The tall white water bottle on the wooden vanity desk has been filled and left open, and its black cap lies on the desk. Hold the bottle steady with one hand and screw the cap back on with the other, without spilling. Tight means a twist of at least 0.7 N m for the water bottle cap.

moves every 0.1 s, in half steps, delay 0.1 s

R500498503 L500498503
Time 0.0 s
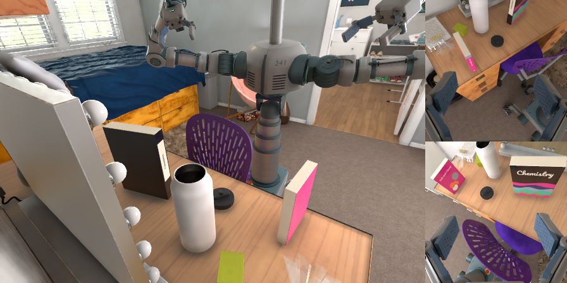C530 R471518441507565425403521508096e430539525 L593520396424561476470500595096e689541428

R502502499501498502500 L498502501498500501500e503496508
R506512491504496502500 L495508496497502502500e509494520
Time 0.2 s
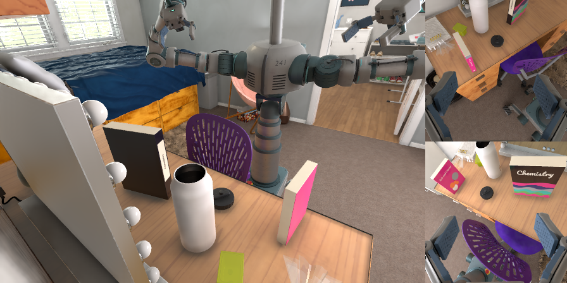C530 R471518441507566425402520508096e430539525 L593520396424561476470500595096e689541428

R514528478507494503500 L491520487493502507500e513504525
R519544462512490506500 L484534477491504511500e518510532
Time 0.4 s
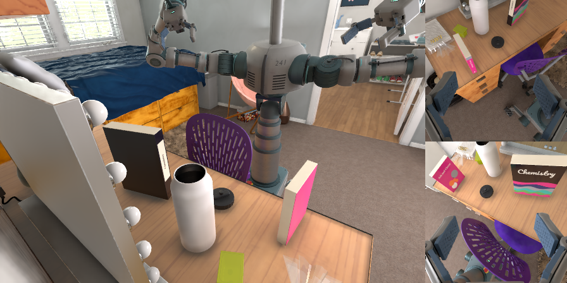C530 R471520439508567426402519507096e430539524 L592521395423560476471501596096e690540430

R525558448517486507500 L478546469486506515500e518506539
R528566443519486509500 L473558462483506517500
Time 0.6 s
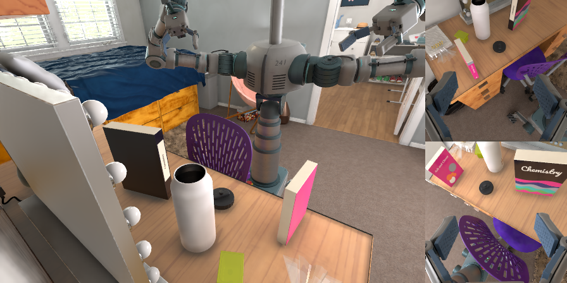C530 R474526434510571430401516503096e431540520 L590526392420555475472503596096e692541434

R529568440520484511500 L471562462479506519500
R529570440520484511500 L469560463479506522500
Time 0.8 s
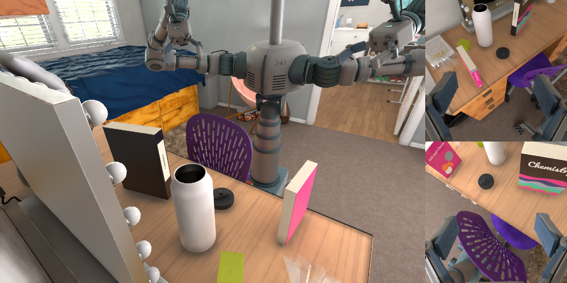C530 R477534427511577437401513499096e432541513 L587533387416547474475508596096e693542438

R532570441519484509500 L466558465481506521500
R530570442519484509500 L465556468479506519500
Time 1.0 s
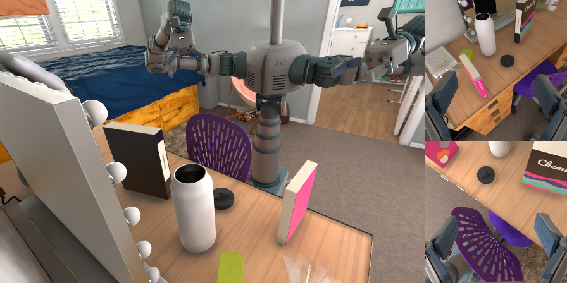C530 R480542420512582444401510493096e433542505 L583540383411538473476513596096e694543441

R527570442519484509500 L460554472479506519500
R529568440519486509500 L457554474479508522500
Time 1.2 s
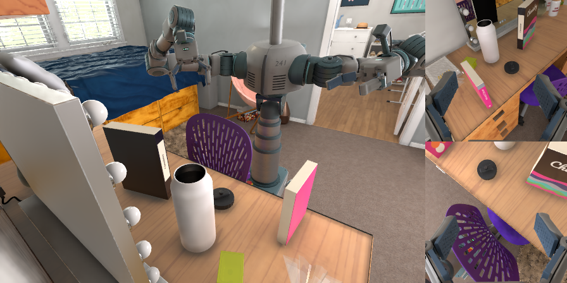C530 R484550413512586451401507487096e436544497 L579546379408529473478518596096e694545439

R527568442520486511500 L453556475482504515500
R527568442520484511500 L448558475487498506500
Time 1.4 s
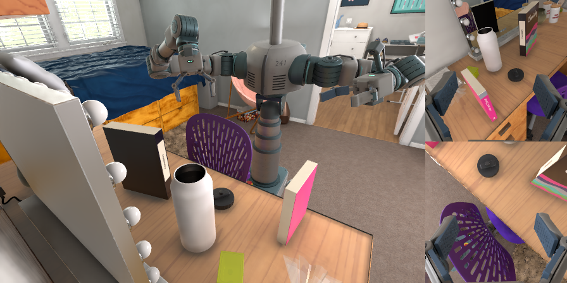C530 R487558406512590459402505482096e439546489 L574552376405519474479524595096e693548435

R523556452516486508500 L451550483494496502500
R516540467509490506500 L463534492496496501500
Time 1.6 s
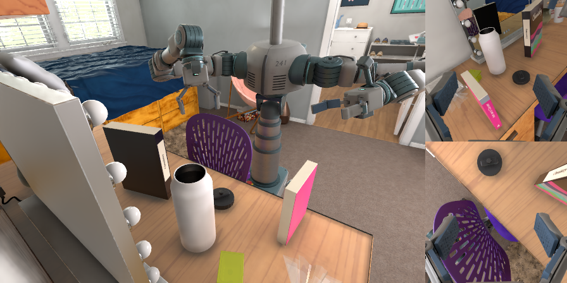C530 R490566399511594467403503476096e444547481 L568559373405516472477527594096e690550429

R511528478507494503500 L472522498
R511524480507494503500 L473518500497498500500
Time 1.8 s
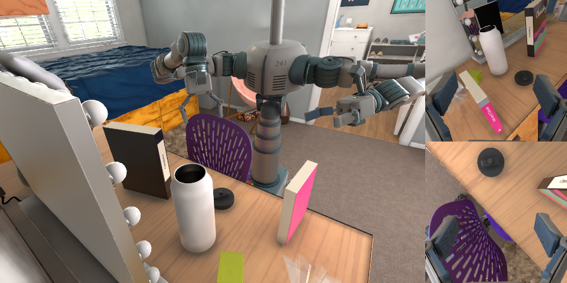C530 R492570395510595471404502473096e447548477 L565562372406516471476528593096e688551425

R511524480506494505500 L472518498497496500500
R511526478506494505500 L470518499497496500500
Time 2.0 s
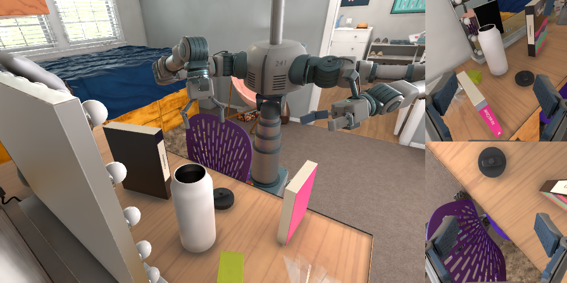C530 R493573393509596474404502471096e449549474 L562565372406515470475529593096e686551422

R509524479507494503500 L471516501
R511522480507494503500 L470514502496496501500
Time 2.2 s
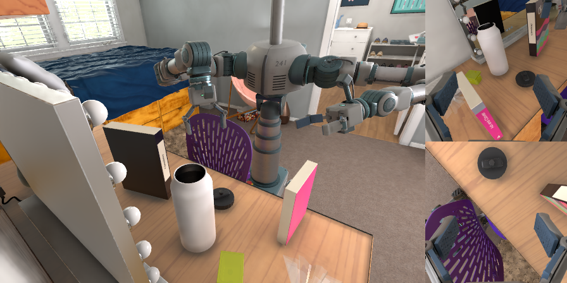C530 R494577390508597477405501469096e452549471 L559567371406515469475530592096e684553419

R512522482505494504500 L471514504
R511524480505494504500 L472514502497498500500
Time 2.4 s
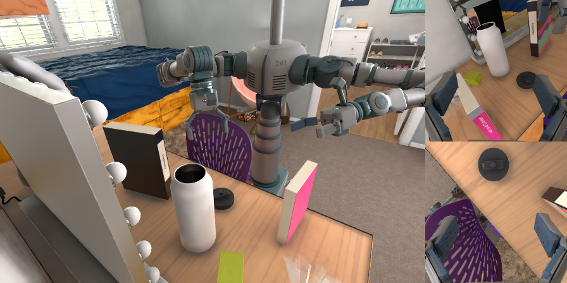C530 R495579388508598480406501466096e455549468 L556569371406514468473531591096e682556416

R512530475508494504500 L464516501494496499500
R520548459515490507500 L444526500493494500500e451578459
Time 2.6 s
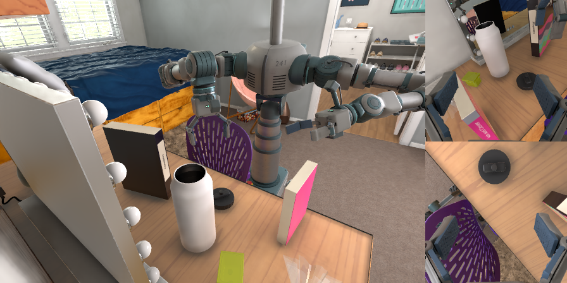C530 R497582385507598483407500464096e458550465 L552571371407514467473532591096e680559414

R525562445519486509500 L431534500492494503500e436606457
R524562444517486510500 L437534493494494502500e434606469
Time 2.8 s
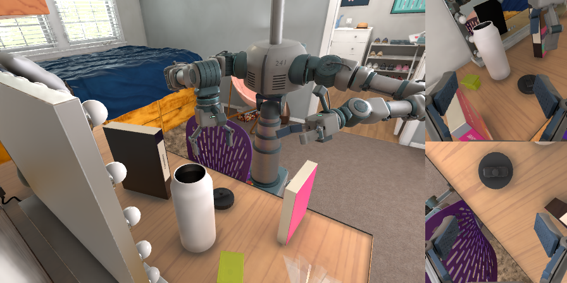C530 R499589380505599490408501460096e464551460 L545574371407513465471534589096e675566409

R520550456513488508500 L448522495493494500500e440588481
R516530474506492505500 L466512500e457560491
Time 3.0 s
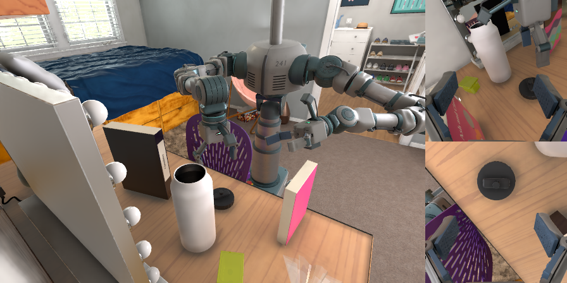C530 R502596373502600497411501455096e475552453 L539578369408511462469536588096e668578406

R509514489502494503500 L481506504497498500500
R500504497
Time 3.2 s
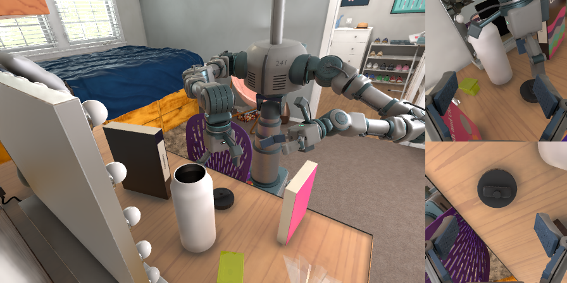C530 R503599370501600500412501453096e483552450 L536579369408511461468537587096e663585405

R498498501498500501500
hold
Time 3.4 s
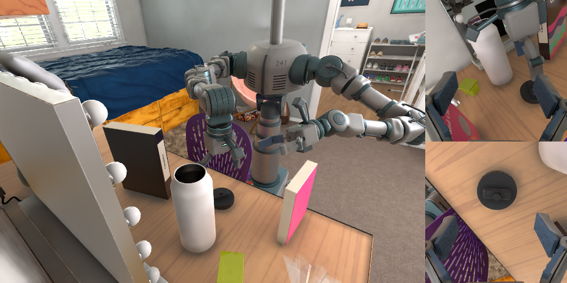C530 R503600370500600500412500452096e485553449 L535579369409511461467538587096e662586405

hold
hold
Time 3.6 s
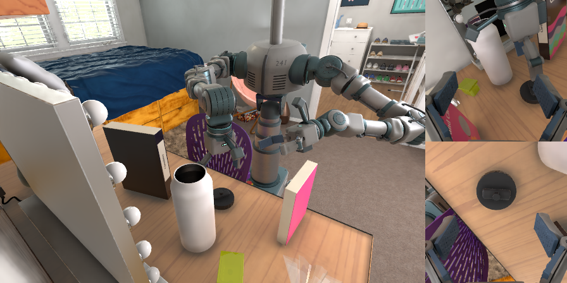C530 R503600370500600500412500452096e485553449 L535579369409511461467538587096e662586405

hold
R500496507 L499496506
R500494510 L499494506
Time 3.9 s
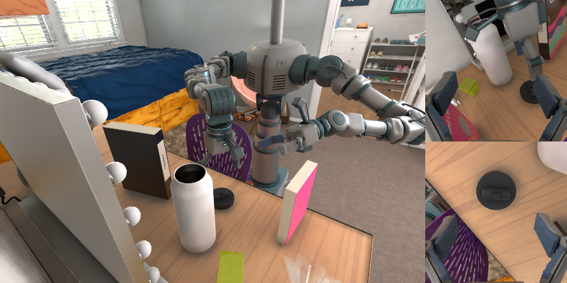C530 R503600370500600500412500452096e485553449 L535579369409511461467538587096e662586405

hold
hold
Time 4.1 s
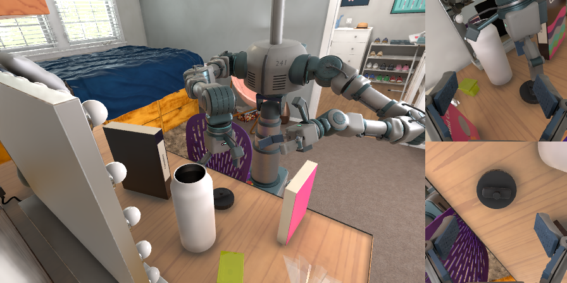C530 R503599370500600500412500453096e484553449 L535579369409511461467538587096e662586405

hold
R501510502
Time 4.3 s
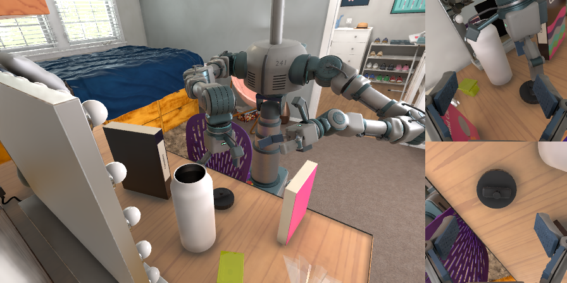C530 R503599370500600500412500452096e484553449 L535579369409511461467538587096e662586405

R501526502 L499496506e497510502
R501552502
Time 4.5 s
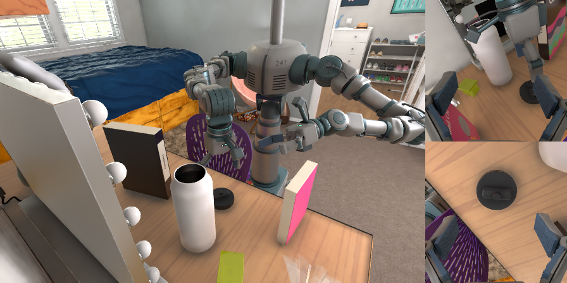C530 R503601370500600500412500452096e484553449 L535579369409511461467538587096e662586405

R500570500
R500566500500500500500
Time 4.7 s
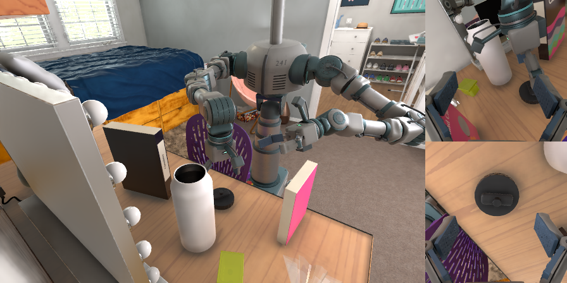C530 R504608370500600500412500452096e485556449 L535579370409511461467538587096e662588405

R500554503
R501544504
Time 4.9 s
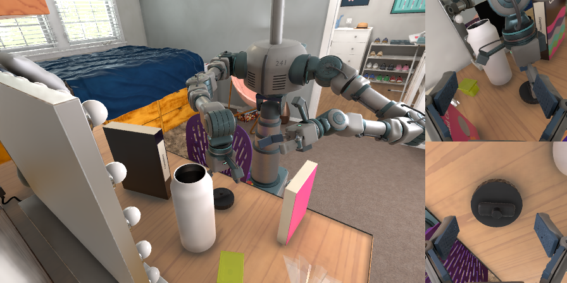C530 R504616369500600500412500452096e486560449 L535579370409511461467538587096e662588405

R501538504
R498530504
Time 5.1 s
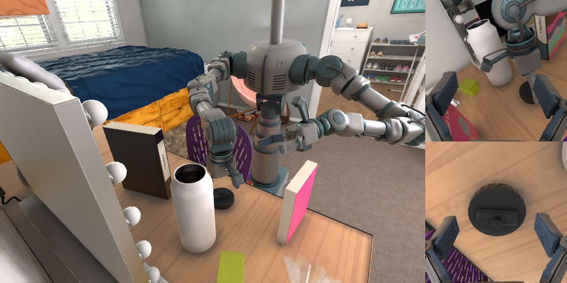C530 R504621369500600500412500453096e486563449 L535579370409511461467538587096e662588405

R498524504
R501512504500500500500
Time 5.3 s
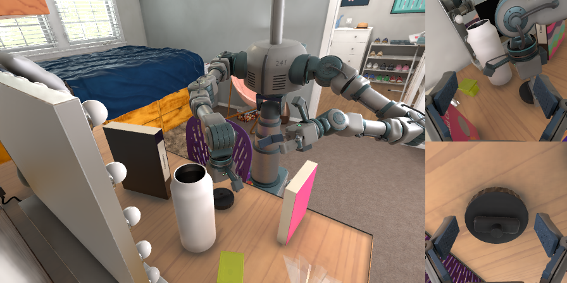C530 R503624369500600500412500452096e487565449 L535579370409511461467538587096e662588405

hold
hold
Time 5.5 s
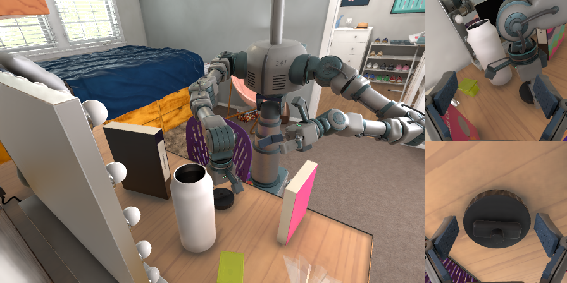C530 R504626369500600500412500452096e487566449 L535579370409511461467538587096e662588405

R499496506500500500470
hold
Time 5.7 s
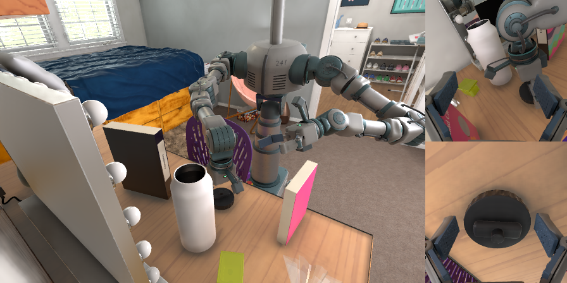C530 R504625369500600500412500452096e488566449 L535579370409511461467538587096e662588405

hold
hold
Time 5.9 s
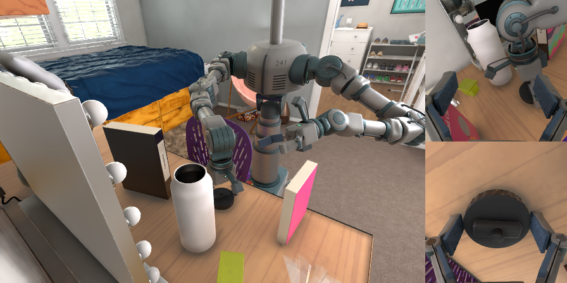C530 R504625369500600501412500452080e488566449 L535579370409511461467538587096e662588405

hold
hold
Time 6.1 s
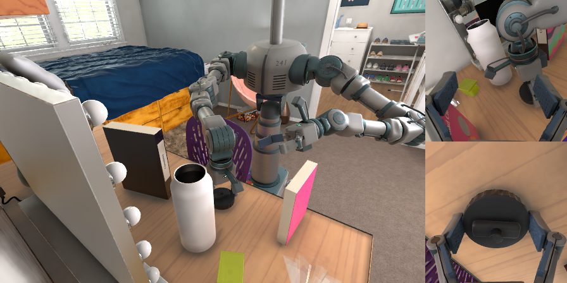C530 R504625369500600501412500452080e488566449 L535579370409511461467538587096e662588405

R498494504
R500482503
R501466504
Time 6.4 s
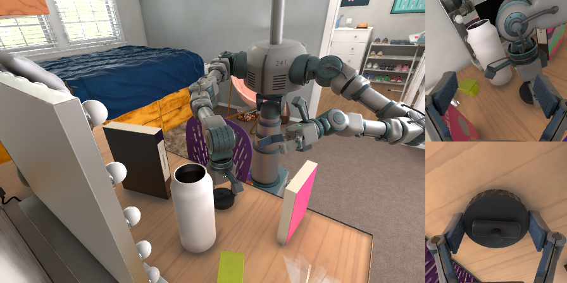C530 R504625369500600501412500452079e488566448 L535579370409511461467538587096e662588405

R501438504
R499414506500498500500
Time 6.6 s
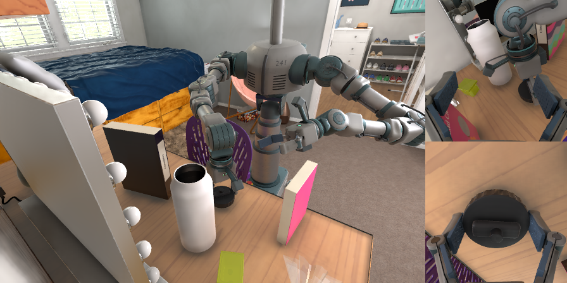C530 R504622369500600500412500452079e487564448 L535579370409511461467538587096e662588405

R499398506500488500500
R499392506500476500500 L500498503
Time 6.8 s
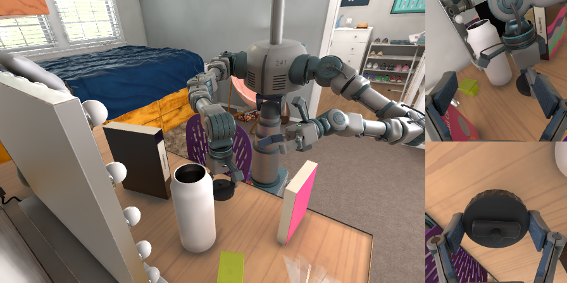C530 R504613369500600500412500452079e486559448 L535579370409511461467538587096e662588405

R501390504500470500500 L489502498503498500500e482522498
R501390504500468500500 L475510493507494503500e461550501
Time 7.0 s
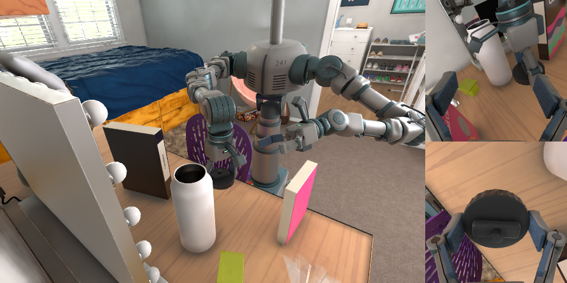C530 R503602369500600500417500444079e486553448 L535579370409511461467538587096e662588405

R501392504502468499500 L456522482513490508500e430586508
R498390504502468499500 L439532472519486509500e399610517
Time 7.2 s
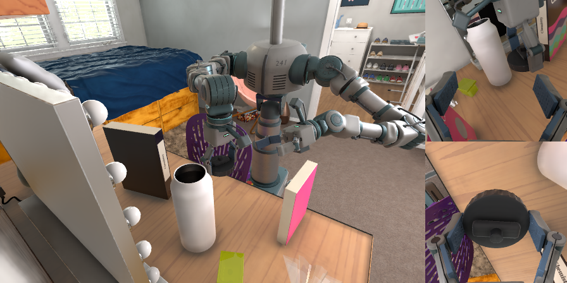C530 R504590369500600500424500434079e488547448 L533580369409511459465535587096e658593405

R497394510500466500500 L430538464524484510500e386600519
R493400515498466501500 L427538456526482513500e387574516
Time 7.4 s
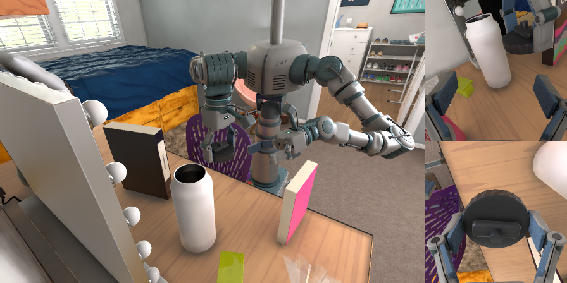C530 R503578369501600501433501426079e493540448 L526584365411511456460528587096e647604407

R486408522500470500500 L429538452526480513500e391556516
R481420528501474502500 L432540452525480512500e395542518
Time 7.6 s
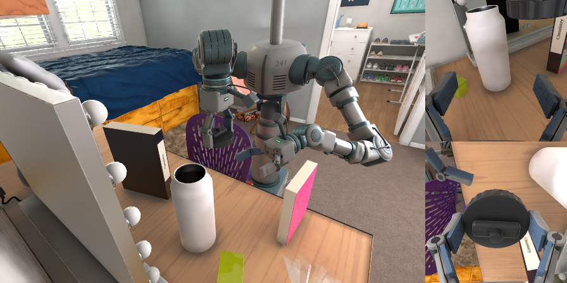C530 R503567369501600500444500417079e498533448 L518589360413511451453517587096e635613409

R482444530500482503500 L437542456519486509500e408528516
R484468526498488501500 L443540462511492505500e418524519
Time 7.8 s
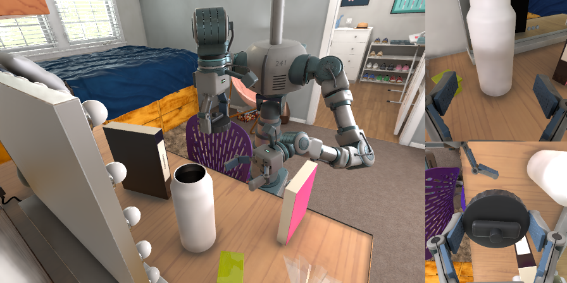C530 R501558371501600500453501412079e504528448 L510594354416513447447506584096e624618411

R487488519 L458534471506496501500e440516516
L476520483e467504506
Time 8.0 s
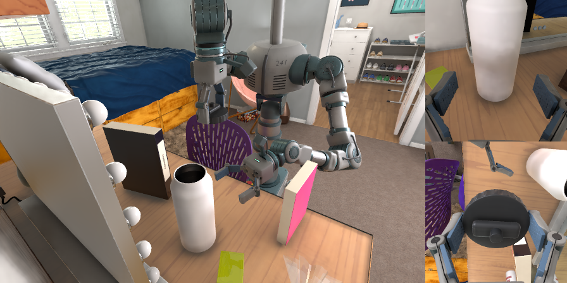C530 R499554373500600500457500410079e498526450 L504598350418513445444501583096e615620413

L491506494e487500499
R504498509501500502500 Le494498499
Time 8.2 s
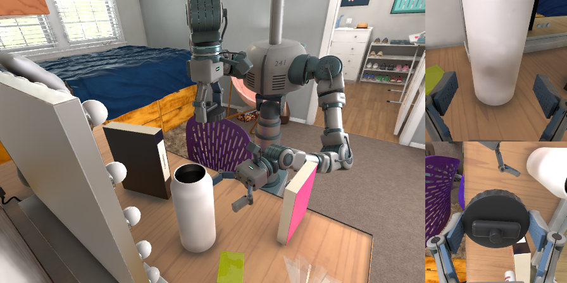C530 R498554374500600500457500410079e496526450 L501601348418514445444500583096e611621414

hold
R500498507
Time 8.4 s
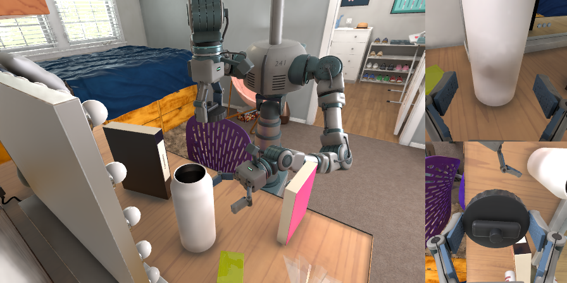C530 R499554374500600500457500410079e498526450 L501602347418514444444500583096e611621414

hold
hold
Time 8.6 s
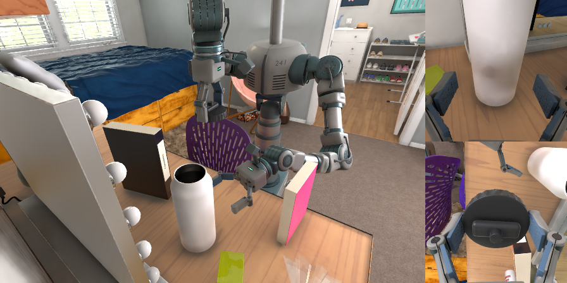C530 R499554374500600501457501410079e498526450 L501602347418514444444500583096e611621414

hold
hold
R499498508499478498500 L490496497
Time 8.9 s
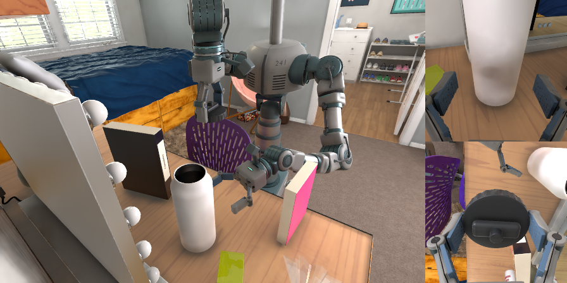C530 R499554374500600501457500410079e499526450 L501602347418514444444500583096e611621414

R499500508499456498500 L478496489
R499500508500450500500 L465494481
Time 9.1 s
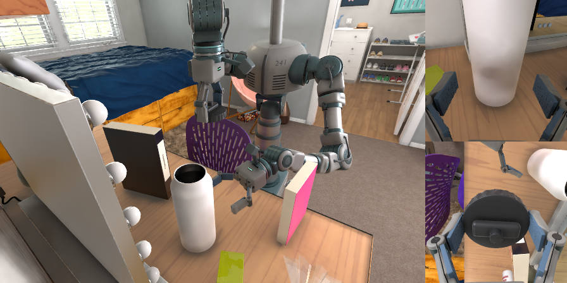C530 R499554374500600500464500407079e498526450 L500602347418514444444500583096e610621414

R500498510500450500500 L458496476500498500500
R501498509500450500500 L461496476
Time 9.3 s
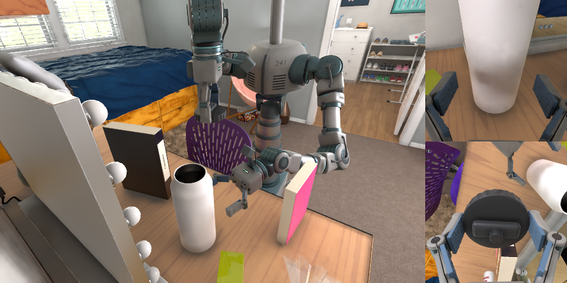C530 R498554374500600500482500402079e498526450 L496602344418514444444500583096e606619412

R500498510500450500500 L466496480
R501498509500450500500 L470494482
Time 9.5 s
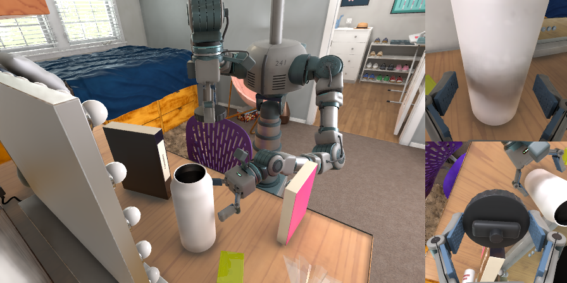C530 R498554374500600500502500400079e498526450 L492602341419514444443500582096e602618411

R501498509500450500500 L470494482
R501498509500450500500 L472496485
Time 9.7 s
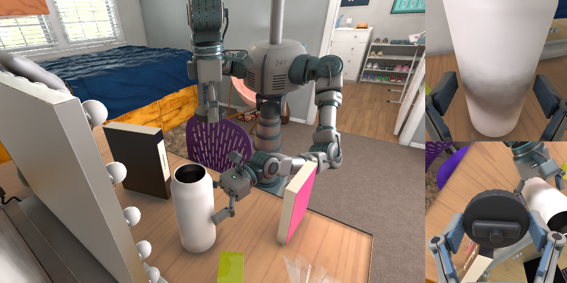C530 R498554374500600500521500402079e498526450 L488602339419514444443500582096e598616410

R500498510500450500500 L479496488500500500479
R500498510500450500500 L489496495
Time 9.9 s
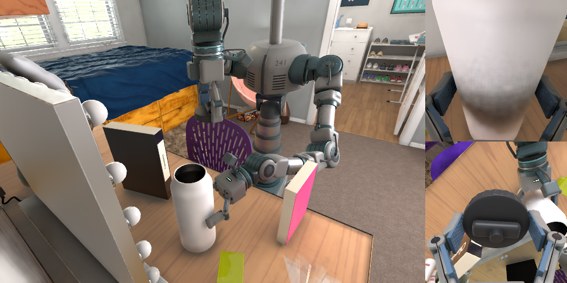C530 R499554374500600500539500408079e499526450 L485602337419514444443500582096e595614409

R500500510500450500500
R501500509500450500500
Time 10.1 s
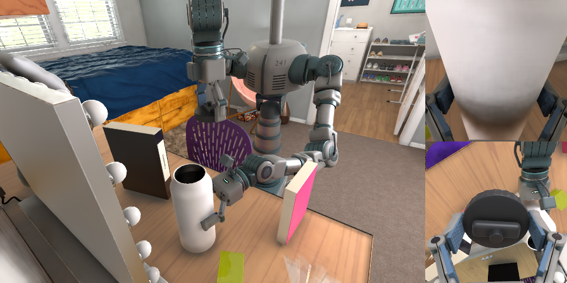C530 R498554374500600500556500417079e498526450 L484601336418514444443500582092e593613408

R500498507500450500500
R500498507500450500500
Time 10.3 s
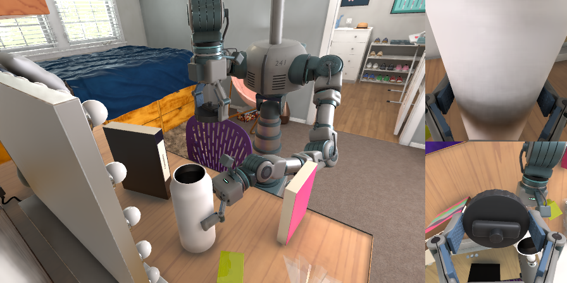C530 R499554374500600501571500429079e498526450 L484601336418514444443500582092e593613408

R500498510498450501500 L500494503e501492492
R500500510498456501500 L500484503
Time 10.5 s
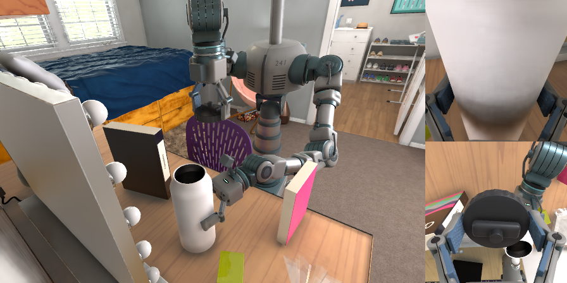C530 R499554374500600501583500444079e500526450 L484601336418514444443500582092e593613408

R500500510500464500500 L499472506
R503508510502480499500 L504458519498504501500
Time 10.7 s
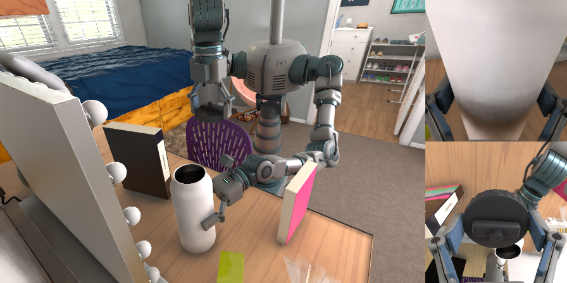C530 R498554374500600500592500460079e497526450 L484601336419514444443500582092e594612407

R502518513500494500500 L510448535497508502500
R502524516 L515462556498512501500
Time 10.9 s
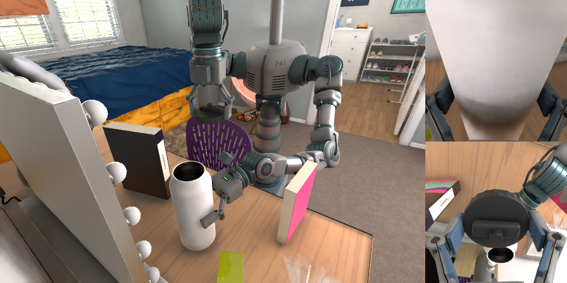C530 R498555373500600501595500468079e496526450 L484599337418515445444500583092e595612407

R499524516 L517478569498514501500
R498514511 L519488572498516501500
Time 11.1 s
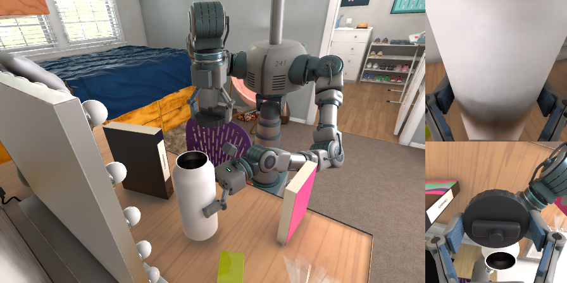C530 R499558374499600500595501469079e491529451 L486595342416515448447500585092e598612406

L520488574500516503500
L520488574500516503500
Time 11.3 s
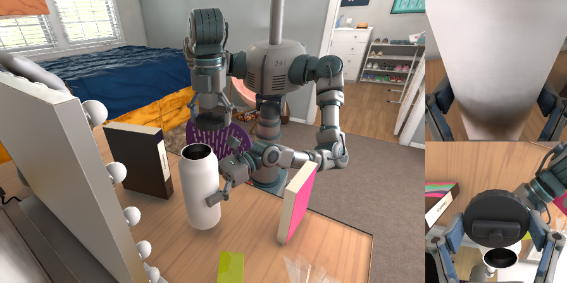C530 R498560375500600500595500468079e488530451 L488595349413515453452500588092e603614407

L519490575498516501500e543504499
L518490573498518501500
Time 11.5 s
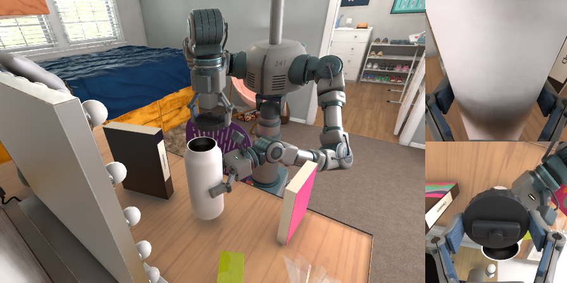C530 R498560375500600501595500468079e489530451 L490595357410514458457499590092e608616408

L519492572498516501500
L516496567498514501500
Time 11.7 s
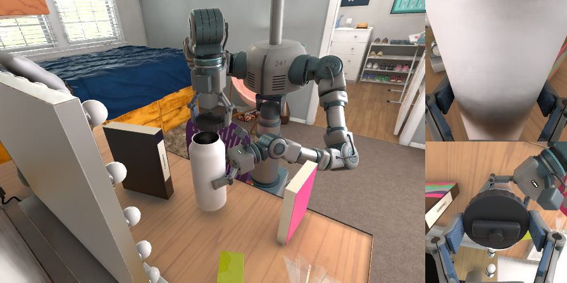C530 R498560375500600501595500468079e489530451 L493595365408515464463500593092e613616408

L513502557498512501500
L508512536498508501500
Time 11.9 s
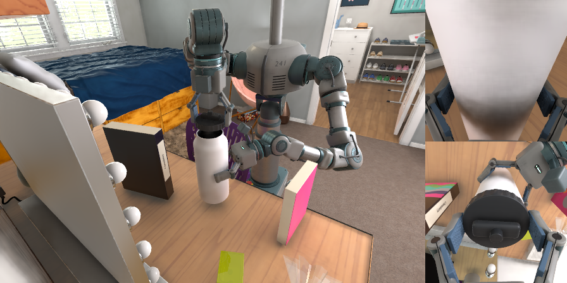C530 R498560375500600501595500468079e489530451 L495595372406515468468500595092e617617409

L503522515498504501500
L501518504
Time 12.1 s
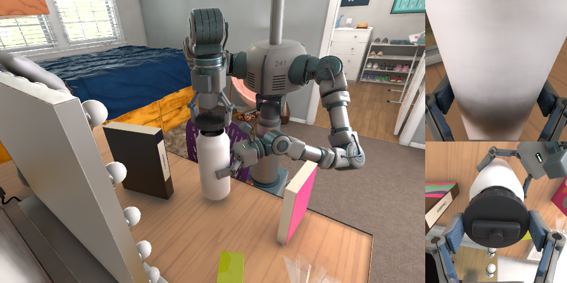C530 R498560375500600500595500468079e489530451 L496598376405514471471500596092e619618411

L500510503
L501502504
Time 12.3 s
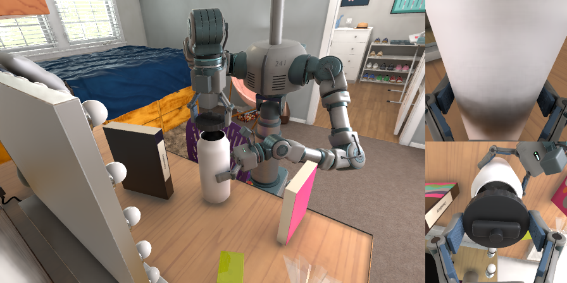C530 R498560374500600501595500468079e489530451 L496601376405514472472500596092e620619411

hold
hold
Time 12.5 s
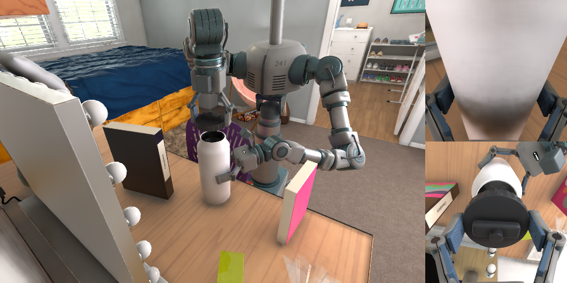C530 R498560375500600500595500468079e489530451 L496601376405514472472500596092e620619412

L500496503
hold
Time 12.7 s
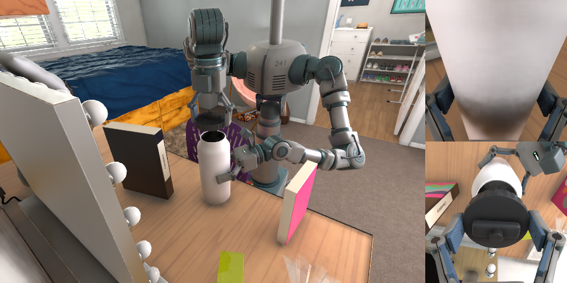C530 R498560375500600500595500468079e489530451 L496601376405514472472500596092e620619412

hold
hold
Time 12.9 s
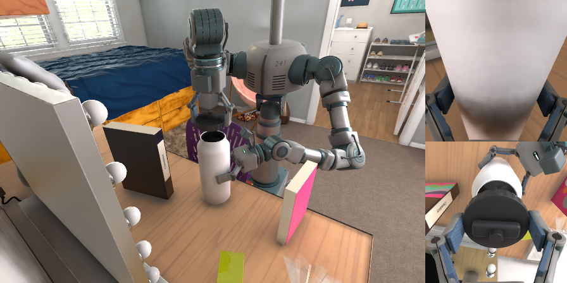C530 R498560375500600500595500468079e489530451 L496601376405514472472500596092e620619412

R501498509
hold
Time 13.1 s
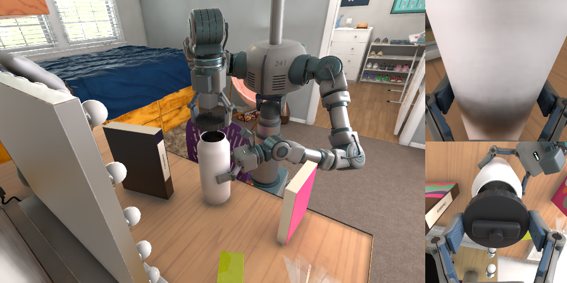C530 R498560375500600500595500468079e489530451 L496601376405514472472500596092e620619412

hold
hold
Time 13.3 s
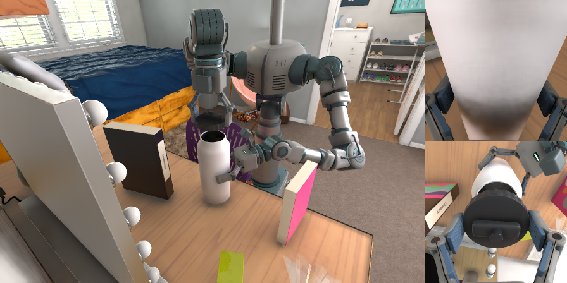C530 R498560375500600500595500468079e488530451 L496601376405514472472500596092e620619412

hold
R501504509
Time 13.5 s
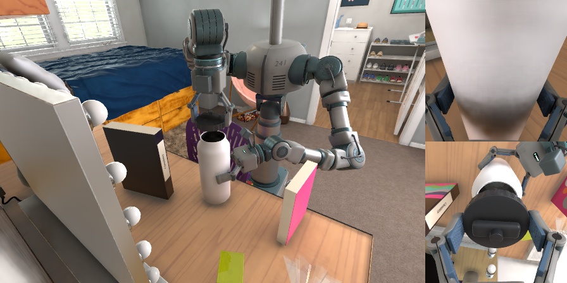C530 R498560375500600500595500468079e488530451 L496601376405514472472500596092e620619412

R503516510
R503524510499500498500
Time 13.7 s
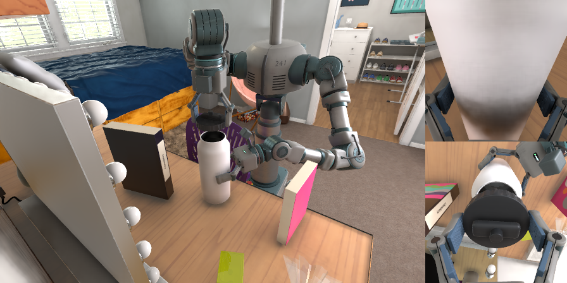C530 R499561375500600500595500468079e487531451 L496601376405514472472500596092e620619412

R501528512
R501524509
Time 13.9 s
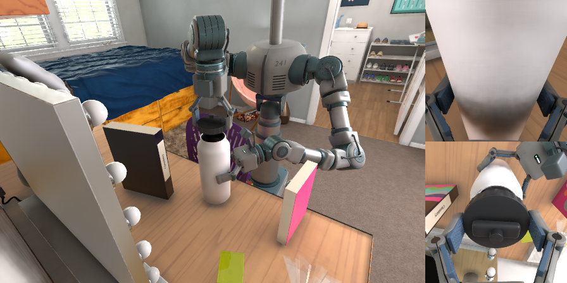C530 R499564376500600500595500468079e484533452 L496601376405514472472500596092e620619412

R500520507
R502518506
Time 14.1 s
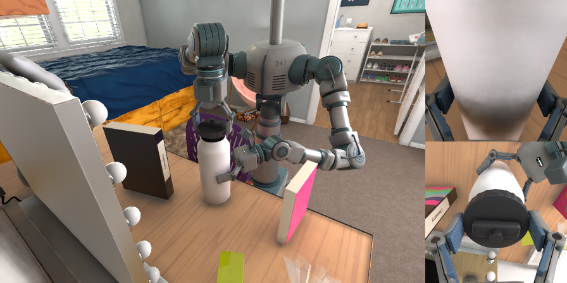C530 R499567376500600500595500468079e482535452 L496601376405514472472500596092e620619412

R501516504
R498514504
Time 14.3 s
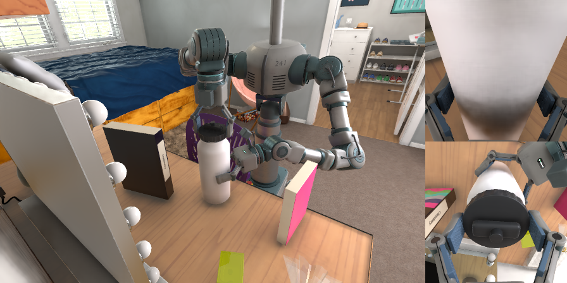C530 R499569377500600500595500468079e481536452 L496601376405514472472500596092e620619412

R499514506
R498516504
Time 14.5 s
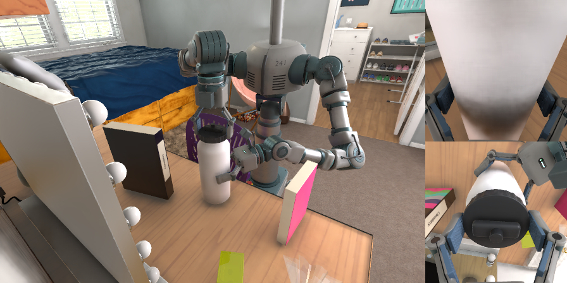C530 R499570376500600499595500468079e480537453 L496601376405514472472500596092e620619412

hold
hold
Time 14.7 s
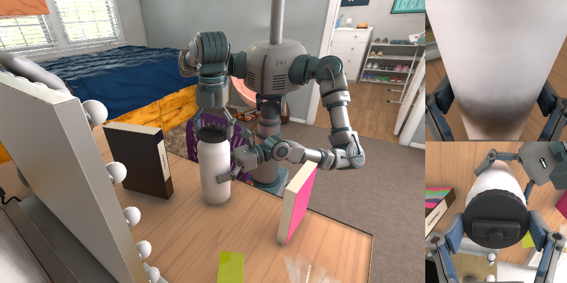C530 R499571377499600499595501468080e480537453 L496601376405514472472500596092e620619412

hold
R498506504502514496500
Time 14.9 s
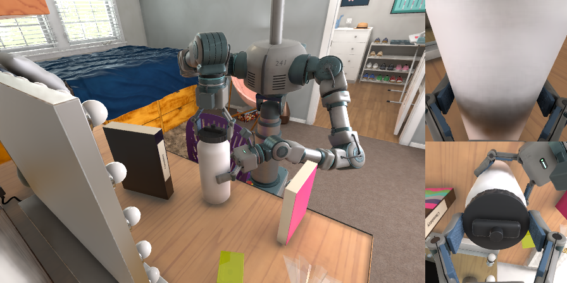C530 R499571377499600499595501468080e480537453 L496601376405514472472500596092e620619412

R498502504502532496500
R498502504502556496500
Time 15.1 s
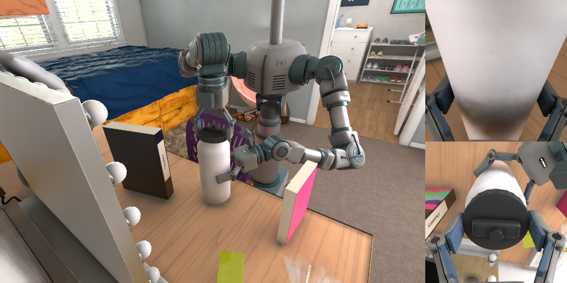C530 R499571377499600499594500465079e480537453 L496601376405514472472500596092e620619412

R501496504499578498500
R502496506498592501500
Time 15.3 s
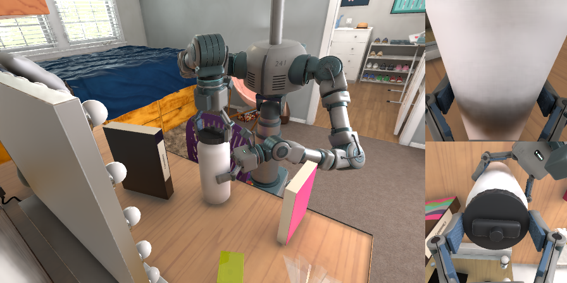C530 R499572376501600500585500447079e480538453 L496601376405513472472500596092e620619412

R501496504500598500500
R501496504500602500500
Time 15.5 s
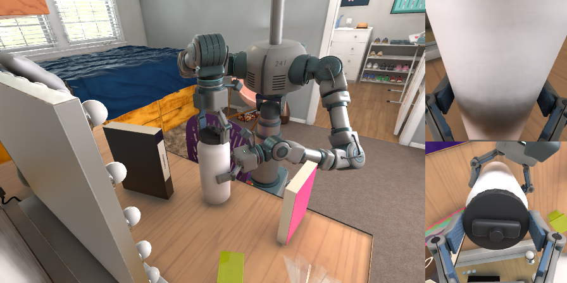C530 R499572377500600500561500421079e480538453 L496601376405514472472500596092e620619412

R501496504500602500500
R499498506499602498500
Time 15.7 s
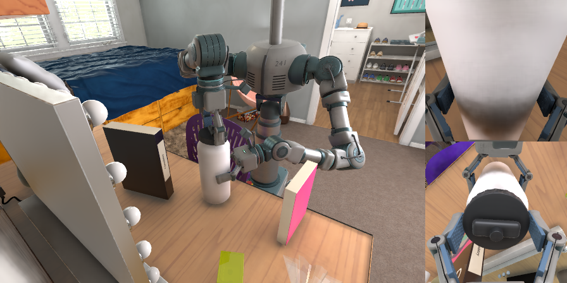C530 R499572376500600500527500404079e480537453 L496601376405514472472500596092e620619412

R499498506497602500500
R499498506500604500500
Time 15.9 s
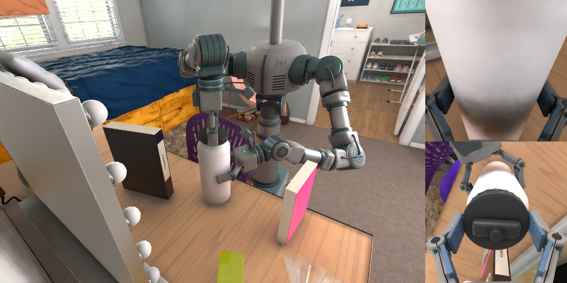C530 R499572376500600500488500401079e480537453 L496601376405513472472500596092e620619412

R499498506500604500500e508512494
R499498506500602500500 Le499494496
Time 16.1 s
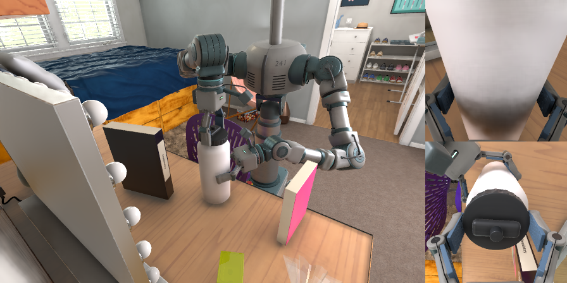C530 R499572376501600500451500413079e480537453 L496601376405513472472500596092e620619412

R500498507500602500500
R500498507500604500500
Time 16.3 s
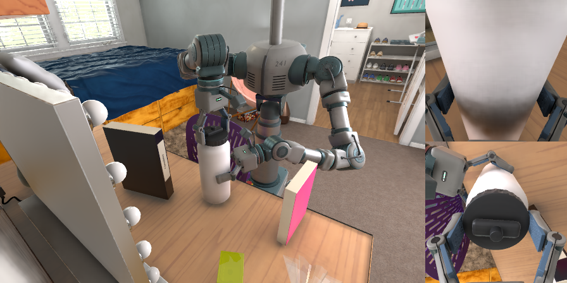C530 R499572376500600499422500438079e480538452 L496601376405513472472500596092e620619412

R500498507502604499500
R499500506502602499500
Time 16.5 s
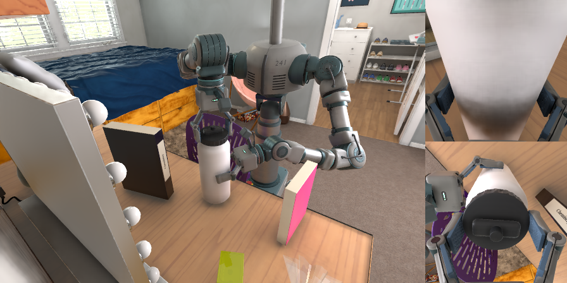C530 R499572376500600499404500473079e480538452 L496601376405513472472500596092e620619412

R502500506500602500500
R500500507500604500500
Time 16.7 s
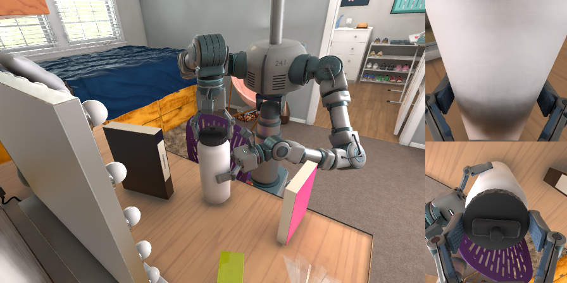C530 R499572376500600500401500511079e480538452 L496601376405513472472500596092e621619412

R502498506500604497500
R502500506500602497500
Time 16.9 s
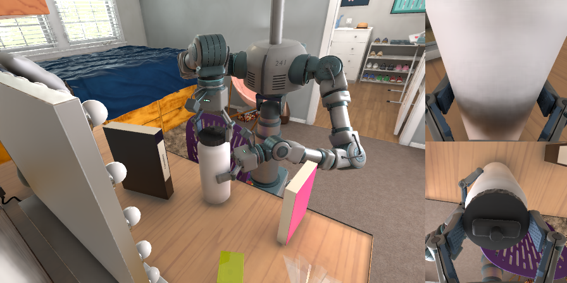C530 R499572376500600499413500549079e480538452 L496601376405513472472500596092e621619412

R502500506500602497500
R503500508500602497500
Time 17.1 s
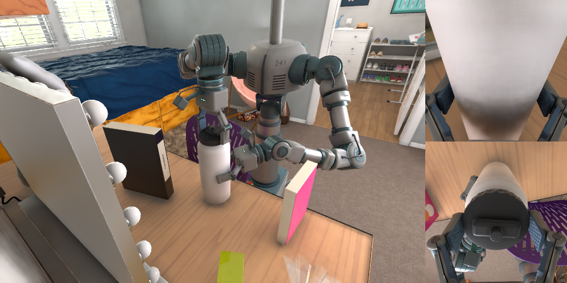C530 R499572376500600499438501579079e480538452 L496601376405513472472500596092e621619412

R502500506502600499500
R503500505502590499500
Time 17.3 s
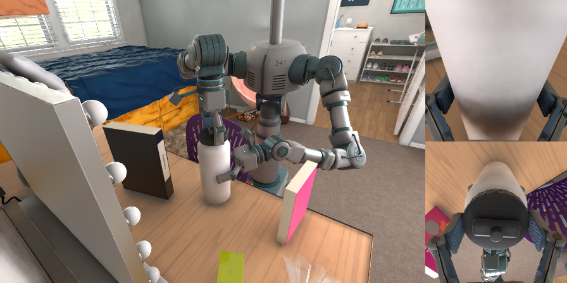C530 R499572376500600499473501596079e480538453 L496601376405513472472500596092e621619412

R503500505500578497500
R502500506500562497500
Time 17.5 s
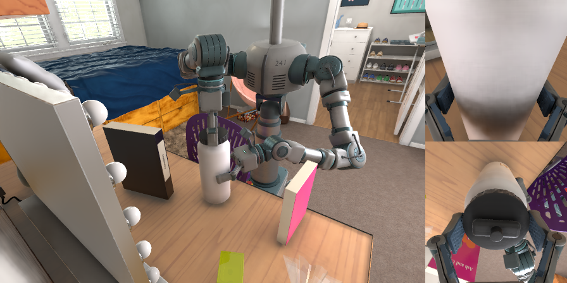C530 R499572376499600500508500600079e480538452 L496601376405514472472500596092e621619412

R502500506499546498500
R501500504499530498500
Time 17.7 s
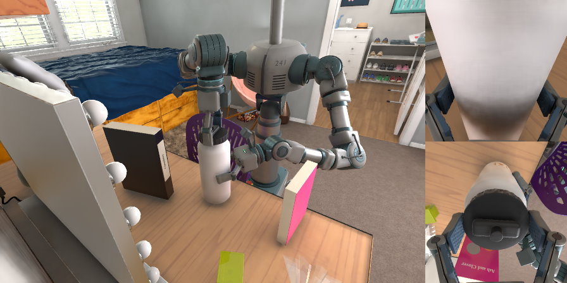C530 R499572376500600500532500595079e480538452 L496601376405514472472500596092e621619412

R501502504500520497500
hold
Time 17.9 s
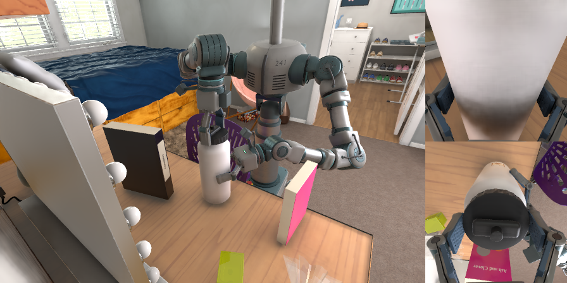C530 R499572377500600500544500590079e480538452 L496601376405514472472500596092e621619412

R501502504499502498500
hold
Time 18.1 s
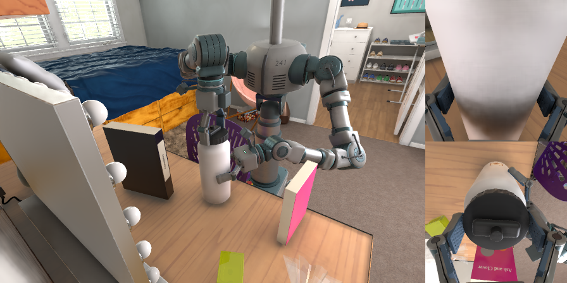C530 R499572377500600500548500588079e480538452 L496601376405514472472500596092e621619411

hold
R501502504500510500500
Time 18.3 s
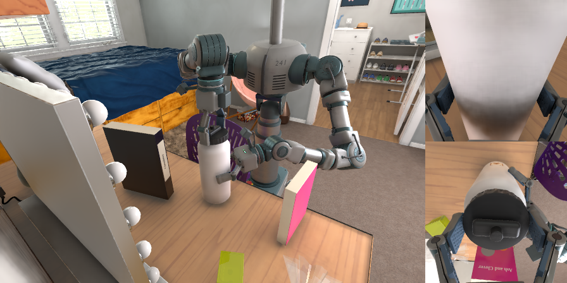C530 R499572377500600500548500588079e480538452 L496601376405514472472500596092e621619411

R501502504500520500500
R501502504499526498500
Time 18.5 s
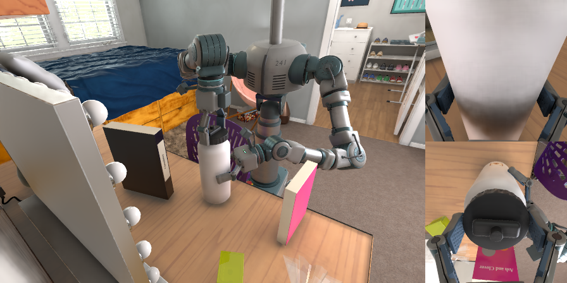C530 R499572377499600500551500586079e480538452 L496601376405514472472500596092e621619411

R501502504500526497500
R501502504500520497500
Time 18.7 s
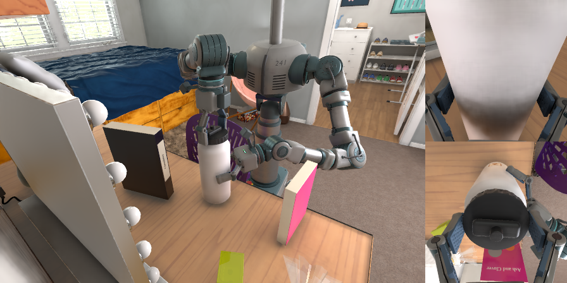C530 R499572377499600500559501581079e480538452 L496601376405514472472500596092e621619411

R502502503499514498500
hold
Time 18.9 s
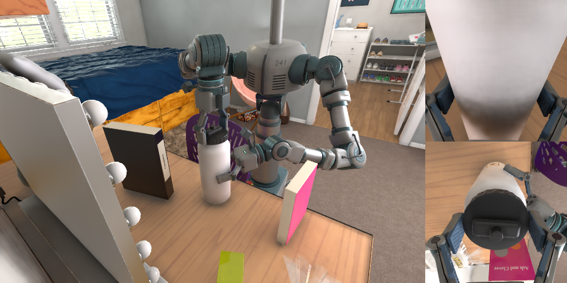C530 R499572377500600500566500575079e481538452 L496601376405514472472500596092e621619411

R501502504499502498500
hold
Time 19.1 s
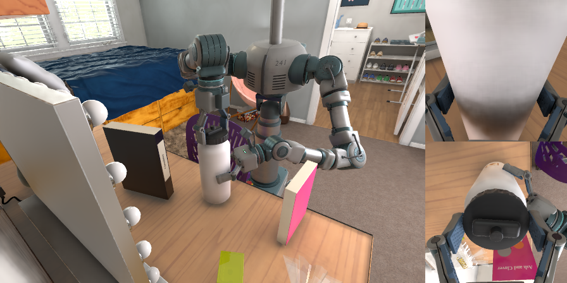C530 R499572376499600500568500573079e480538452 L496601376405514472472500596092e621619411

hold
R501502504499510498500
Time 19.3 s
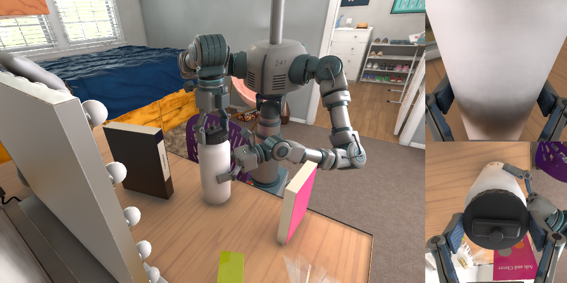C530 R499572377500600500569500573079e480538452 L496601376405514472472500596092e621619411

R501502504499520498500
R501502504499524498500
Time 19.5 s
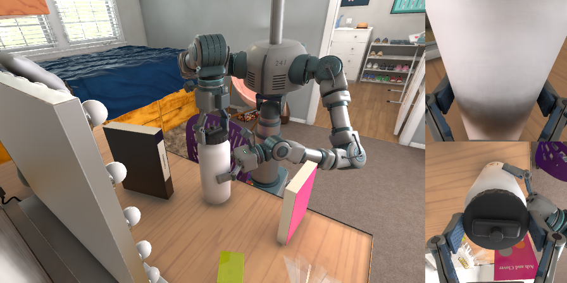C530 R499572377500600500571500571079e480538452 L496601376405514472472500596092e621619411

R500502503499526498500
R500502503499520498500
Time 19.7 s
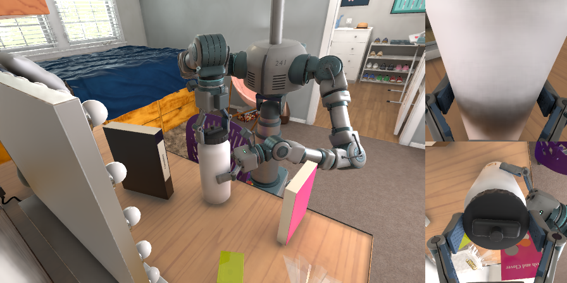C530 R499572377500600500577500564079e480538452 L496601376405514472472500596092e621619411

R501502504499514498500
hold
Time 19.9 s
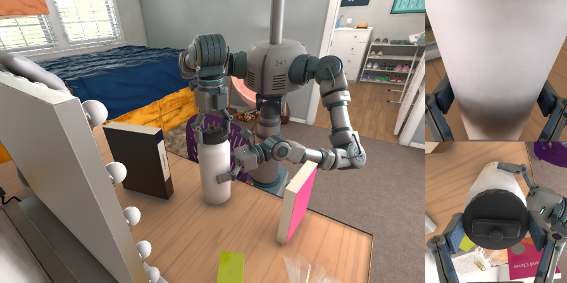C530 R499572377500600500582500557079e480538452 L496601376405514472472500596092e621619411

hold
R501502502
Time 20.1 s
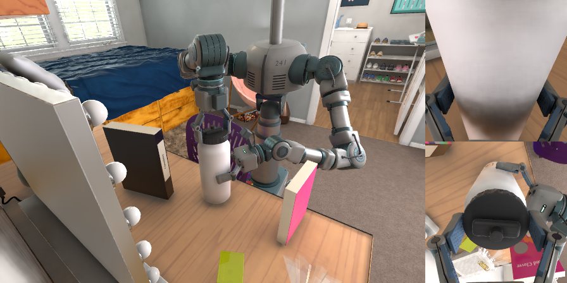C530 R499572377500600500584500554079e480538452 L496601376405514472472500596092e621619411

R500504500
hold
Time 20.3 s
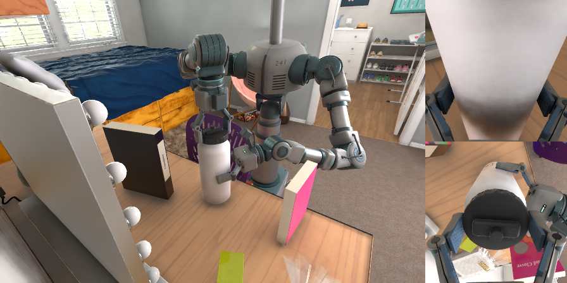C530 R499572377500600500584500554079e480538452 L496601376405514472472500596092e621619411

R500506500
hold
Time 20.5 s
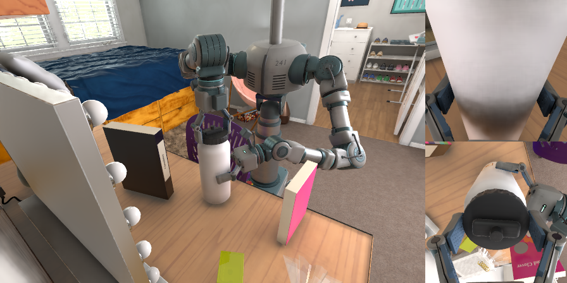C530 R499572376500600500584500554079e481538452 L496601376405514472472500596092e620619411

R500506500499500498516
hold
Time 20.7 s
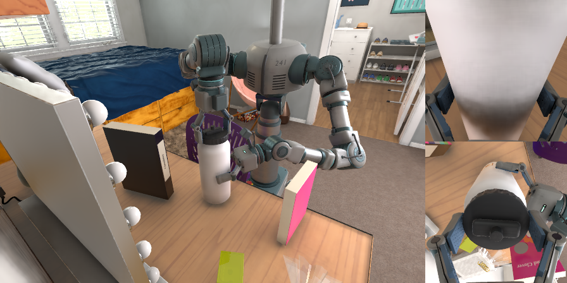C530 R499572376500600501584500554079e481538452 L496601376405514472472500596092e620619411

hold
hold
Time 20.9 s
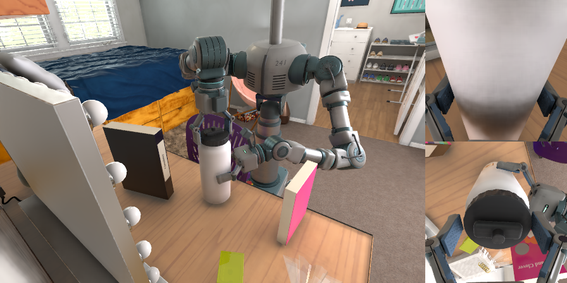C530 R499573376500600501584500554094e481539452 L496601376405514472471500596092e620619411

R500496507497494500500
R501496504498474501500
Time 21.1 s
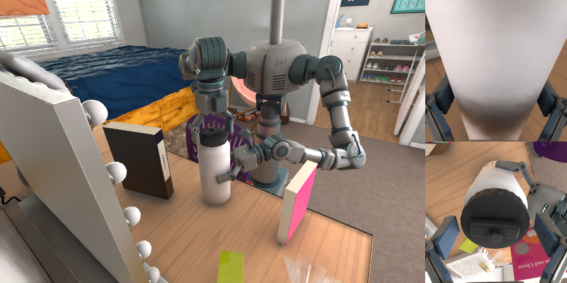C530 R499573376500600500584500554096e481539452 L496601376405515472472500596092e620619411

R500496503500452500500
R501496504500424500500
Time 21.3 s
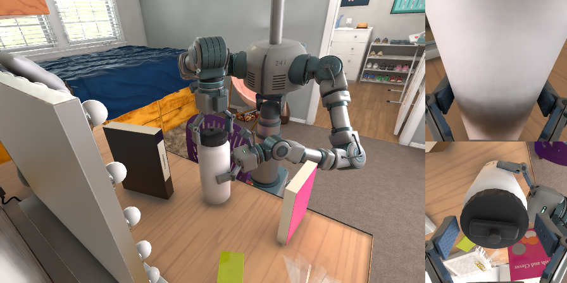C530 R499573376500600500579500561096e480539452 L496601376405515472472500596092e620619411

R499498506500404500500
R499498506500396500500
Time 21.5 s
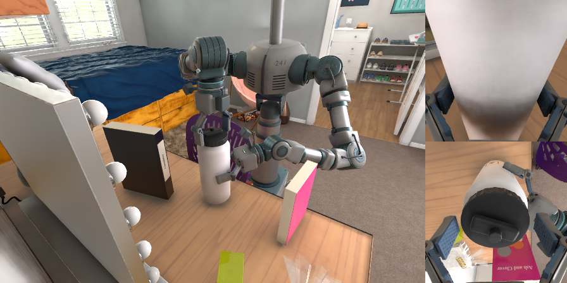C530 R499573376500600500560500580096e481539452 L496601376405515472472500596092e620619411

R501496504500394500500
R501496504498392501500
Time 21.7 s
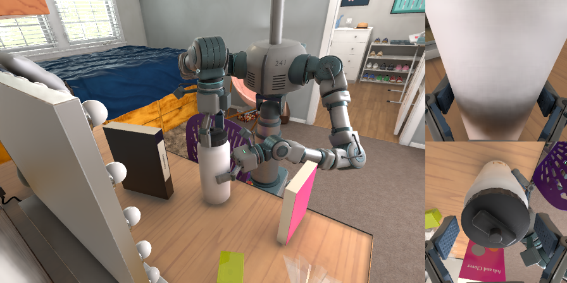C530 R499573376501600500525500597096e480539452 L496601376405515472472500596092e620619411

R499498506498394501500
R499498506501396502500
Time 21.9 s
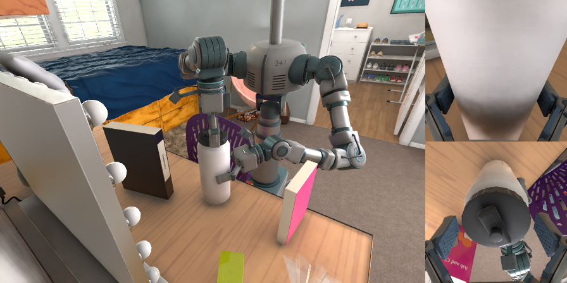C530 R500573376500600500483500599096e480538452 L496601376405514472472500596092e620619411

R501496504501394502500
R501496504500392500500
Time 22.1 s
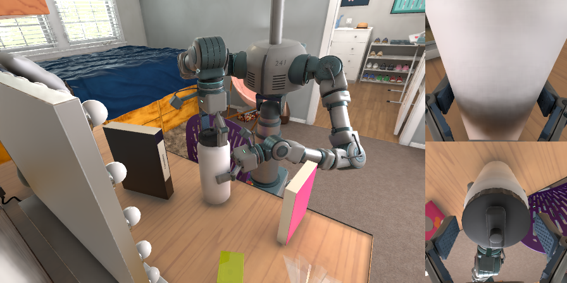C530 R499573376500600500447500585096e480538452 L496601376405515472472500596092e620619411

R498496504500394500500
R498498504500394500500
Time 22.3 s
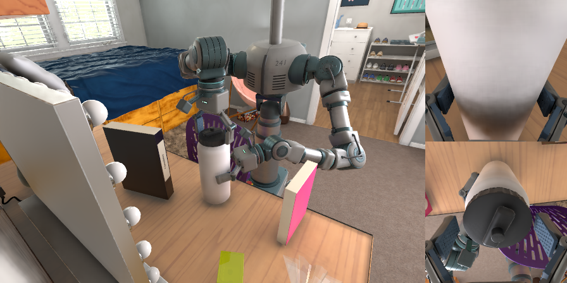C530 R499573376500600500417500556096e481538452 L496601376405514472472500596092e620619411

R501498504500392500500
R501496504500394500500
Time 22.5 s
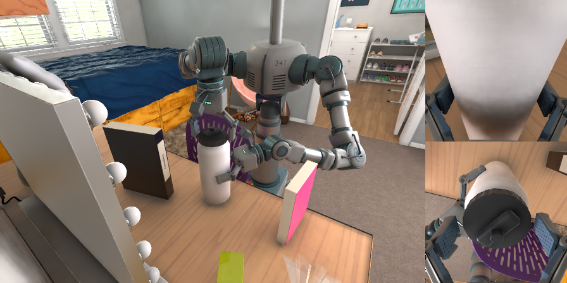C530 R499573376500600500402500519096e481538452 L496601376405515472472500596092e620619411

R501496504500394500500
R501496504500394500500
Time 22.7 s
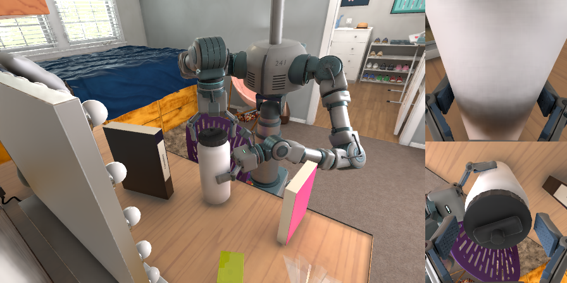C530 R499573376500600500402500479096e481538452 L496601376405515472472500596092e620619411

R499498506500394500500
R499498506498394501500
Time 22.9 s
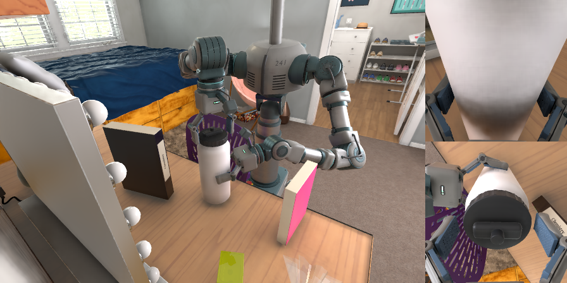C530 R499573376500600500419500442096e481538452 L496601376405515472472500596092e620619411

R501498504500392500500
R501496504500394500500
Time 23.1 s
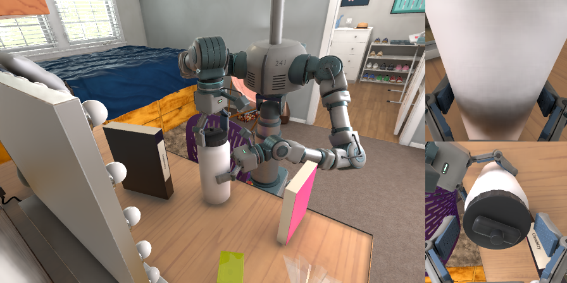C530 R499573376500600500448500415096e480538452 L496601376405515472472500596092e620619411

R501496504500394500500
R499496506500394500500
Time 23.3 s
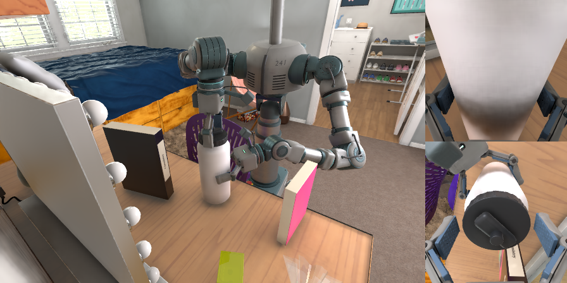C530 R500573376500600500486500401096e480538452 L496601376405515472472500596092e620619411

R499498506500394500500
R499498506498394501500
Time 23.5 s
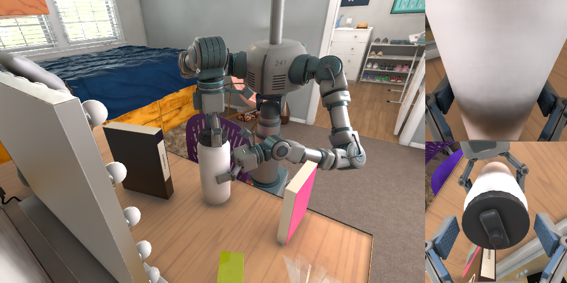C530 R499573376501600500526500403096e480538452 L496601376405515472472500596092e620619411

R501496504500396503500
R500496503501406502500
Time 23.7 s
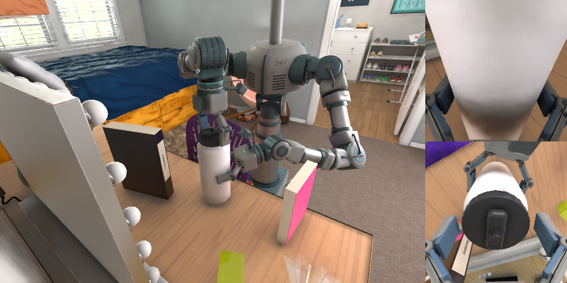C530 R499573376501600499562499422096e480538453 L496601376405515472472500596092e620619411

R501496504500420500500
R499498506500440500500
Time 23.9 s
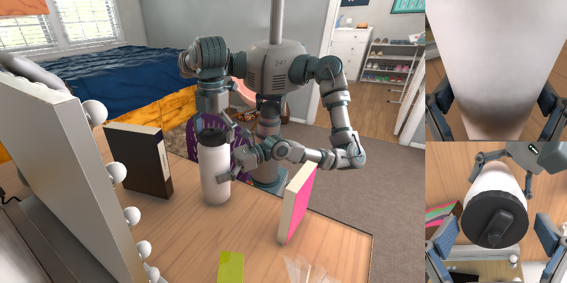C530 R499573376500600500586500449096e481538452 L496601376405514472472500596092e620619411

R499498506500458500500
R501498504500478500500
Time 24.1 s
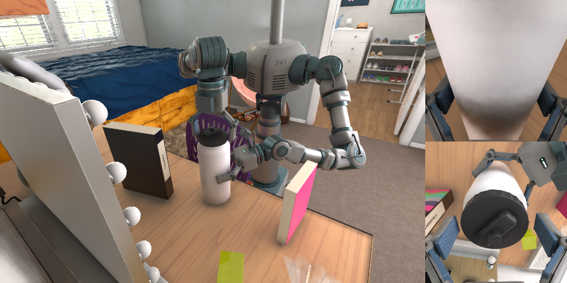C530 R499573376500600500596500472096e480538453 L496601376405515472472500596092e620619411

hold
hold
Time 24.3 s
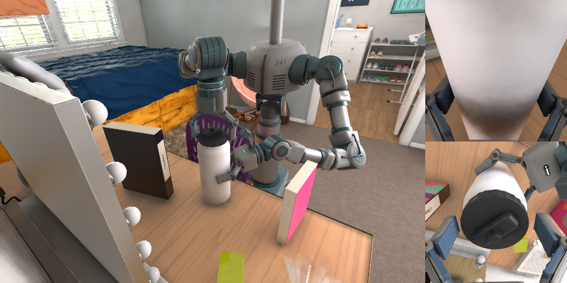C530 R499573376500600500598500481096e480538452 L496601376405515472472500596092e620619411

hold
hold
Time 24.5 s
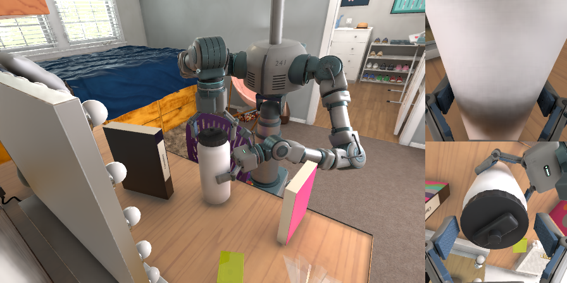C530 R499573376500600500598500481096e480538452 L496601376405515472472500596092e620619411

R500496503
hold
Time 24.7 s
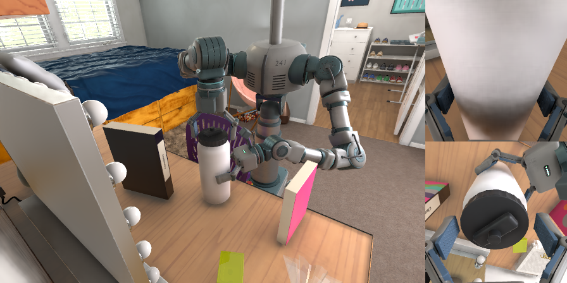C530 R499573376500600500598500481096e480538452 L496601376405515472472500596092e620619411

hold
hold
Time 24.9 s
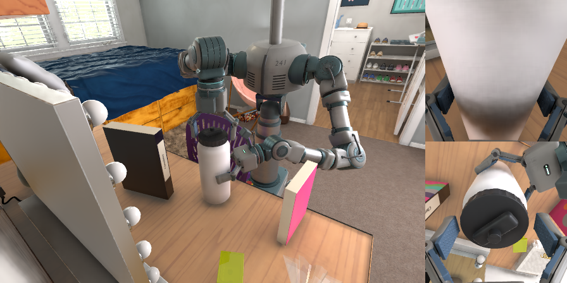C530 R499573376500600500598500481096e481538452 L496601376405515472472500596092e620619411

R498496504
R496496505500500500471
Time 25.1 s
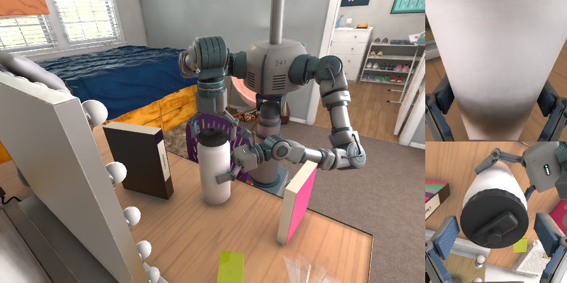C530 R499573376500600500598500481096e481538452 L496601376405515472472500596092e620619411

hold
hold
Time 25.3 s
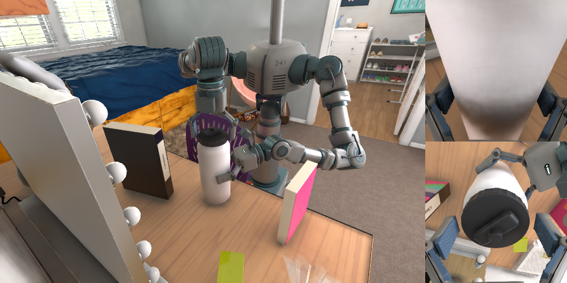C530 R499573376500600500598500481095e481538452 L496601376405515472472500596092e620619411

hold
hold
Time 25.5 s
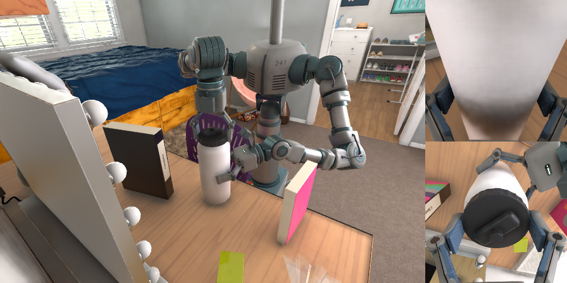C530 R499573376500600500598500481080e481537452 L496601376405515472472500596092e620619411

hold
hold
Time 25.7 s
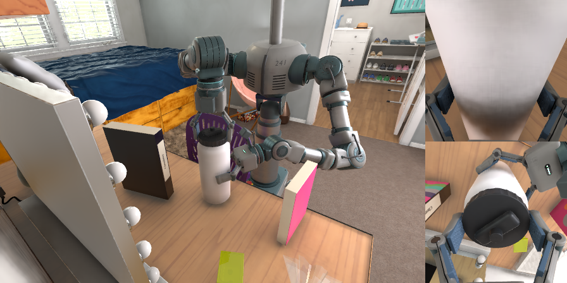C530 R499573376500600500598500481079e481537452 L496601376405514472472500596092e620619411

hold
R499502506500514500500
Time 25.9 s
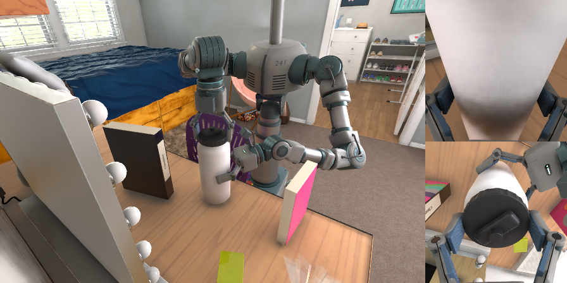C530 R499573376500600500598500481079e481537452 L496601376405514472472500596092e620619411

R499506506500532500500
R499506506500556500500
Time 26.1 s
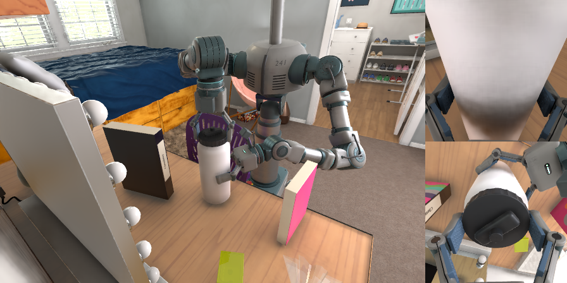C530 R499573376500600500597500477079e481537452 L496601376405514472472500596092e620619411

R500508503500578500500e507516495
R500508503499592498500
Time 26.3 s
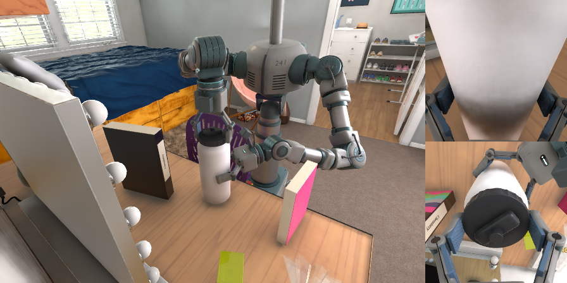C530 R499573376500600500591500458079e480537452 L496601376405514472472500596092e620619411

R500508503499600498500
R500508503499602498500
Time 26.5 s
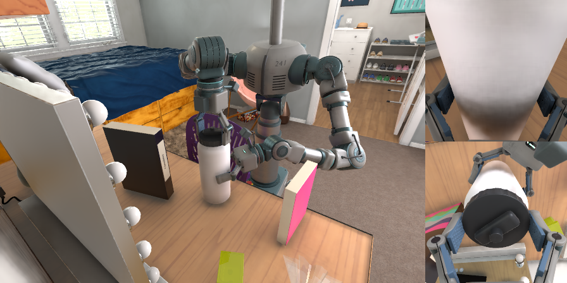C530 R499573376500600500571500430079e481539452 L496601376405514472472500596092e620619411

R500508503499604498500
R500508503497604500500
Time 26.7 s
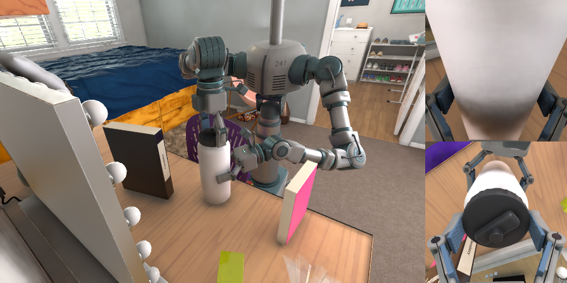C530 R499573376500600500540500408079e481539452 L496601376405514472472500596092e620619411

R500508503497604500500
R500508503497604500500
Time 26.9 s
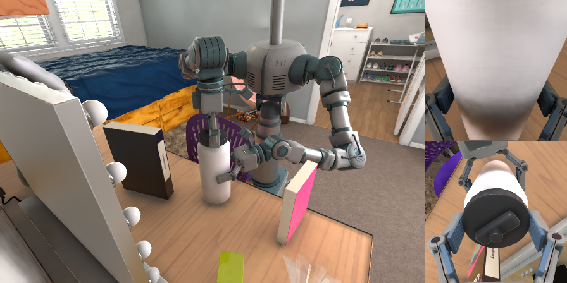C530 R499573376500600500502500400079e481539452 L496601376405514472472500596092e620619411

R500508503497604500500
R500508503497604500500
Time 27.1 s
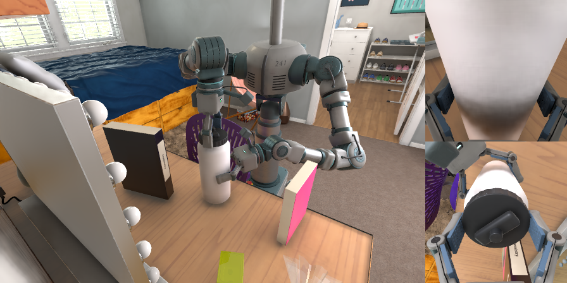C530 R499573376500600500463501407079e481539452 L496601376405514472472500596092e620619411

R500508503497604500500
R498508501497606500500
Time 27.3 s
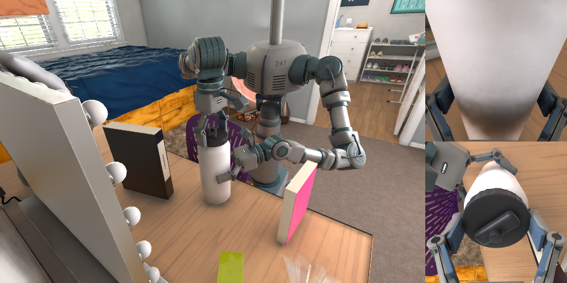C530 R499573376500600501431501428079e481539452 L496601376405514472472500596092e620619411

R498508501497604500500
R500508503498604501500
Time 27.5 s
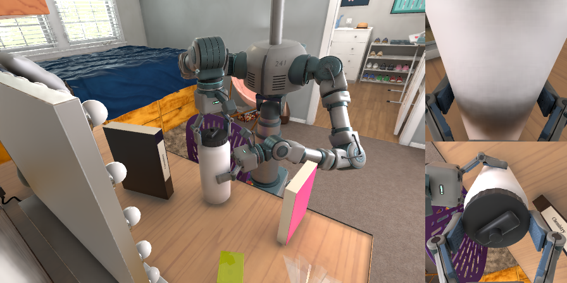C530 R499573376501600501408501460079e481539452 L496601376405514472472500596092e620619411

R498508501498604501500
R498508501498606501500
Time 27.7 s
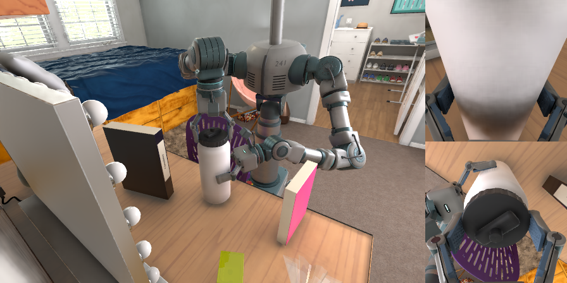C530 R499573376501600501400501498079e481539452 L496601376405514472472500596092e620619411

R498508501498604501500
R498508501498604501500
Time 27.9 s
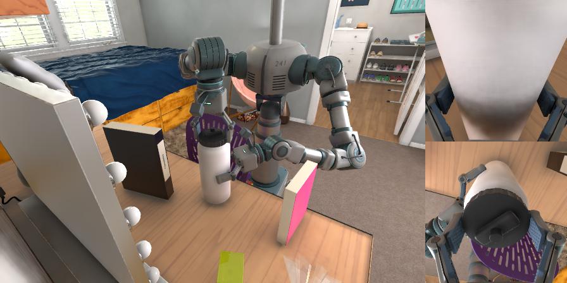C530 R499573376501600501407501537079e481539452 L496601376405514472472500596092e620619411

R498508501498604501500
R498508501498604501500
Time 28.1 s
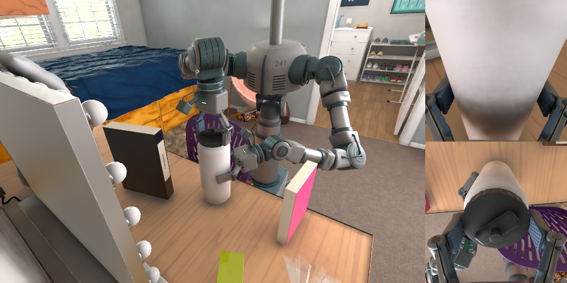C530 R499573376501600500428500569079e481539452 L496601376405514472472500596092e620619411

R497508502498602501500
R497508502498594501500
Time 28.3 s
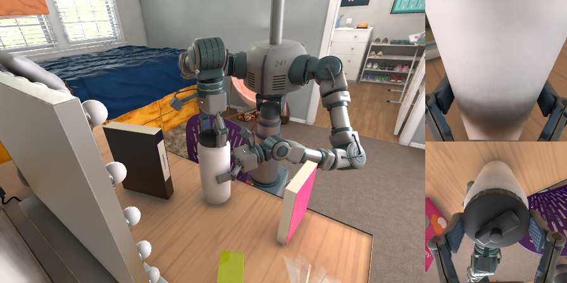C530 R499573376501600500460500592079e481539452 L496601376405514472472500596092e620619411

R497508502498580501500e504514492
R498506504498562501500
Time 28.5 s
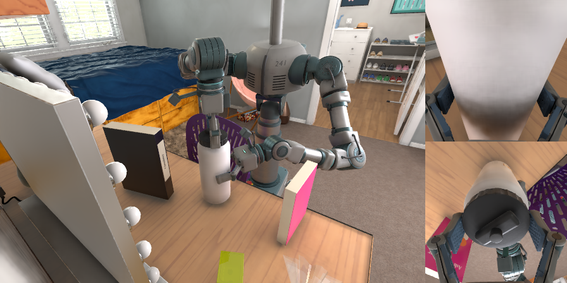C530 R499574376501600500494500600079e480539452 L496601376405514472472500596092e620619411

R498506504498548501500
R500506503498536501500
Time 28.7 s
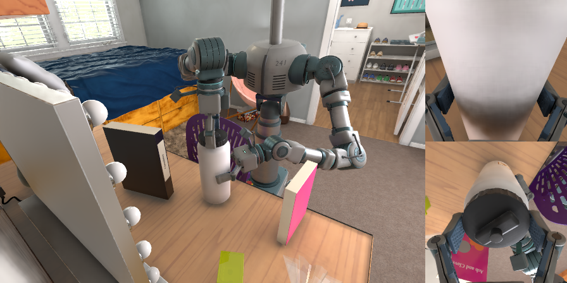C530 R499574376501600500517500598079e480540452 L496601376405514473472500596092e621618411

R498506501498530501500
R497506500498526501500
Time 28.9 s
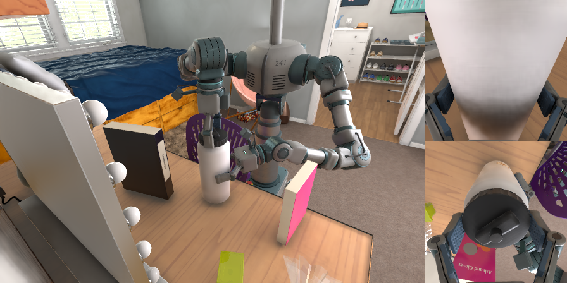C530 R499574376501600500525500597079e480540452 L496601377404514477477500597092e623615408

hold
hold
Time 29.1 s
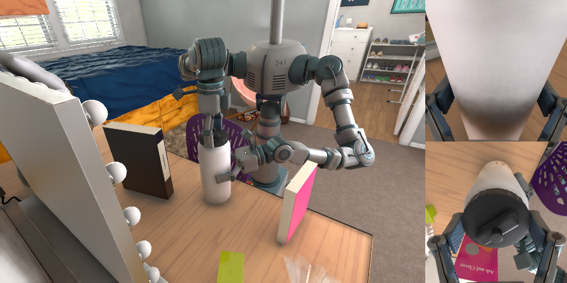C530 R499574376501600500527500596079e480540452 L496601377403514479479500598092e624614407

R496506501498522501517 L496500498500482500510
hold
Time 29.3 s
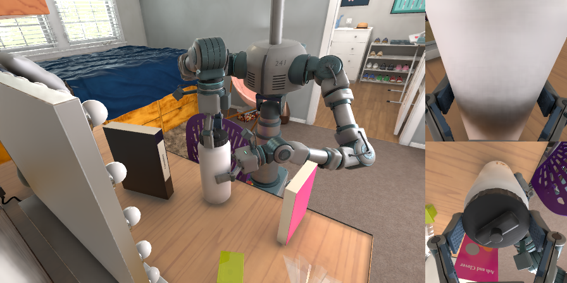C530 R499574376501600500527500596079e480540452 L496601377403514479479500598092e624614406

hold
hold
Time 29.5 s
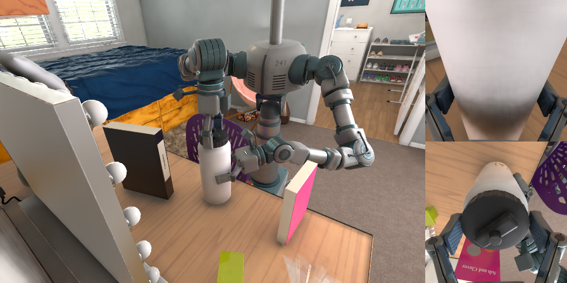C530 R499575376500600500531500595088e480540452 L496601376404514477476500597092e623615408

hold
hold
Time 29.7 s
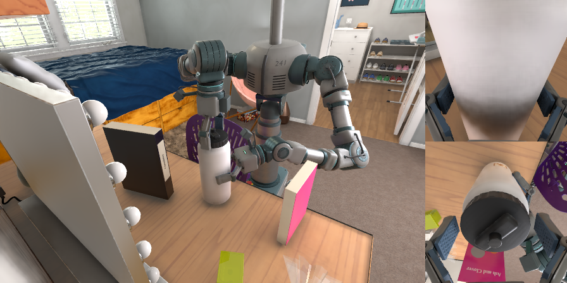C530 R499575376500600500534500594096e480540452 L496602376405514473473500596095e621618410

R500498503500502500500
hold
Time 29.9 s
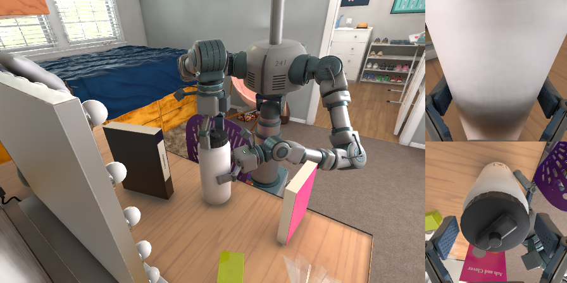C530 R499575376500600500535500593096e480540452 L496602376405514472472500596096e620619411

hold
R499496506
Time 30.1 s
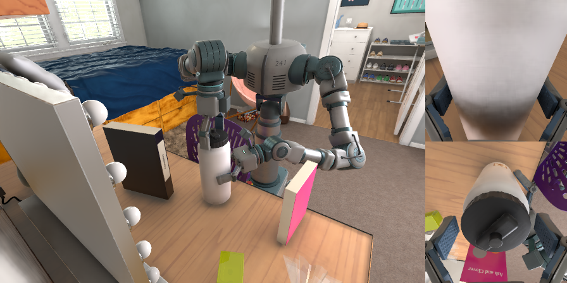C530 R499575376500600500536500593096e480540452 L496602376405514472471500596096e620619412

hold
hold
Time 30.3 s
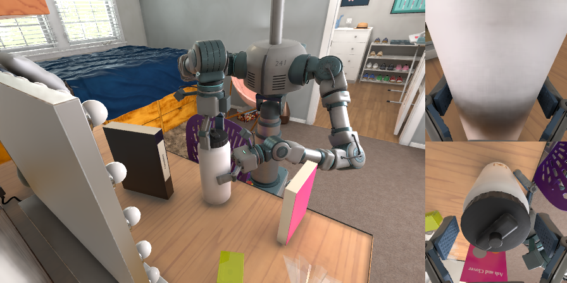C530 R499575376500600500536500593096e480540452 L496602376405514472471500596096e620619412

hold
R501488504 L508496504
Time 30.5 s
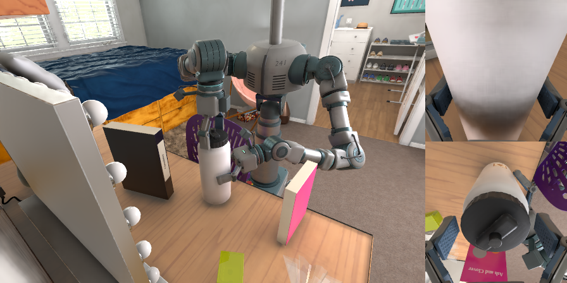C530 R499575376500600500536500593096e480540452 L496602376405514472471500596096e620619412

R501476504 L515496507
R500454510 L520496508
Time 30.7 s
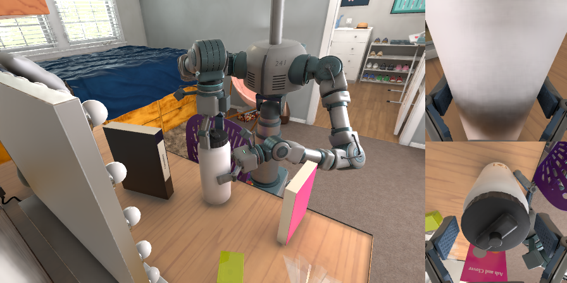C530 R499574376500600500536500593096e480540452 L496602376405514472471500596096e621619412

R501440522 L521498509
R505440545e475462523 L521498509
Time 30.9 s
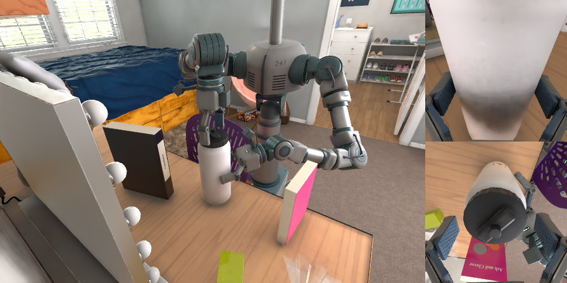C530 R499570376500600500536500593096e481537452 L499602376405514471471500596096e623619412

R507450569e447456540 L524496510
R505464577e443454548 L535492515
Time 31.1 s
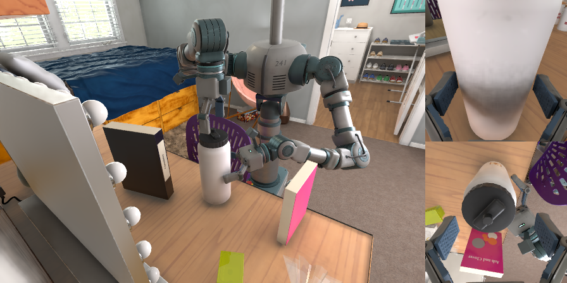C530 R500563380500600499536501593096e478533455 L501602377405514472471500596096e625620413

R505476573e452460546 L548486520
R504486554e470474531 L562482522
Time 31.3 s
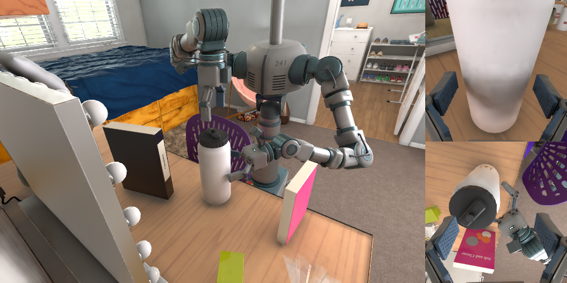C530 R500559388499600499536501593096e471528460 L505601378405514471471500596096e629619414

R503490532e485486518 L567476521
R502496516e496494505 L553480516
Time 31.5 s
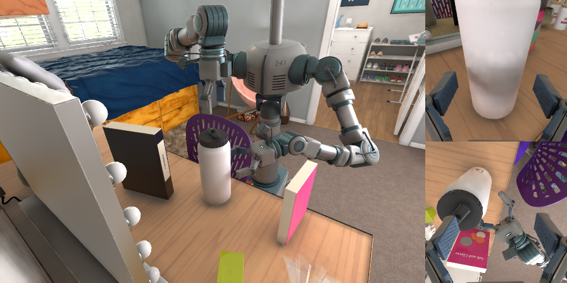C530 R501558394499600499536501593096e467524465 L512599381405514471471500596096e636618415

L532486511
R500498503 L512490506
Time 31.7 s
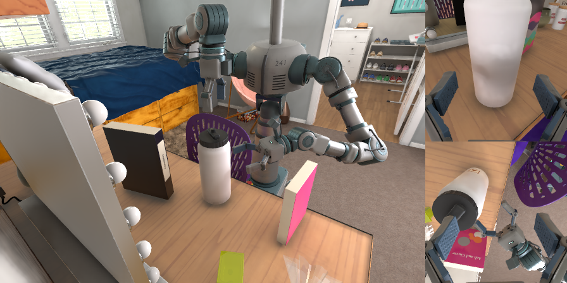C530 R501557396500600499536501593096e466523466 L518598382405514471471500596096e643616416

hold
hold
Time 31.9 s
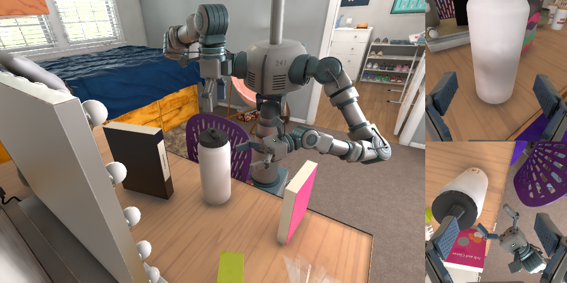C530 R501557396500600500536500593096e466523466 L520597383405514472471500596096e644616416

hold
hold
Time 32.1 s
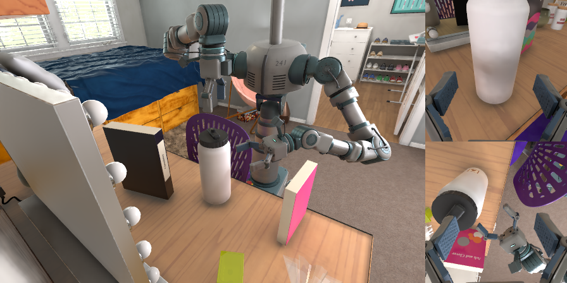C530 R501557396500600500536500593096e466523466 L520597383405514472471500596096e644616416

hold
L500498503
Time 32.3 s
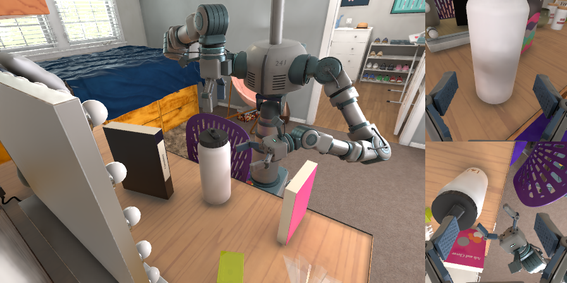C530 R501557396500600500536500593096e466523466 L520597383405514472471500596096e644616416

hold
hold
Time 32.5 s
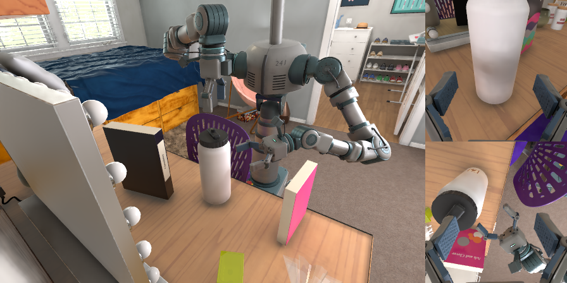C530 R501557396500600500536500593096e466523466 L520597383405514472471500596096e644616416

hold
hold
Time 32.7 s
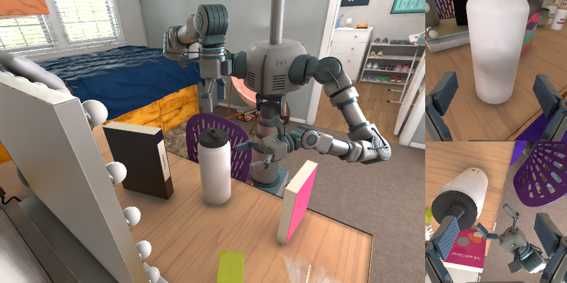C530 R501557396500600500536500593096e466523466 L520597383405514472471500596096e644616416

done
